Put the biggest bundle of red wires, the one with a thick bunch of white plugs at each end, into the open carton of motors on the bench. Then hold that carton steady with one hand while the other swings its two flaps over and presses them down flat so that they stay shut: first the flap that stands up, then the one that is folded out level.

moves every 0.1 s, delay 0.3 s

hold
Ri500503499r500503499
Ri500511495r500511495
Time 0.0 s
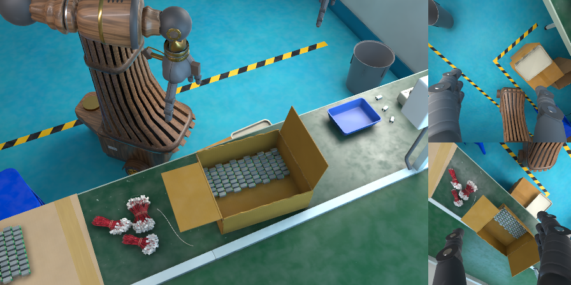C554 R480709440500600500535500594126t500425645i523574647m500574647r477574647e395644448 L607751590500600500465500406126t500576645i523426647m500426647r477426647e528704620

Ri500517491r500517491
Ri500521487r500521487
Ri500517489r500517489
Ri500512492r500512492
Ri500508494r500508494
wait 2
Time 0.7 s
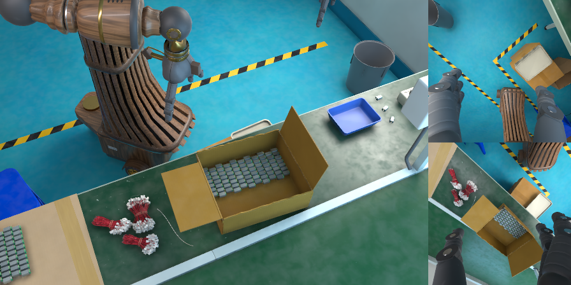C554 R480709440500600500535500594126t500424645i523595635m500574647r477595635e395644448 L607751590500600500465500406126t500576645i523426647m500426647r477426647e528704620

R499505498500499500500
R498512495501498500500e498526499 Le499500500
R497524489502496500500e498548501 Le500500501
R497535484503494500500
R496543481503493501500
R494546479503493502500
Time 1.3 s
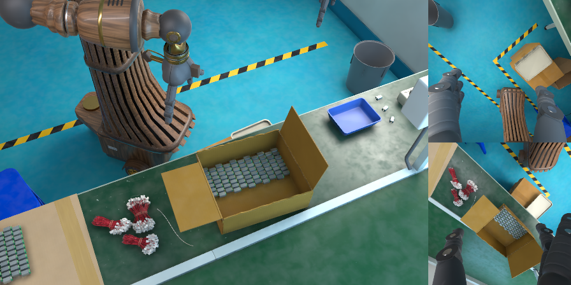C554 R480712438500600501533499594126t500424645i523602629m500574647r477602629e394655448 L607751591500600500465500406126t500576645i523426647m500426647r477426647e528704620

R491546478502492502500
R487544478500491501500
R483543477500490501500 L499499501
R480541476500490501500
R478541476499491500500
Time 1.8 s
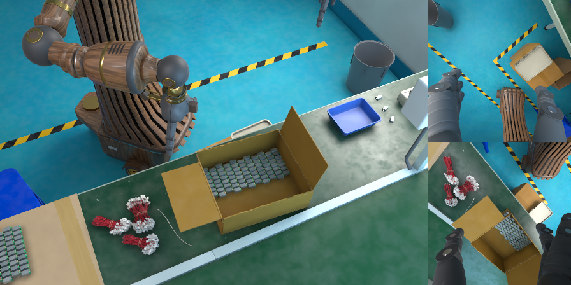C554 R477734428498600507521494597126t500424645i523602629m500574647r477602629e397679452 L607751590500600500465500406126t500576645i523426647m500426647r477426647e528704620

R477540477498491499500
R476539478498490499500
R475539479498490499500
R473539479498491498500
R473539479498491498500
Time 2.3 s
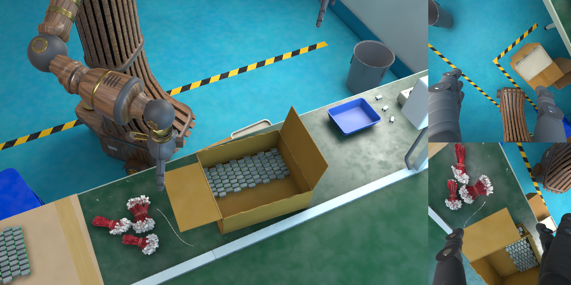C554 R465759414496600506501494600126t500424645i523602629m500574647r477602629e395689456 L607751590500600500465500406126t500576645i523426647m500426647r477426647e528704620

R475535481497491498500
R479529485497492498500
R483522489498494499500
R488515493498496499500
R494508496
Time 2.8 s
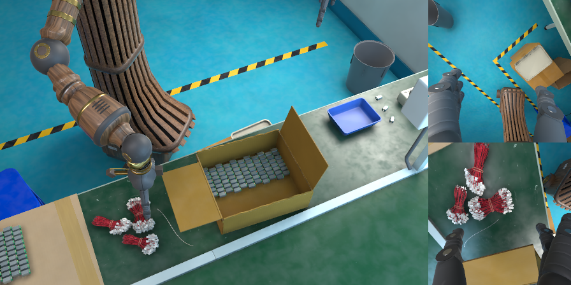C554 R452778404499600503485497599126t500424645i523602629m500574647r477602629e394694460 L607751590500600500465500406126t500576645i523426647m500426647r477426647e528704620

R497503499
hold
hold
hold
hold
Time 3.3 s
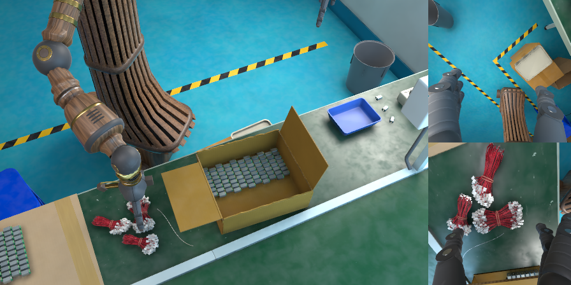C554 R447786400500600500479500598126t500424645i523602629m500574647r477602629e394697461 L607751590500600500465500406126t500576645i523426647m500426647r477426647e528704620

R501505500500494500500
R501512499500488500500
R502517498500485500500
R502519498500486500500
R501519500500491500500
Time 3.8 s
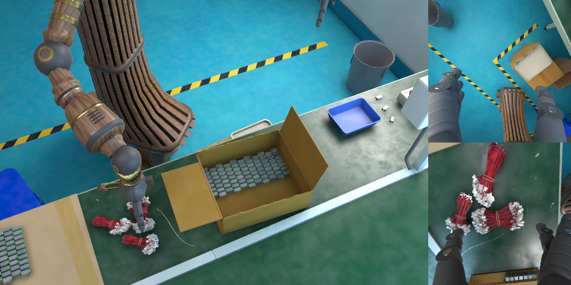C554 R447788400500600500470500596126t500424645i523602629m500574647r477602629e396699462 L607751590500600500465500406126t500576645i523426647m500426647r477426647e528704620

R500518500499496500500
R500514500
R499509500500499500500
R499505500 L500499500
R501501500 L500500500
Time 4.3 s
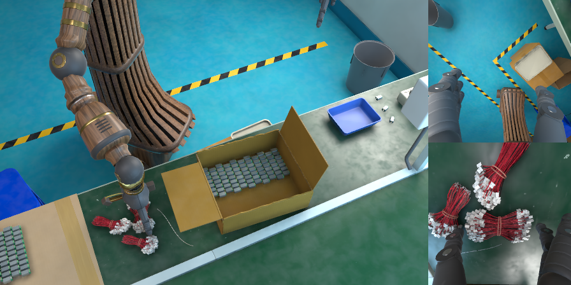C554 R447798400500600500457500590126t500425645i523602629m500574647r477602629e403706465 L607751590500600500465500406126t500576645i523426647m500426647r477426647e528704620

hold
L500500501
hold
hold
R498499500 L500499499
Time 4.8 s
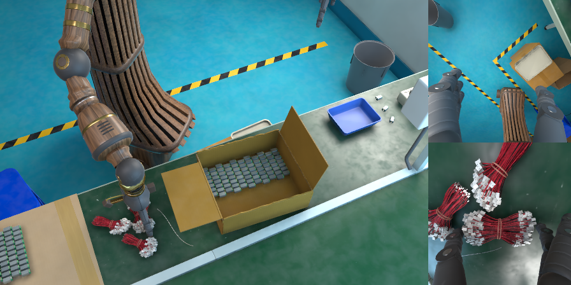C554 R448799400500600500456500590126t500425645i523602629m500574647r477602629e404707466 L607751590500600500465500406126t500576645i523426647m500426647r477426647e527705620

hold
hold
hold
Rt500505500m500495500
hold
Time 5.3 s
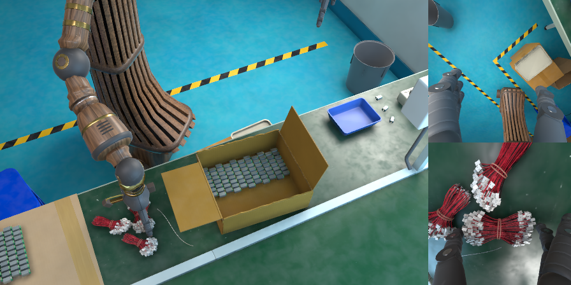C554 R447799400500600500456500590126t500425645i523602629m500574647r477602629e404706465 L607751590500600500465500406126t500576645i523426647m500426647r477426647e528704620

hold
Rt500501500m500501500
Rt500504502i500499501m500491503r500499501
Rt500509503i500496503m500482504r500496503
Rt500514504i500493506m500476504r500493506
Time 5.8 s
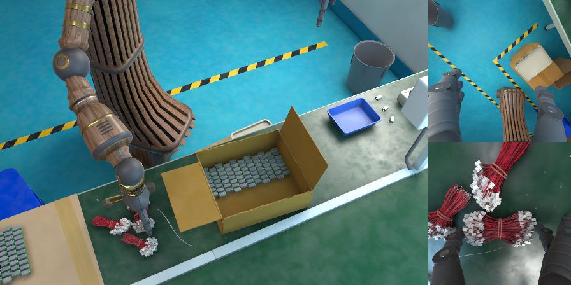C554 R447799400500600500456500590124t500429645i523602629m500570646r477602629e404706465 L607751590500600500465500406126t500576645i523426647m500426647r477426647e528704620

Ri500493505m500479504r500493505
R499497500t500515503i500494505m500479503r500494505
R499492500i500494505r500494505
R499484500i500493504r500493504
R500477500i500494504
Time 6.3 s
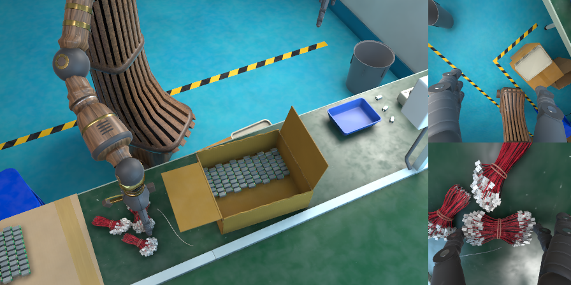C554 R447799400500600500456500590121t500429646i523595635m500567648r477595635e404706465 L607751590500600500465500406126t500576645i523426647m500426647r477426647e528704620

R500474500i500495503r500495503
R500477501i500493504m500478504r500493504
R500484501i500495503r500493504
hold
R500498500i500497501r500496502
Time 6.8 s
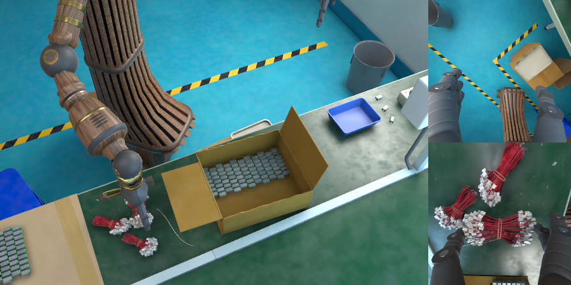C554 R447789400500600500456500590120t500430645i523588641m500568647r477587640e398701463 L607751590500600500465500406126t500576645i523426647m500426647r477426647e528704620

hold
Rr500497501
R502493499500502500500t500514504i500497501
R508483497501505500500
R516471496502509499500
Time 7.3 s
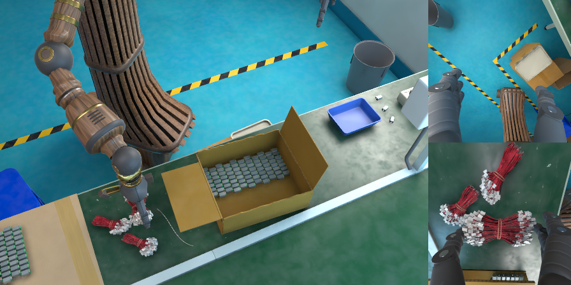C554 R447786400500600500456500590121t500430645i523581644m500568647r477579645e395698461 L608751590500600500465500406126t500576645i523426647m500426647r477426647e528704620

R524462496502513498500
R532462498502516498500 L501500499
R540470501501517497500
R546478506500517495500
R548484509499518495500
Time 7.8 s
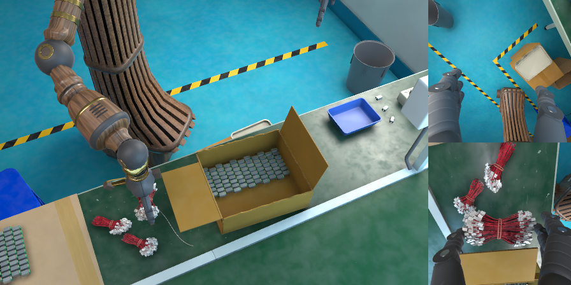C554 R458771398503600503474498597121t500430646i523579645m500568647r477578645e399694458 L607751590500600500465500406126t500576645i523426647m500426647r477426647e528704620

R549489512499518494500
R550493513499517494500
R551495513499517494500
R552496513498518494500
R551497514498518494500
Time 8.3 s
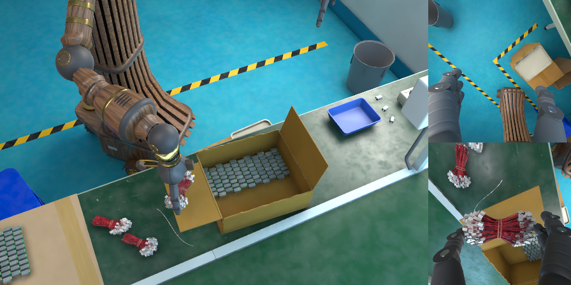C554 R481763402512599500504500600121t500430646i523579645m500568647r477578645e409699459 L607751590500600500465500406126t500576645i523426647m500426647r477426647e528704620

R550498515498518493500
R549503514498519493500 L500499500
R548509513498521492500
R545519510499521492500
R538531507499521492500
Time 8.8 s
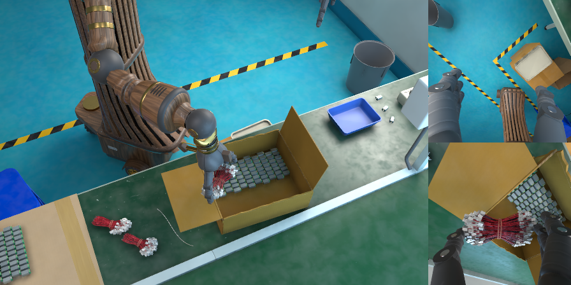C554 R512763410522597490541500591121t500430646i523579645m500568647r477578645e431710468 L607751591500600500465500406126t500576645i523426647m500426647r477426647e528704620

R530539501498520491500
R524543494497518491500
R517542493497513493500
R508537497
R501529499
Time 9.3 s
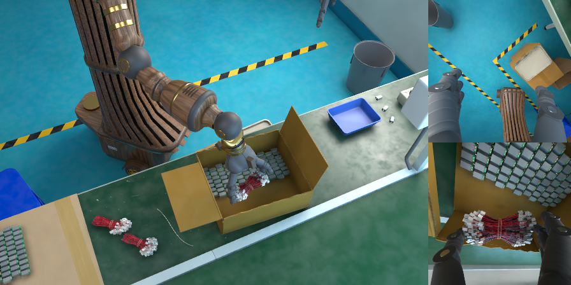C554 R532780411531592477572493569121t500430646i523579645m500568647r477578645e448714478 L607751590500600500465500406126t500576645i523426647m500426647r477426647e528704620

R498518499
R497509500
hold
R498500499 L499500499
hold
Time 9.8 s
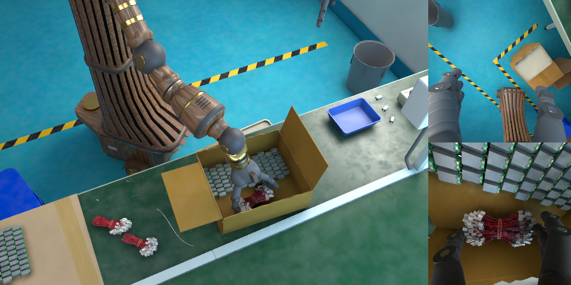C554 R534793410532591474575492566121t500430646i523579645m500568647r477578645e456712480 L608751591500600500465500406126t500576645i523426647m500426647r477426647e528704620

hold
hold
Rt500510503m500484504
R499499501t500503501m500495501
Rt500499500m500501500 L499499501
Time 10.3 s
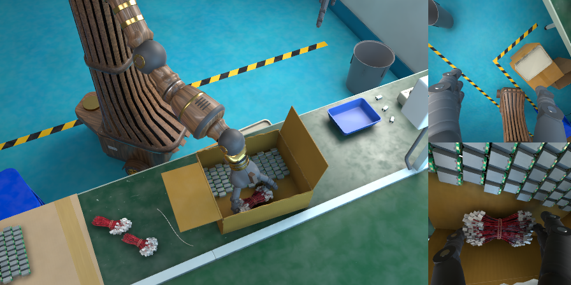C554 R534793410532591474575492566121t500430646i523579645m500568647r477578645e456712480 L607751590500600500465500406126t500576645i523426647m500426647r477426647e528704620

R498499501t500498500m500502500
R499499500t500497500m500503500
R500500499
R500500499t500498500i500511494m500502500r500512494
Ri500517490m500502500r500517491
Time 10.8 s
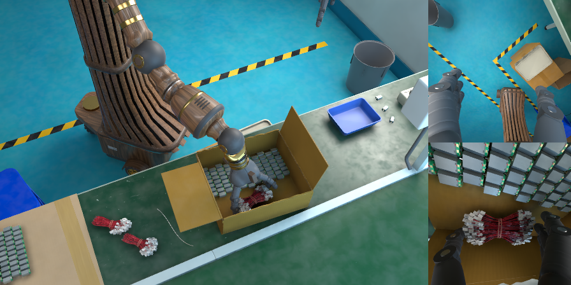C554 R534793411532591474575492566125t500428645i523579645m500570647r477578645e455713481 L607751591500600500465500406126t500576645i523426647m500426647r477426647e527704620

R499498500t500499500i500516490r500518489
R499492500i500514490r500512492
R500483501i500508494
R505473506498496499500i500506496r500504497
R510468514497490497500i500504497r500505496 L500500501
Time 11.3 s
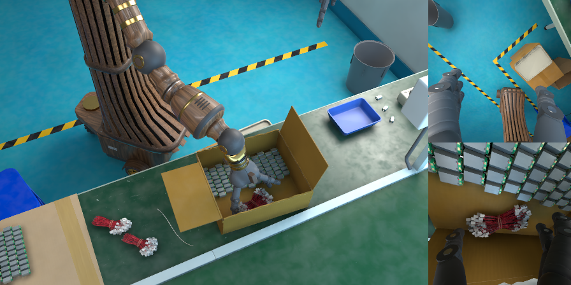C554 R534793410532591474575492566126t500425645i523594636m500574647r477595635e455713480 L607751590500600500465500406126t500576645i523426647m500426647r477426647e528704620

R516475522495485494500
R519487528494482492500
R520499529495482492500i500501499
R519505526496484492500i500502498 L500499501
R517509522497488493500
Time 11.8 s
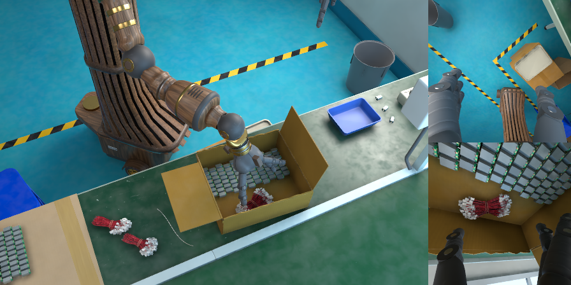C554 R539780417542587475563492577126t500425645i523601630m500574647r477601630e447718482 L607751590500600500465500406126t500576645i523426647m500426647r477426647e528704620

R513511516497491494500
R507506509
hold
hold
L500500500
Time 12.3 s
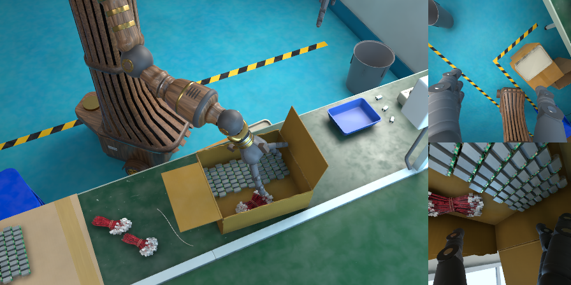C554 R548784429557580481541492591126t500425645i523601631m500574647r477602629e445723488 L607751590500600500465500406126t500576645i523426647m500426647r477426647e528705620

L501500498499501500500t500496500i500504500m500504500r500504500
R505498504499498501500 L502497495497505498500t500488500i500512500m500512500r500512500
R510497510498497504500 L503493491494509495500t500488500i500512500m500512500r500512500
R510497518499497507500r500501499 L504491487490514492500t500490500i500511500m500511500r500511500
R508497526500497510500 L504488485487517491500t500493500i500511500m500511500r500511500
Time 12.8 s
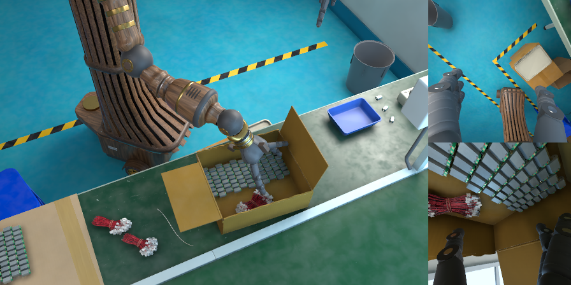C554 R549783430557580481541492591126t500425645i523601631m500574647r477602630e445723488 L608751589501600498462499407122t500571645i523431647m500431647r477431647e528705620

R504499528501497511500 L505487483486518490500t500494500i500511500m500511500r500511500
R501501525502498510500r500502498 L506487481487519489500t500494500i500511500m500511500r500511500
R505505525505499507500i500503498m500504498 L505488480487519489500t500493500i500511500m500511500r500511500
R510507524506500504500 L504487481487519489500t500492499i500511500m500511500r500511500
R513507522506503503500i500506495m500506498 L502487483487518488500t500491499i500511500m500511500r500511500
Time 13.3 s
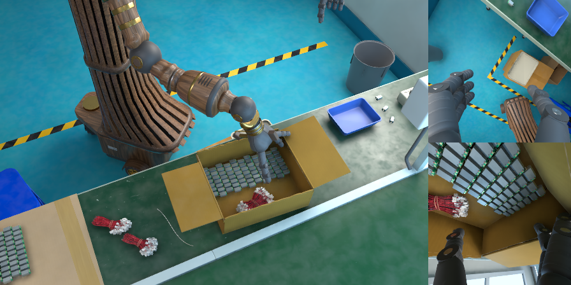C554 R552782441545588485536498593126t500425645i523597634m500571648r477603629e452723493 L610744580514596474435489425093t500559646i523449647m500449647r477449647e524710624

R514507519506506503500m500508497 L502487484486518488500t500491500i500511500m500511500r500511500
R511506514505507502500i500508493m500508497r500499501 L501487484486518488500t500490500i500505500m500505500r500505500
R507503508504507501500i500508493m500507497 L500487484486517487500t500490500i500505500m500505500r500505500
R502502504504508500500i500509492r500497502 L499486483487516486500t500490500
R496498499505509498500i500509491m500506498r500497503 L497484483487516486500t500491500
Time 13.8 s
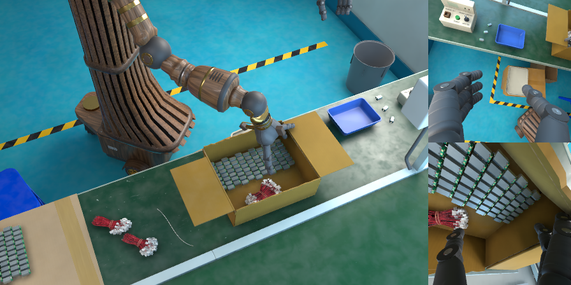C554 R556785449540591492541490591126t500425645i523596635m500572647r477605627e458721496 L612737570520583448413491452069t500549645i523463647m500463647r477463647e523712627

R488488487507510496500i500509491r500497503 L496485483486517486500t500493499i500505499m500505499r500505499
R483478480510508495500m500499500 L497486484486516486500t500497500i500501500m500501500r500501500
R485471487511503495500m500496502r500499501 L497485484486515486500t500492498i500504499m500504499r500504499
R493467499511498496500i500503497m500496502 L496484483486515486500t500499500i500498500m500498500r500498500
R498470508508496496500m500497501r500501499 L495486485488513487500
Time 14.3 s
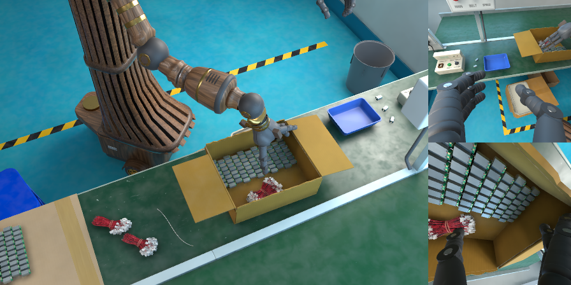C554 R553783447542591496553479583126t500425645i523602630m500579645r477603629e456721494 L610729560518562424402507482052t500537645i523468647m500468647r477468647e521715630

R501475510504496496500i500502498 L495489488490510489500
R499487507 L496492490492507492500
L497494493495505494500
L498497496
R500500500 L499499499499501499500
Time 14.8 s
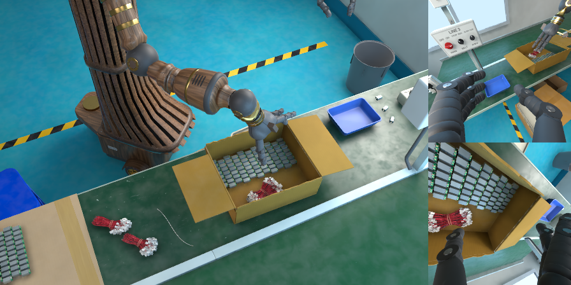C554 R551768448549587510547464580126t500425645i523602630m500574647r477603629e449720486 L608722552511540409404529501051t500535645i523466646m500466646r477466646e522714631

hold
hold
hold
R500500500
Rt500506502i500499501m500497502r500496504
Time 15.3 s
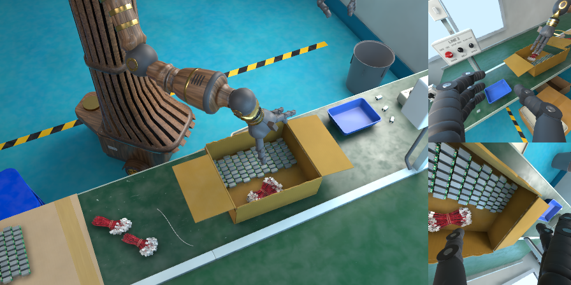C554 R551767448549587510547464580126t500425645i523601630m500574647r477603629e449720486 L608721550509536407406533504051t500536645i523466646m500466646r477466646e522714631

Rt500533510i500483513m500482507r500476517
Rt500567508i500444526m500458510r500441528
Rt500594493i500421524m500447508r500421524
Rt500587479i500426513m500452503r500428512
Rt500560477i500452502
Ri500477498r500479498
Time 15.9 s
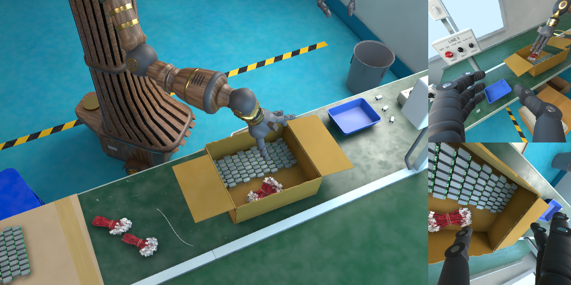C554 R551768448549587510547464580093t500448654i523585643m500558653r477582644e449720486 L608721550509536407406533503051t500536645i523466646m500466646r477466646e522714631

Ri500490498m500486498r500491498
Rt500517488m500486499r500496499
R499499500t500516488m500486499 L499499500
R499498500t500515488 L499500500
R499499499t500515487m500482499e499502499 L499502499e500503499
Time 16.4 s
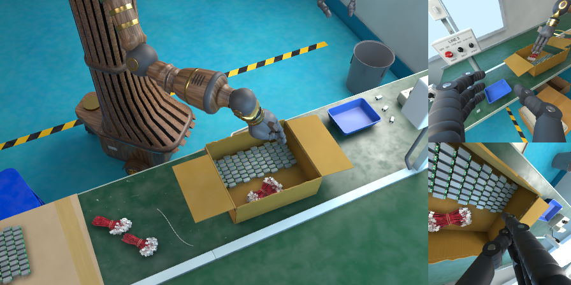C554 R551768448549587510547464580000t500518645i523511656m500529658r477511656e449720486 L608721550509536407406533503051t500536645i523466646m500466646r477466646e522714631

Rm500488499e499505498 L500505499e500505499
Rt500516486e499506498 L500506499e500507499
Rt500520482m500491499e500506498 L500506500e500507500
Rm500492500e500508498 L500508501e500509500
Rt500513487m500490500e500509497 L500510501e500511500
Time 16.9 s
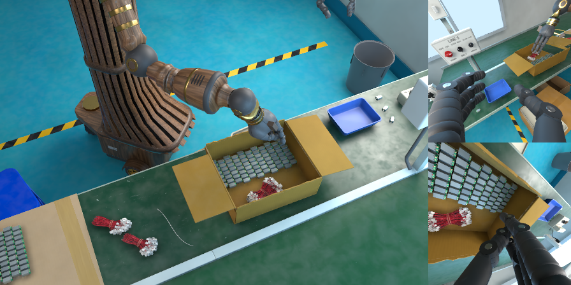C554 R551768448549587510547464580000t500518643i523509655m500530658r477509656e448722486 L608722550509537407406533504051t500536645i523466646m500466646r477466646e522716630

R501499501t500513487e500510497 L500511501e500512501
Rt500511489m500489500e500510497 L500512501e500513501
R500499500t500513487m500481499e500512496 L499514501e500515501
Rm500482499e500513496 L499514500e500516500
Rt500513488e500513496 L499515500e500517500
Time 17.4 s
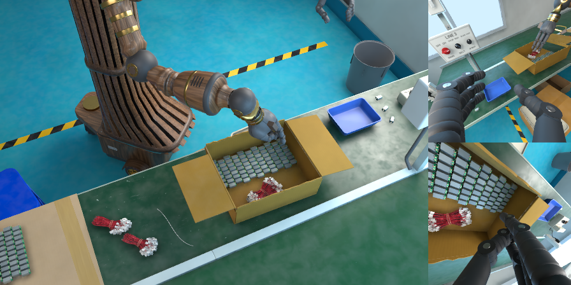C554 R551768448549587510547464580000t500521640i523509655m500534658r477509656e448727485 L608728550509536407406533503051t500536645i523466646m500466646r477466646e522722631

Rt500513488e501514495 L500516500e500517500
Rt500515487m500492499e501515495 L500518500e500519500
R500499500t500515487m500486498e501515495 L500519500e500519500
Rt500514488m500492499e502515495 L500520500e500520500
Rm500487497e502515495 L500520500e500521500
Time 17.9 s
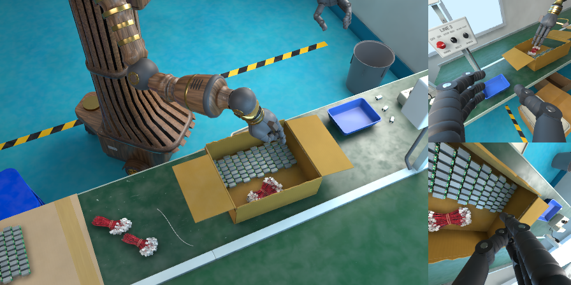C554 R551767448549587510547464580000t500518641i523509655m500531658r477509656e449733483 L608736551509536407406533503051t500536645i523466646m500466646r477466646e522729631

Rt500514489m500492498e503515495 L500521500e500521500
Rt500514489m500487497e503515495 L500521500e500521500
Rm500487497e503515495 L499522501e499522500
Rt500508493m500487498e503515495 L499522501e499521500
Rt500508492m500487499e504514495 L499522501e500521500
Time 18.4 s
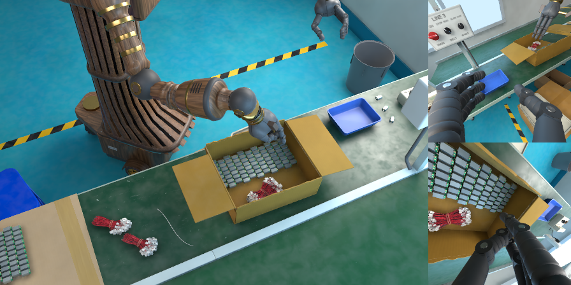C554 R551767448549587510547464580000t500520640i523509655m500530657r477509656e450742480 L608747551509536407406533503051t500536645i523466646m500466646r477466646e522740631

R500499500t500510491m500488500e504514495 L500522500e500521500
R501500500t500508492e505514496 L501522501e500521500
Rt500509491m500484498e506514496 L501520501e500520500
R500500501m500485499e506514496 L500519501e500520500
Rt500512488m500488500e505513496 L499519500e500521500
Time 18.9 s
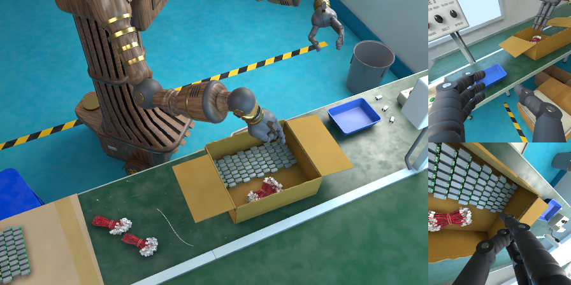C554 R550767448549587510547464580000t500523638i523509655m500531656r477509656e451750478 L608760550509536407406533504051t500536645i523466646m500466646r477466646e522752630

Rt500509491m500488500e505513495 L499520500e500521500
R499499499e505513495 L499521499e500521499
Rt500510491m500487499e505512495 L499521499e500521499
R500500500t500509492e506512496 L499520500e500520499
Rt500511491e506512497 L500519500e500520500
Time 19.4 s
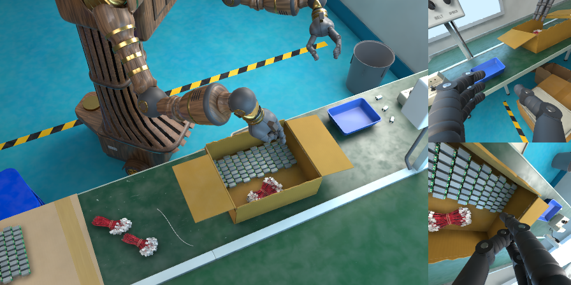C554 R551767448549587510547464580000t500522637i523509655m500532657r477509656e455757476 L608771551509536407406533503051t500536645i523466646m500466646r477466646e522763631

Rm500488498e506512497 L500519500e500520500
Rt500509493e507511497 L500518500e500520500
Rt500510492m500487498e507511497 L500517500e500520500
Rt500508493m500485498e507511497 L500516500e501520500
Rt500509492m500488499e507511497 L500515500e501520500
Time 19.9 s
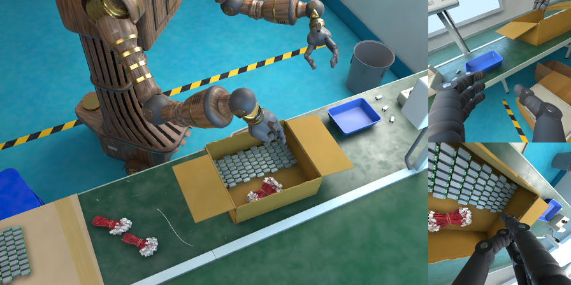C554 R551767448549587510547464580000t500522637i523509655m500531657r477509656e459765473 L608783550509536407406533503051t500536645i523466646m500466646r477466646e522776631

Rt500508493m500484498e506509498 L500514501e500517500
Rt500508492e505507498 L499513501e500514500
Rt500509491m500487500e504506499 L499512500e500512500
Rm500488500e504506499 L499511500e500511500
Rt500508492m500484499e503505499 L500509500e500510500
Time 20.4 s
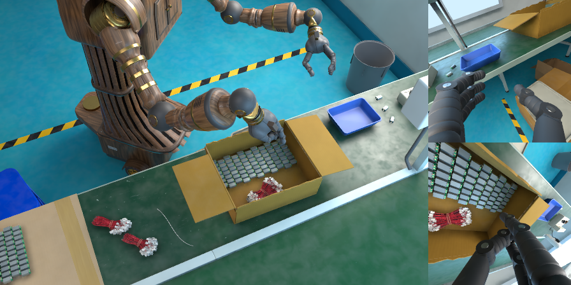C554 R551767448549587510547464580000t500523637i523509655m500531656r477509656e462770472 L608792551509536407406533503051t500536645i523466646m500466646r477466646e522786631

R500501500m500486499e502505499 L500508500e500508500
Re502504499 L500506500e500506500
Rt500510491m500488499 L500504500e500505500
Rt500510492m500487498 L499503500e500504500
L499502501
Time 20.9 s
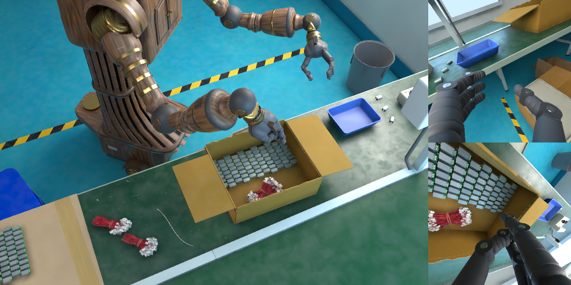C554 R551767448549587510547464580000t500522637i523509655m500531657r477509656e464772472 L608797550509536407406533503051t500536645i523466646m500466646r477466646e522790631

Rt500509493
R499500499t500510492m500488499 L500500499
Rt500508492m500484498 L500500498
Rt500507493m500487499
Rt500509491m500487500
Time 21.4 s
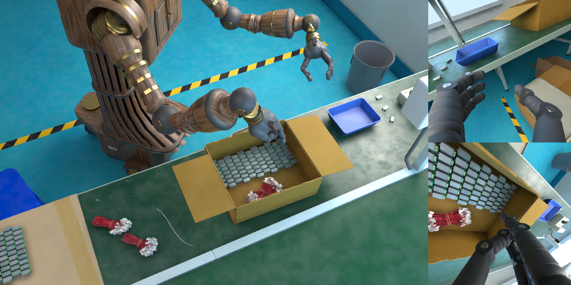C554 R551767448549587510547464581000t500523637i523509655m500531656r477509656e465773472 L608798551509536407406533503051t500536645i523466646m500466646r477466646e522792631

R502499496499501498500t500511489 L497498497500500503500
R505498488497502495500t500508493 L492494488499500509500
R509497479495504491500t500508493m500485499 L485489478497501515500
R513495469493506487500t500509493m500486499 L479485468495502522500
R515494464491507484500t500508493 L475482462495502526500
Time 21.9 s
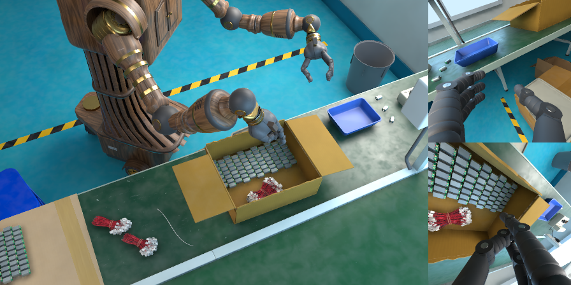C554 R551767447550586509548464580000t500523636i523509655m500533657r477509656e464773471 L607798550508537407405531504051t500536645i523466646m500466646r477466646e522792630

R516495462490507483500t500510492m500486498 L474481460496502527500
R515495461490507483500t500508493 L473481461496502527500
R515496461490508483500t500510492m500486498 L473481461496502527500
R514498463490508483500t500508493m500484497 L474484462497502527500
R512501467491507485500t500509493m500487498 L476486462497502527500
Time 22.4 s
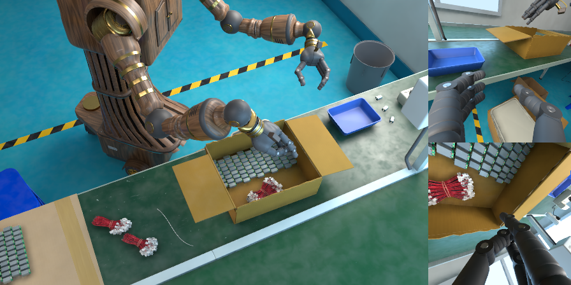C554 R560764428571570490547464580000t500523637i523509655m500532657r477509656e457774467 L594789530490529405401486506051t500536645i523466646m500466646r477466646e522787616

R510505472492506487500t500507494m500483497 L478490461497501527500
R508508478493505490500t500508493m500487499 L481494461498499527500
R505511485495504493500m500487500 L484498460499498527500
R502512494t500510490 L487502458499497527500
R499512499t500508493 L489502459499497522500
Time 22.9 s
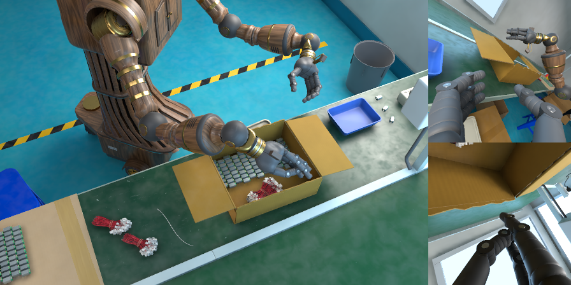C554 R566764411583548472547464580000t500524636i523509655m500531656r477509656e453777467 L582782511477515404418444510051t500536645i523466646m500466646r477466646e519783606

R500510501t500507493m500483498 L492502463499497514500
R502507501t500506494m500483498 L496501471500498506500
R502505501t500508493m500486498 L497501482
R500503501t500508494m500487498 L497499490
Rt500510491 L498500496
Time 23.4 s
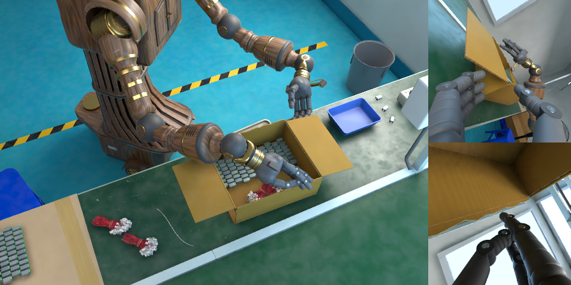C554 R567771407585541467548464580000t500524637i523509655m500532656r477509656e451780469 L575782487477503403450414509052t500536645i523466646m500466646r477466646e519772593

Rt500507494m500487499
Rt500507494
Rt500508494
Rt500506495
hold
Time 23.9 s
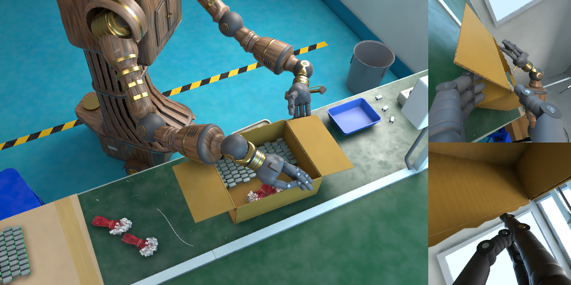C554 R568772407585541467548464580000t500525636i523509655m500532656r477509656e451780469 L574782483478503403450414509052t500536645i523466646m500466646r477466646e520769592

Rt500508493 L499499499
Rt500506495
Rm500486498
Rt500508494
Rt500506495
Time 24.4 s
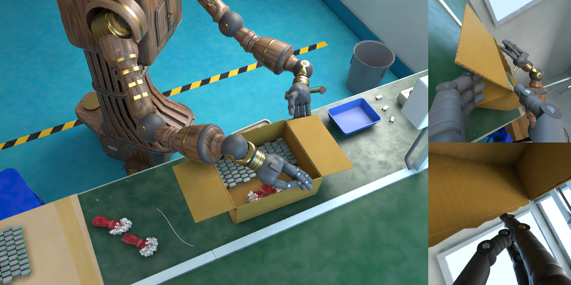C554 R568772407585541467548464580000t500525636i523509655m500533656r477509656e451780469 L574782483478504403449414508052t500536645i523466646m500466646r477466646e520769592

Rt500507494m500486499
R500501500t500505495 L500498501499500498500
R500504500 L501497501497500496500
Rt500505494m500486500 L503494502495499492500
R499501501i500499500 L505490503493499489500
R499501500 L506487503491500488500
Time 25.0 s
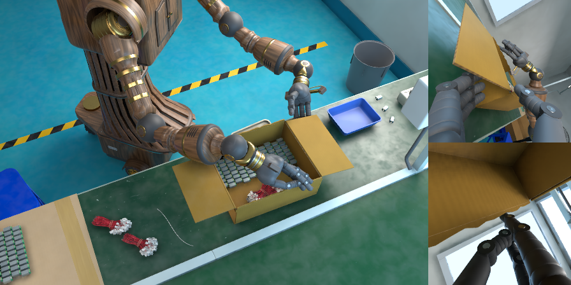C554 R568772407585541467548464580000t500525636i523509655m500533656r477509656e451780469 L574782483478503403448415509052t500536645i523466646m500466646r477466646e520769592

Rm500483498 L505483502490501488500
Rt500508494m500484498 L501480501491502491500
Ri500499500m500487498 L497479500493503493500
R500501500t500509493m500487498 L493479499495504494500
Ri500499500m500487499 L490479497496505494500
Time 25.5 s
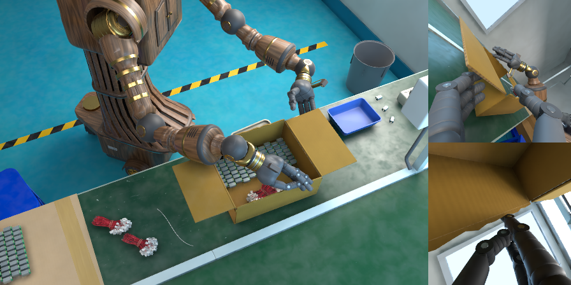C554 R568773407585541467548464580000t500523637i523509655m500531657r477509656e451781469 L577775485477493403432430521052t500536645i523466646m500466646r477466646e523764593

Rt500506494m500487499 L489482497498505493500i500501500
Rt500507494i500498500 L490487498499504492500
Rt500508493m500482497 L492492498500504493500
Rt500508494i500498500m500486499 L494494498500503494500
Rt500507494i500499500 L496496499500502496500
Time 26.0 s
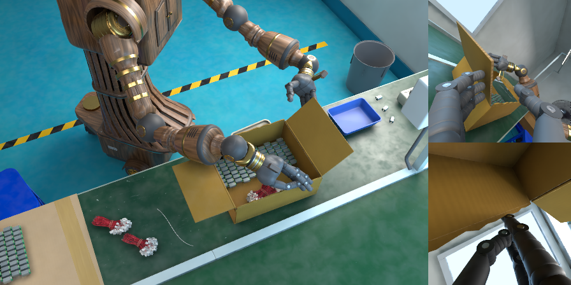C554 R568773407585541467548464580000t500524636i523510656m500532656r477509656e451781469 L572765483468489406426440532052t500536645i523465647m500466646r477466646e523761591

Ri500497499m500487499
Rt500509491i500498499
R499500500t500507494i500499499m500485498 L499499500
Rm500486498
R501501501t500506495i500497499
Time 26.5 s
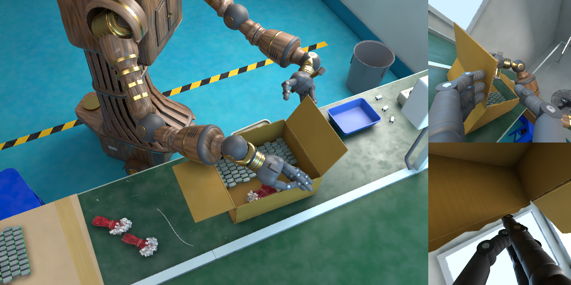C554 R567773407585541467548464580000t500525636i523511656m500533656r477509656e451781469 L570763483464491407423446535052t500536645i523466647m500466646r477466646e524759590

R501500501t500507494i500496499 L501500501
Ri500496499m500487499
Rt500506494i500496499
Rm500487500
R500496500t500507493m500486500 L500501500501500499500
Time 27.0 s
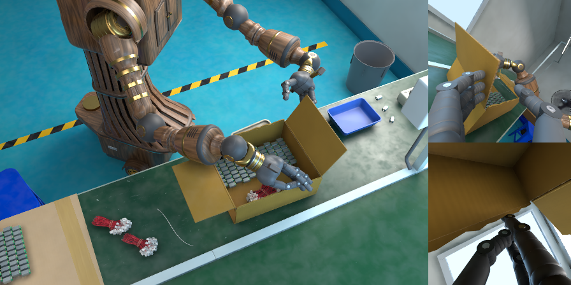C554 R568773407585541467548464580000t500525636i523509655m500532656r477509656e451781469 L570763483464491407423446535052t500536645i523466647m500466646r477466646e524759590

R501485499500500499500 L500506502501500496500
R505472496500500495500i500499500m500485499 L501512503501499492500
R515461491500499489500i500502501m500483498 L501517504502499489500
R524457488500499483500t500508494i500503501m500485498 L501518504502500487500
R528455488500500480500t500510492m500486498 L500518503502500486500
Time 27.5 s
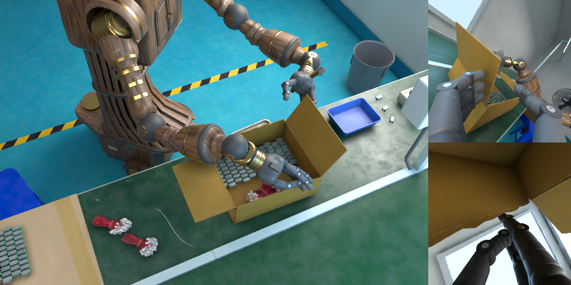C554 R568769407586540468547463580000t500524636i523506654m500533657r477509656e453779468 L570765483464494407421449534052t500536645i523466647m500466646r477466646e524760591

R529457490500501480500t500507495 L499518502502501486500
R529458492500503478500t500507494 L497517500502502486500
R529460495500505475500t500507494 L496515499502502486500
R529465502500508475500t500505496 L495514499502502486500
R527471507501511476500t500506495m500486498 L496514500501502486500
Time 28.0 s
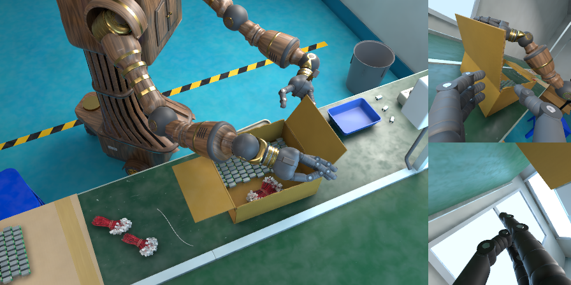C554 R583745401594510468533450580000t500525636i523509655m500533656r477509656e466769470 L570775485464506407411469533052t500536645i523466647m500466646r477466646e524761592

R525474512503513478500t500505496 L497515500501502486500
R521477514504513482500 L497514500502502488500
R513483513503509488500m500486499 L496508498501501493500
R507491509503506494500t500505495 L497502497500500497500
R506496506503506497500 L498502497500500498500
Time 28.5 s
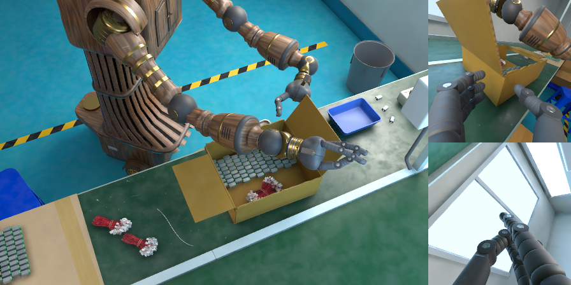C554 R596729402585475453522437574000t500525636i523509655m500532656r477509656e479764478 L569783485464517408407490535052t500536645i523466647m500466646r477466646e523762591

R509496508503506498500m500486500 L499502497500500498500
R508494509503505498500 L499503497500500498500
R506493508503505497500 L498501497500500498500
R506493510504507497500m500486499 L497501495500500498500
R511492520508511497500m500484498 L495503491
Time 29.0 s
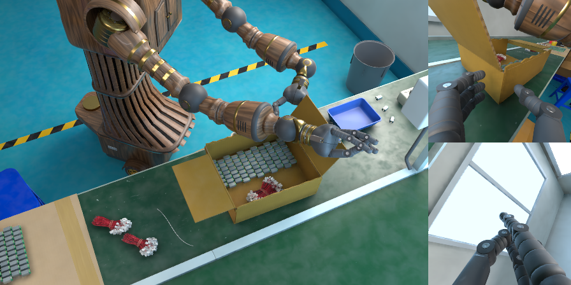C554 R602723407573467440524430567000t500524636i523509655m500533656r477509656e488759487 L567786483464521409407498536052t500536645i523466647m500466646r477466646e522761590

R514493528513515498500t500507494m500486498 L495503490500499499500
R512499536515517501500t500508494 L495502492
R509509543516517505500t500509493 L496501494501499500500
R505519545516515508500t500506495
R501525543514512509500t500508493
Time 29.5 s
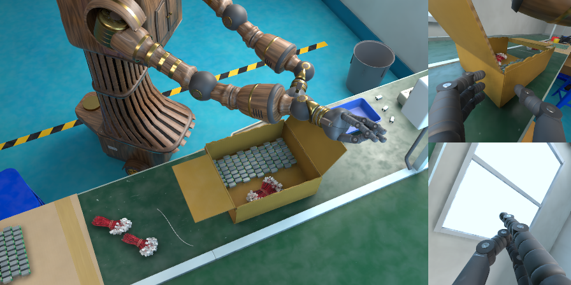C554 R607720417558475422532419550000t500524637i523509655m500532656r477509656e498751499 L565788479466522409406500535052t500536645i523466647m500466646r477466646e522758588

R498530540513511509500t500505495
R496531539512510510500 L500500500
R495530539511508511500t500506496
R493531538512508511500t500506496
R490531537513508511500t500508494
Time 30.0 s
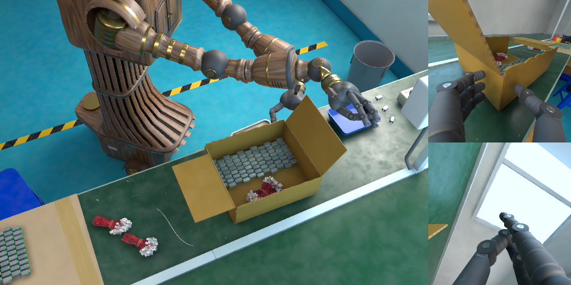C554 R608732438540503408551417520000t500525636i523509655m500533656r477509656e504747513 L565788478466523409406500535052t500536645i523466647m500466646r477466646e522757587

R488530536513507512500t500506495
R484531535513507514500t500507493 L499499500
R481528533513508514500t500505495m500486499
R480525528512508513500t500505494 L500499500
R479521520511508513500t500505495 L500500500
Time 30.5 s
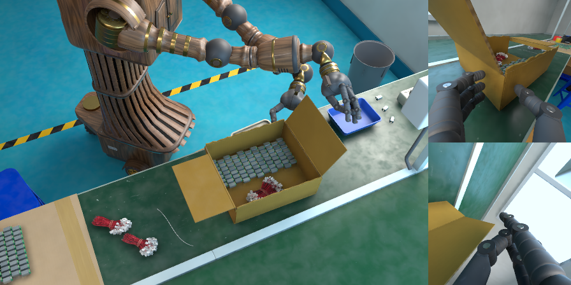C554 R603752461522533408571430491000t500525636i523509655m500533656r477509656e506745526 L565788478466523409406500535052t500536645i523466647m500466646r477466646e522757587

R481515515509507510500
R484508510507506508500t500506495 L499499499
R490504506t500508494
R496500502t500510492
R499501501t500508494 L500500501
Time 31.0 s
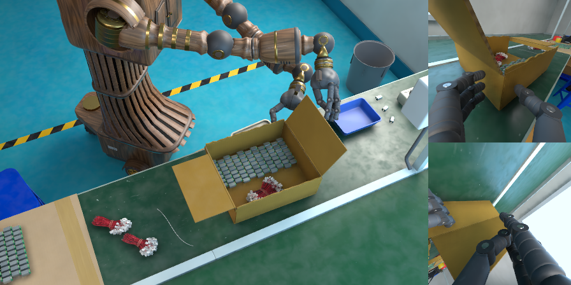C554 R592764473500553415582451469000t500524636i523509655m500532656r477509656e508740529 L565788478466523409406500535052t500536645i523466647m500466646r477466646e523755587

hold
Rt500505496m500486498
Lt500497500i500503500m500503500r500503500
Rt500507494 Lt500495500i500505500m500505500r500505500
Rt500505495 Li500505500
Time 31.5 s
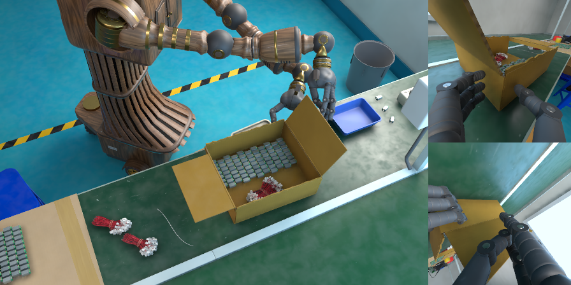C554 R591765474497555416582454467000t500525636i523509655m500533656r477509656e507741529 L565788478466523409406500535052t500536645i523466647m500466646r477466646e522756587

Rm500486499 Lt500495500i500505500m500505500r500505500
Lt500495500i500505500m500505500r500505500
Lt500495500i500505500m500505500r500505500
Rm500486500 Lt500495500i500505500m500505500r500505500
Rt500506495 Lt500495500i500505500m500505500r500505500
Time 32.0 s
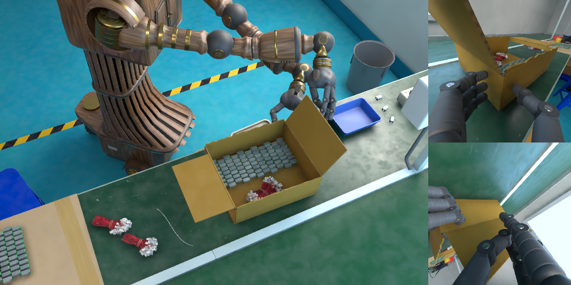C554 R591765474497555416582454467000t500525636i523509655m500532656r477509656e507741529 L565788478466523409406500535040t500530645i523472647m500472646r477472646e522756587

Lt500499500i500505500m500505500r500505500
Rm500486499 Li500505500m500505500r500505500
Rm500486498 Lt500501500i500501500m500505500r500505500
Rt500507494m500483497 Lm500505500r500505500
Rt500508494 Lm500505500r500505500
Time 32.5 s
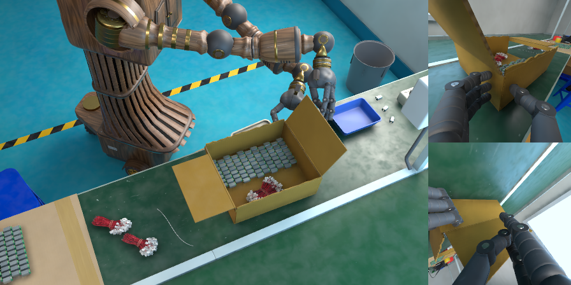C554 R591764474497555416582454467000t500524637i523509655m500533657r477509656e507741529 L565788478466523409406500535030t500527645i523478647m500479646r477479646e522756587

Rt500507494m500487499 Lm500505500r500505500
Li500499500m500505500r500505500
Rt500507493 Lm500500499r500505500
R500499501t500507494 Lr500505500
Lr500505500
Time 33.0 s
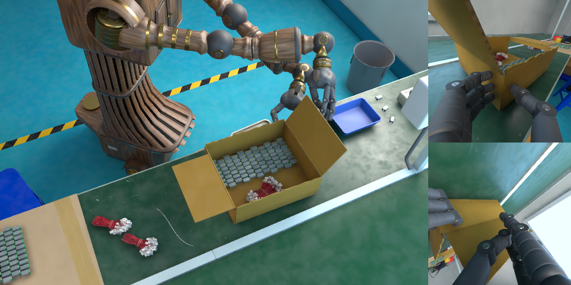C554 R590765474497555416582454467000t500525636i523509655m500532656r477509656e507741529 L565788478466523409406500535027t500528645i523479647m500483647r477486647e522756587

Lt500497499i500502499m500502500r500501499
R500500500t500506495 Lt500493498i500504499m500503500r500502498
R500500500
Rt500507494 Lr500502499
R499498499501501500500t500506495m500486498 Lm500503499
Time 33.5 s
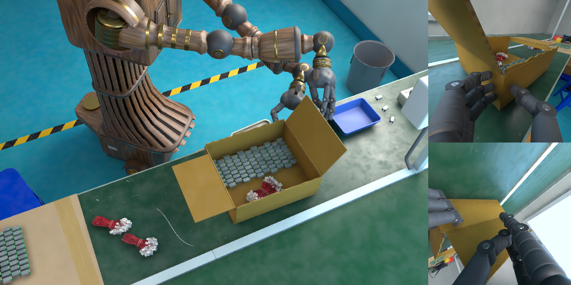C554 R591764474497555416582454467000t500525636i523509655m500533656r477509656e507741529 L565788478466523409406500535025t500527645i523479646m500484646r477489647e522757587

R495493494502502499500 L498499499
R491486488504504497500t500507495 Lm500504499r500502500
R485483482506505495500t500506495
R481479478507506493500m500486499
R475482477506506492500t500505495 Lm500503499
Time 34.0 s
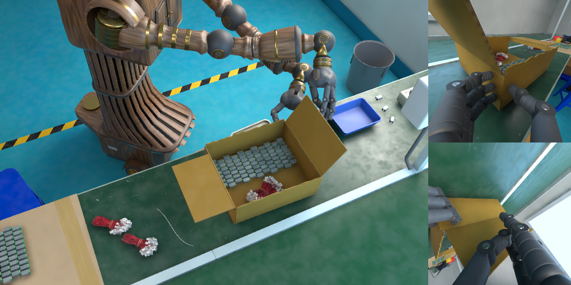C554 R590763473496556418581454464000t500525636i523509655m500532656r477509656e507741529 L565788478466523409406500535022t500524644i523480646m500485646r477490646e522758587

R472485478505506492500m500486500
R469491479504506493500
R467495481503506494500
R466502483503505495500m500486499
R466507485503504496500m500486498
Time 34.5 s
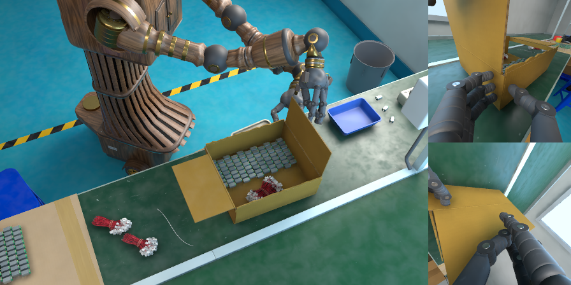C554 R578754461496566425570448451000t500525636i523509655m500533656r477509656e505751522 L565788478466523409406500535022t500524644i523481646m500485646r477490646e522758587

R468513486502504496500t500508493m500483497 L499499499
R471519486502504497500t500507495m500486498
R473524487502503498500t500507494m500487499
R476527490502502498500t500507493 Lt500497500i500502500
R482526493 L498499499
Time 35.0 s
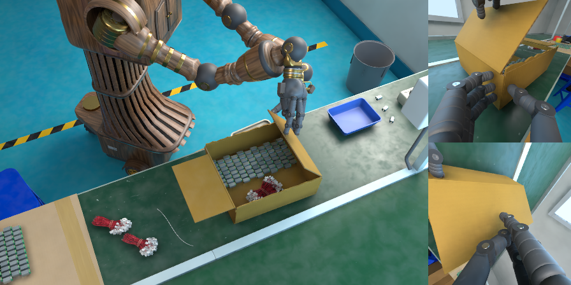C554 R559759452497571429560445442000t500525636i523509655m500532656r477509656e496770515 L565788478466523409406500535020t500523644i523481646m500485646r477490646e523756587

R488522496501501499500t500507494
R492516498501501499500
R495510499
R498505500 L499499499
Rt500509492
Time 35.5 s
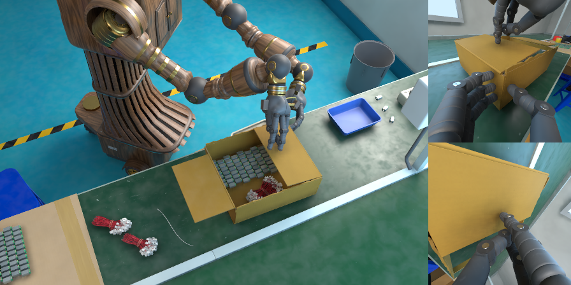C554 R550771449497572431557445440000t500525636i523509655m500533656r477509656e488781512 L565788478466523409406500535020t500523644i523481646m500486646r477490646e522757587

Rt500506495
Rm500486498
R499500500t500507495 L498500498t500496499i500502499m500503499r500503499
R500500500 L498500499
R501500500t500506495
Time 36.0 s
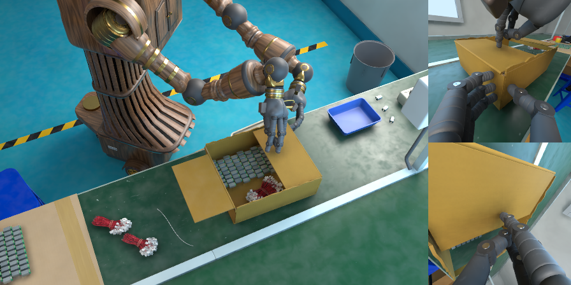C554 R549773449497572431557445439000t500525636i523509655m500533656r477509656e487783512 L565788478466523409406500535020t500523644i523481646m500486646r477490646e522757587

R502500500m500486499
Rt500506494
Rm500486500
hold
R499500500
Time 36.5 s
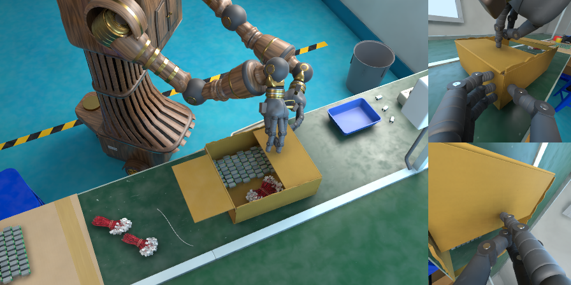C554 R550773449497572431557445439000t500526636i523509655m500533656r477509656e487782512 L565788478466523409406500535019t500523644i523481646m500486646r477490646e522758587

R498495500m500484499
R497485500m500482497
R487478500496496504500m500485498
R467481502491491511500
R451488504488488516500t500505495
R444492504489487519500t500507494 L498499499
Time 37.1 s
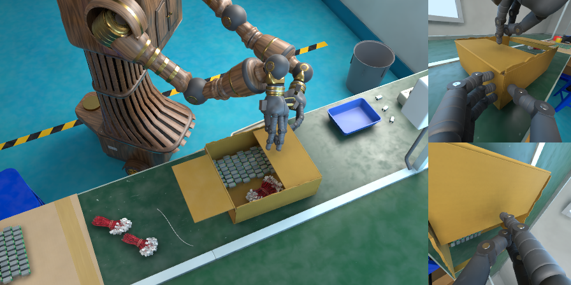C554 R548768449497571429560445442000t500525636i523509655m500532656r477509656e488782512 L565788478466522409406500535019t500523644i523482646m500486646r477491646e522758587

R445495502491488521500 Li500502500
R446497501491489523500t500506495
R446498500492490524500 Lm500503500
R449499499492490525500t500507494 Le498503500
R453500497492491525500t500509492
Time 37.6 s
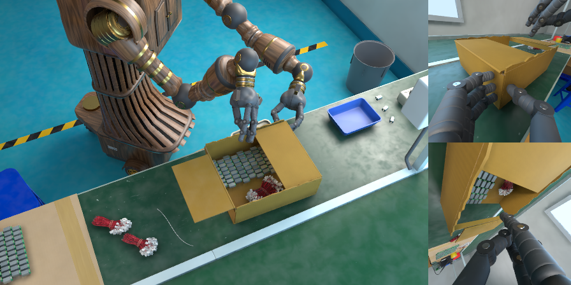C554 R523764451494556418585459466000t500525636i523509655m500532656r477509656e476795518 L565788478466523409406500535018t500522644i523482646m500486646r477491646e522756587

R457502497492491526500t500507495m500486498
R462503497492492526500t500507495 L498499499
R466504497491492525500t500505496
R469506497491492524500t500506495
R472508497491492525500t500505496m500486499
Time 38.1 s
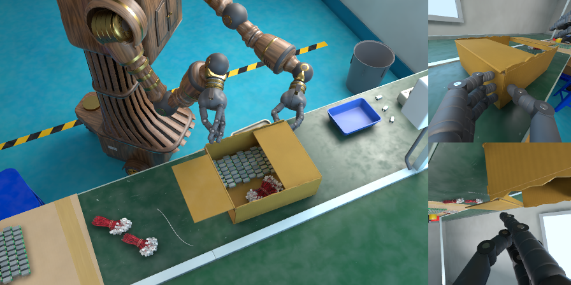C554 R495764449488537408599504489000t500526636i523509655m500533656r477509656e453810521 L565788478466523409406500535018t500522644i523482646m500487646r477492646e522757587

R474510497492491525500
R477512498492491524500t500505495
R480515500493491524500m500486500
R485520502494491525500
R489524501494491525500t500505495
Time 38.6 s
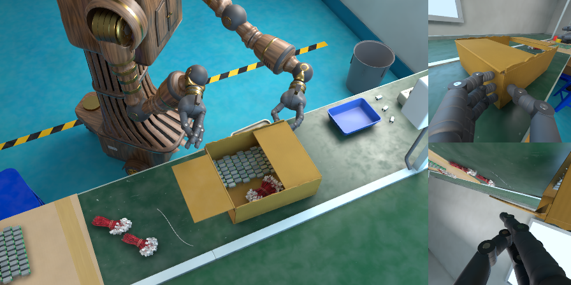C554 R482767448491518402590544500000t500526636i523509655m500533656r477509656e431816520 L565788478466523409406500535018t500522644i523482646m500487646r477492646e522758587

R493526499495491525500m500482498
R496526497495491525500m500486498
R498524494495491525500t500506495m500486498
R500519488494491525500
R503512481493492525500m500487499
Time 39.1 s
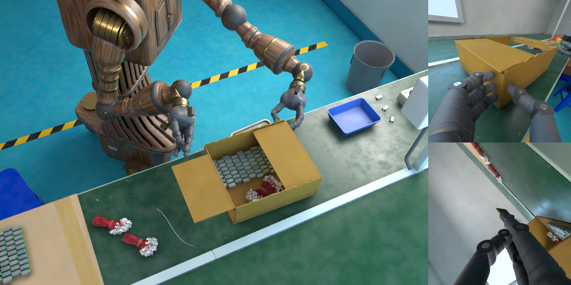C554 R476780448505504400555583506000t500524636i523509655m500532656r477509656e397814519 L565788478466523409406500535018t500522644i523482646m500487646r477492646e522758587

R506505476491492523500t500508493 L498499498
R508499474490493519500t500507494
R508498476490495514500 L498499499
R507499480492496510500
R505500486494497506500
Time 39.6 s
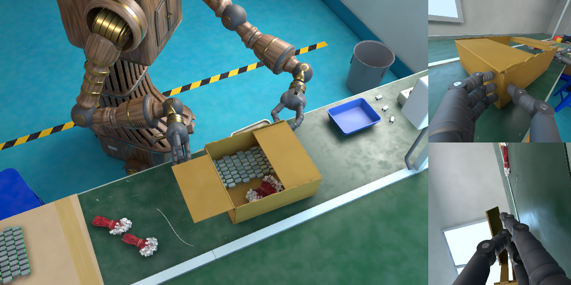C554 R478786439518495402517599499000t500525636i523509655m500533656r477509656e383805503 L565788478466523409406500535017t500522644i523482646m500487646r477492646e522758587

R502500494
hold
R500500501500500500500t500507495
R499500500
R498495500499500501500m500486498
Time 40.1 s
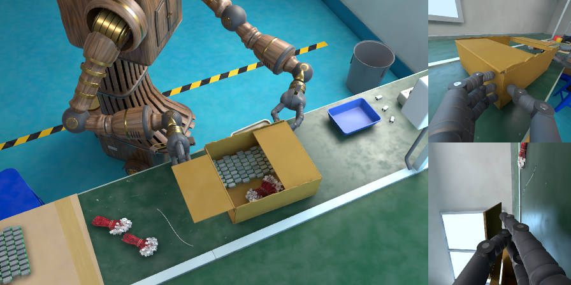C554 R481786431525487404504599488000t500525636i523509655m500533656r477509656e381797490 L565788478466523409406500535017t500522644i523482646m500487646r477492646e522758587

R495487502497501501500
R495478501496502503500
R497469498496503506500m500486499
R501463497496503508500t500506494
R506461499497503510500m500486500
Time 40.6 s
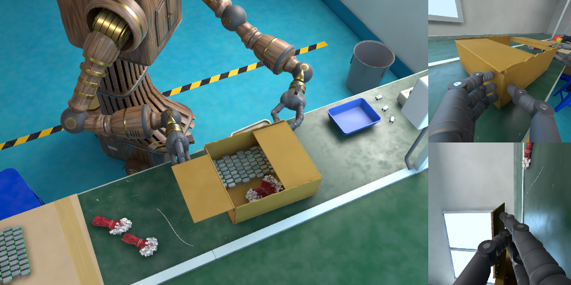C554 R480782431524485404502599485000t500526636i523509655m500533656r477509656e380795488 L565788478466523409406500535018t500522644i523482646m500487647r477492646e522758587

R510462502499502511500 Lt500496499i500502500m500503499
R515464504501500511500r500498500 L498499500r500502500
R521468507503498511500m500484499
R524472510504496510500m500482497r500498499 L499500498
R527476512506494510500m500485498r500499500
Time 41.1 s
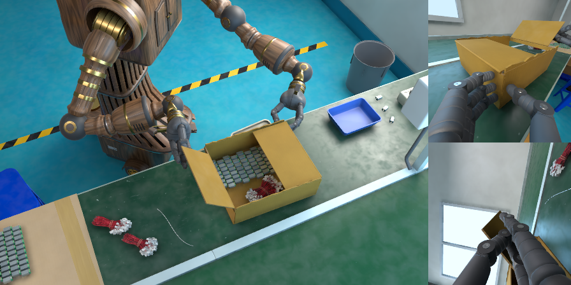C554 R484761432524486404482597481000t500525636i523509655m500534656r477511656e387786473 L565788478466523409406500534016t500520644i523482647m500486647r477491646e521759588

R530481512507492509500t500507494
R533487512508491508500t500507495r500500499
R534493511509490507500r500496498
R536499509510490506500t500506495r500500499 L498499499
R536505506510491505500r500501500
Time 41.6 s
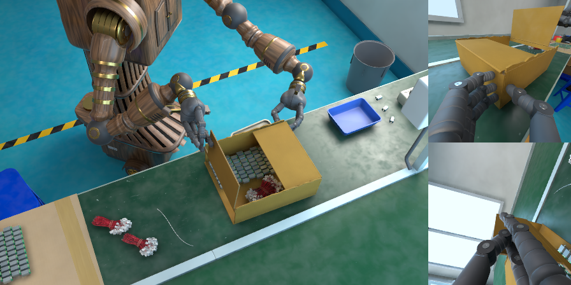C554 R498750437534501406468594489000t500525636i523509655m500533656r477511656e405795476 L565788478466523409406500535015t500521644i523483646m500488646r477493646e523756587

R535512504509492504500t500506494m500486499
R532517503509493503500
R528522502508495503500
R525527500508497503500 L498500498
R521528498507498502500t500506495
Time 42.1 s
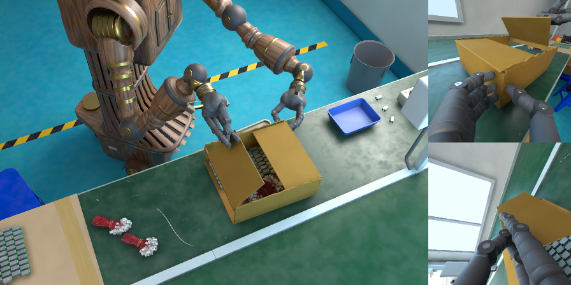C554 R518753441548521415459591500000t500525636i523509655m500533656r477509655e431804487 L565788478466523409406500535015t500521644i523483646m500488646r477493646e522758587

R515524497505499502500 L498499499
R510520496504499501500
R506514497503499501500m500486498
R503508498t500507494
Rt500505496m500487499
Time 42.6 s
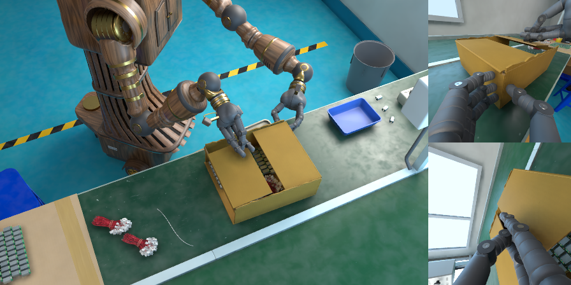C554 R529767441550534420455589509000t500525636i523509655m500533656r477509655e439807495 L565788478466523409406500535015t500521644i523483646m500488646r477493646e522758587

Rt500507493m500485499 Li500502499m500503499r500502499
Rt500505495m500483499
R500500499m500481499
R500493499t500506494m500479498
R500485499m500485499
R499477500t500507493m500487500
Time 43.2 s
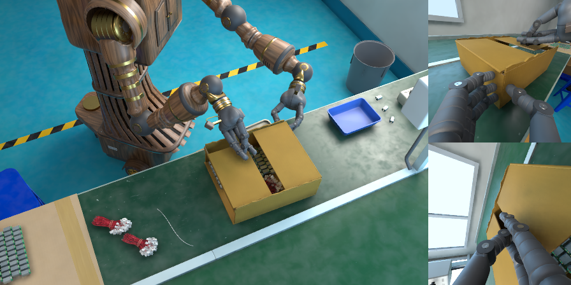C554 R530769440550535421454588510000t500524637i523509655m500531656r477509655e439807495 L565788478466523409406500535015t500520644i523483646m500488646r477492646e522758587

R498479501t500508493m500487499 Lm500502500r500501500
R499489500t500508493m500485498 L499500499
R500497499m500486498 L499500498
Rt500507494
R499500499t500509493
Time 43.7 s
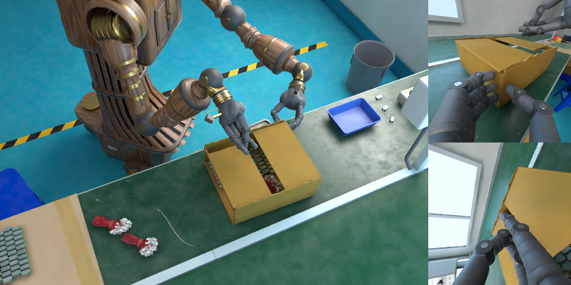C554 R530761440551535421454588510000t500523637i523509655m500532657r477509655e443804493 L565788478466523409406500535014t500520644i523483646m500488646r477493646e521759588

R503501500502501499500t500508494m500484497 Lt500500501i500499500m500499500r500498500
R511502501505503497500t500509493m500487498 Lt500511502i500488502m500486502r500484503
R520503504507506496500t500506495 Lt500524502i500476502m500474502r500467502
R529502509509508497500t500506494m500487499 Lt500528501i500473501m500469501r500463501
R536501514510508499500t500507494 L502499504i500478499m500475499
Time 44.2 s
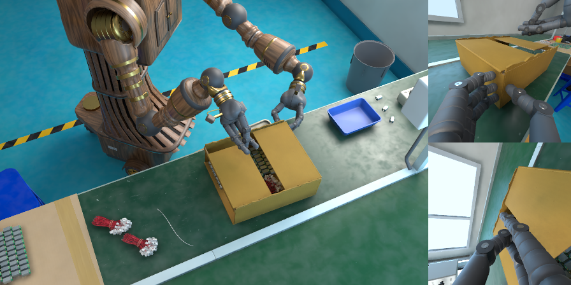C554 R532761440550536421456589513000t500524636i523509655m500531656r477509655e445804493 L565788478466523409406500535014t500520644i523484646m500488646r477493646e522756587

R538500517509507501500t500509492 L505497511r500485498
R536499519508506504500t500507495 L510498519499501501500t500506499m500492499
R534498520507505506500t500508494 L516501528
R532497522505504507500t500505496 L519503536498500501500
R532498524504503509500t500506495m500486498 L516506540
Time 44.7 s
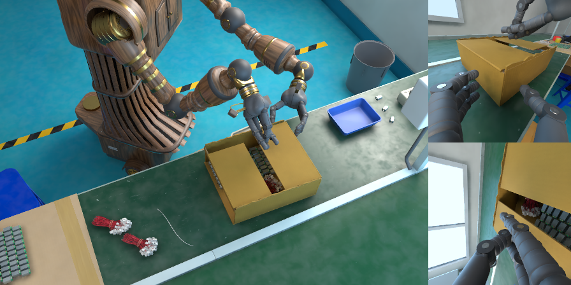C554 R549763446540549422460586533000t500525635i523509655m500533656r477509655e469799509 L566788480466522409406500535075t500547646i523454647m500455647r477454647e521761588

R532498526504502510500t500507495 L511505542498501502500
R531498527504500511500t500505496 L503500543499502502500
R529500527503499512500 L501492542500502501500
R527503527502499513500m500486499 L508484537
R524509527502498514500t500505495 L515479531501499499500
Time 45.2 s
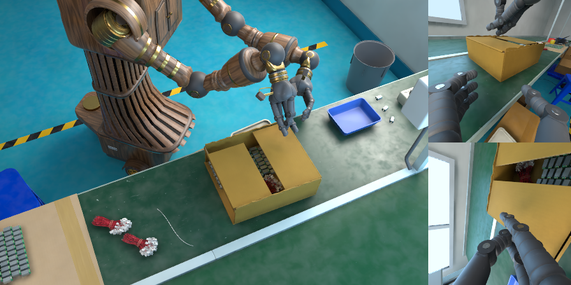C554 R568762460524562426448573544000t500526636i523509655m500533655r477509655e491781525 L574790503464519409407498536079t500549645i523453647m500452647r477453647e521777601

R521517525501497515500 L515479525501498498500
R516523521501498514500m500486500 L510482518501499498500
R509525514501499512500t500505495 L506486511
R504523510500498510500 L503491507501500499500
R501518508500498507500m500482498 L500495504
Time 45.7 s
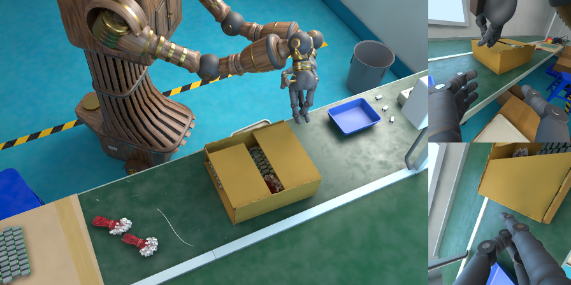C554 R579768473510568427430557544000t500525636i523509655m500533656r477509655e499769530 L579781518466521409406499535079t500549645i523453647m500452647r477453647e522781608

R501512505500499504500m500486499 L500498500
R501506500500500502500t500506495m500486498 L501500498
Rt500508494
Rt500510492 L499499499
Rt500507494m500487499
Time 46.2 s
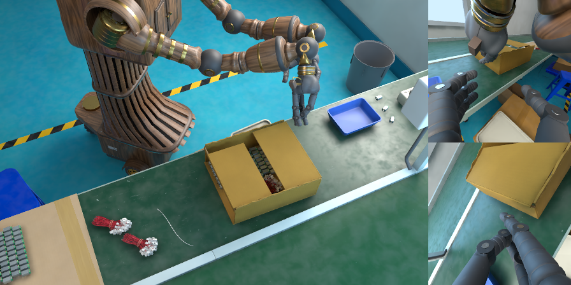C554 R581778478502569427422546542000t500524636i523509655m500532656r477509655e500766533 L581778521466523409406500535079t500549645i523453647m500452647r477453647e524780610

Rt500507494
Rt500505496
L500500501
R499499501t500507494m500485498
Rt500505496
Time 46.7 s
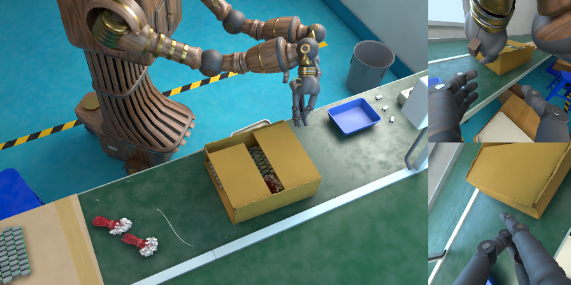C554 R581778478501569428422546542000t500526636i523509655m500533656r477509655e500766532 L581778521466523409406500535079t500549645i523453647m500452647r477453647e524780610

hold
hold
R497507500500501500500t500505495m500486499
R494514498500502501500
R489516494498503502500
R485513489497505502500m500486500
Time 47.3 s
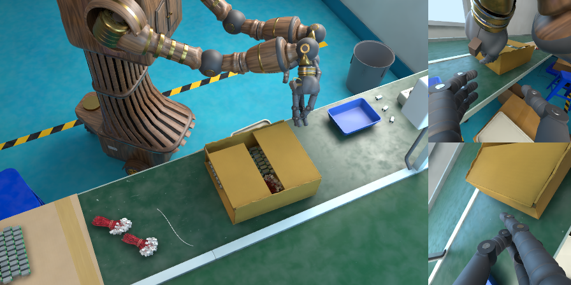C554 R581778478501569428422546542000t500525636i523509655m500532656r477509655e500767532 L581778521466523409406500535079t500549645i523453647m500452647r477453647e524780610

R482508484495506503500t500505495
R482503481494506503500
R484500482494506503500m500486499
R486499483495505503500i500504501m500486498
R488500487496503502500t500508494 L499499500
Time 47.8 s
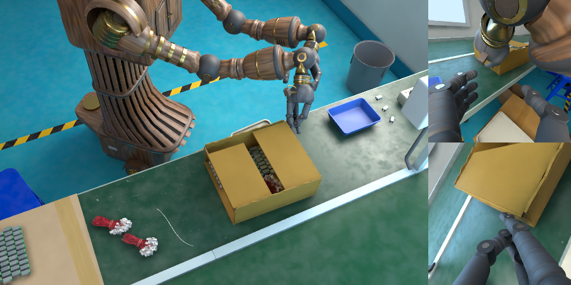C554 R575785473494566425423545546000t500524636i523507655m500533656r477509655e498771531 L581778521466523409406500535079t500549645i523453647m500452647r477453647e524780610

R491500491497502501500i500505501 L499499500
R495499495498502501500
R497499497t500508494i500507502
hold
R497498498t500505496i500508502
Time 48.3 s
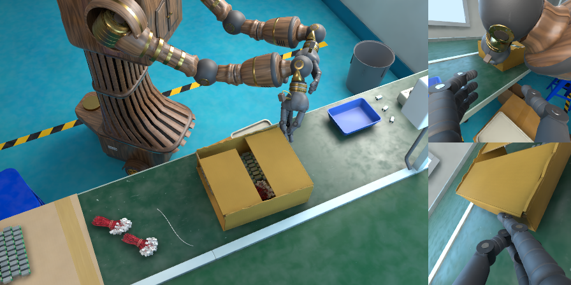C554 R569785466486559421425546547000t500525636i523505654m500532656r477509655e496774529 L581778521466522409406500535079t500549645i523453647m500452647r477453647e524781610

Rt500505496i500508502m500486498
Ri500507501
R499498499i500508501
R507494502i500506501m500486499
R516486505t500505495i500509502
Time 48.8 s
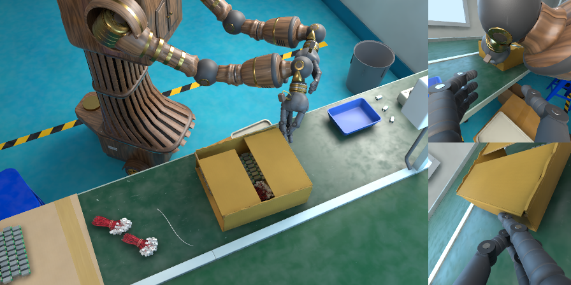C554 R569785466485558420425546548000t500525636i523506655m500533656r477509655e496774529 L581778521466522409406500535079t500549645i523453647m500452647r477453647e524781610

R519472508i500502501
R517458507i500498500m500486500
R513455506t500505495i500495499
R510459504
R508467503m500486499
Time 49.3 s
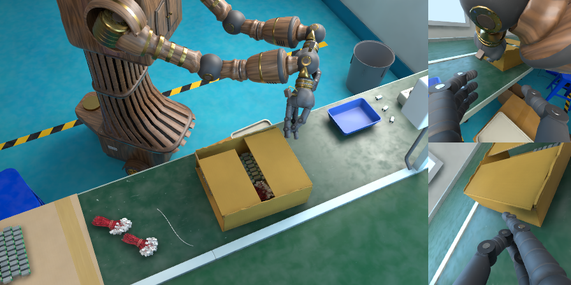C554 R575777468485558420425546548000t500525636i523514657m500533656r477509655e502761528 L581778521466522409406500535079t500549645i523453647m500452647r477453647e524781610

R505472504m500486498 L499499501
R503483502m500483497 L500499500
R502494499t500508493m500487498
R500500497t500510491m500487499 L501500498
Rt500507494
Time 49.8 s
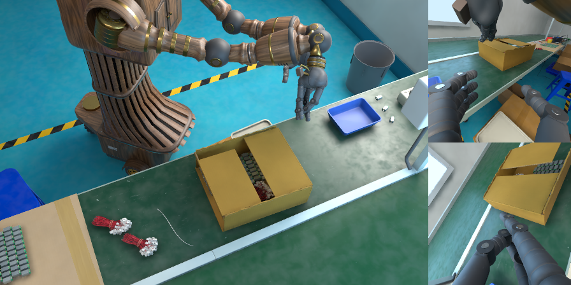C554 R579758471485558420425546548000t500524636i523509656m500532656r477509655e506746527 L580778521466522409406500535079t500549645i523453647m500452647r477453647e524780610

hold
R500499501t500507494
R500500502
hold
Rt500509492
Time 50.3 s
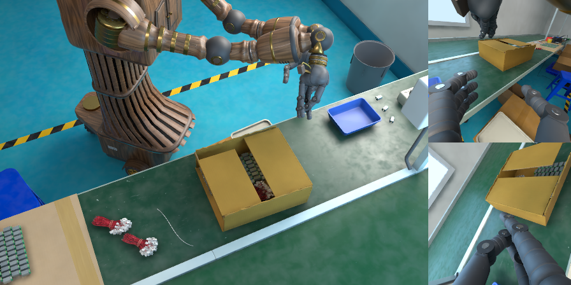C554 R580757470485558420425546548000t500525636i523509656m500533656r477509655e506746527 L581778521466523409406500535079t500549645i523453647m500452647r477453647e524780610

R500499500t500506495m500486498
hold
Rt500507495
hold
Rt500506496
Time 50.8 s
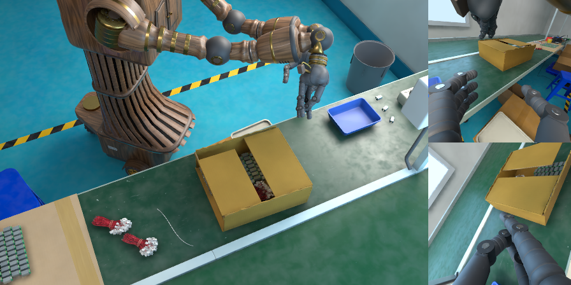C554 R580757470485558420425546548000t500525636i523509656m500533656r477509655e506746527 L581778521466523409406500535079t500549645i523453647m500452647r477453647e524780610

Rm500486499
Rt500507494
Rt500505495
Rm500485500
hold
Rm500485499
hold
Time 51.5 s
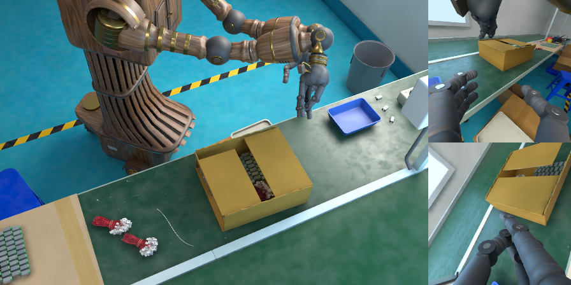C554 R580757470485558420425546548000t500526636i523509656m500533656r477509655e506746527 L581778521466523409406500535079t500549645i523453647m500452647r477453647e524780610

hold
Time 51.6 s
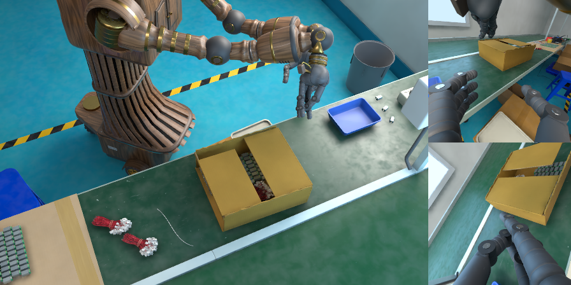C554 R580757470485558420425546548000t500526636i523509656m500533656r477509655e506746527 L581778521466523409406500535079t500549645i523453647m500452647r477453647e524780610

Rt500506495m500482497
Rm500486498
hold
R501500501 L501500501
hold
Rm500487499
hold
Rt500505494m500487500
hold
hold
Rt500506495m500486499
hold
Rt500508494m500484498
Rm500487498
Rt500509493m500487498
Rt500506495
Rt500506495
Rt500507494
hold
R498498499t500506496
R499500498500500500500m500486498 L499500498500500500500
Rt500507495 L500500499
hold
Rm500486499
R499499500
Rt500506494
R500500501m500485500
hold
R500499501
Rm500485499
Rm500485498
Rm500482497
Rt500507494
Rm500486498
Rm500487499
L499499500
Rm500486500 L501500500
L501500501
Rm500485499
hold
hold
Rm500482497
Rt500506495m500485498
R498499499m500486498
L499499499
Rt500506494m500486499
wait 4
R499499500 L499499500
R500501499 L500500499
R500500498t500507494
Rt500509493 L500500499
Rt500507495
Rm500486498
Rt500505496
L499499501
R500500502 L499499502
Rm500486499
hold
R500499500t500505495m500486500 L500500500
R501500501 L501500501
hold
Rt500505495
Rm500482497
Rm500486498
Rt500506495m500482497
R499499499m500487499
L499499499
Rt500507494
Rm500487500
L500500500
Rm500486499 L499499501
Rm500482498
Rt500508494m500483497
Rt500506495m500486498
Rt500508494
Rt500507494
Rt500506495
hold
Rt500505496
R500499501
hold
R499499500 L499499500
hold
Rt500505495m500486499
R501500501
Rm500486500 L500499501
hold
Rm500486499
Rm500483497
hold
Rt500508494m500487498
Rt500507494m500487499
hold
Rm500486500
Rt500507493
Rt500505495m500486499
R499500498
Rm500485498
Rt500507495
hold
Rt500508494
Rt500506496
Rm500486498 L500500502
hold
R499499501 L499499501
Rm500486499
Rt500505495
hold
Rm500486500 L500499501
Rt500505495
hold
Rm500485499
R498499499
Rt500506495m500483497
Rm500486498
R500500500m500486498
Rm500487499
hold
hold
Rt500506494
Rt500506495
hold
hold
R499499499
hold
Rt500507494
Rt500507495
hold
Rm500486498 L500499502
Rt500506495
R499499501 L499499501
Rt500506494m500486499
done
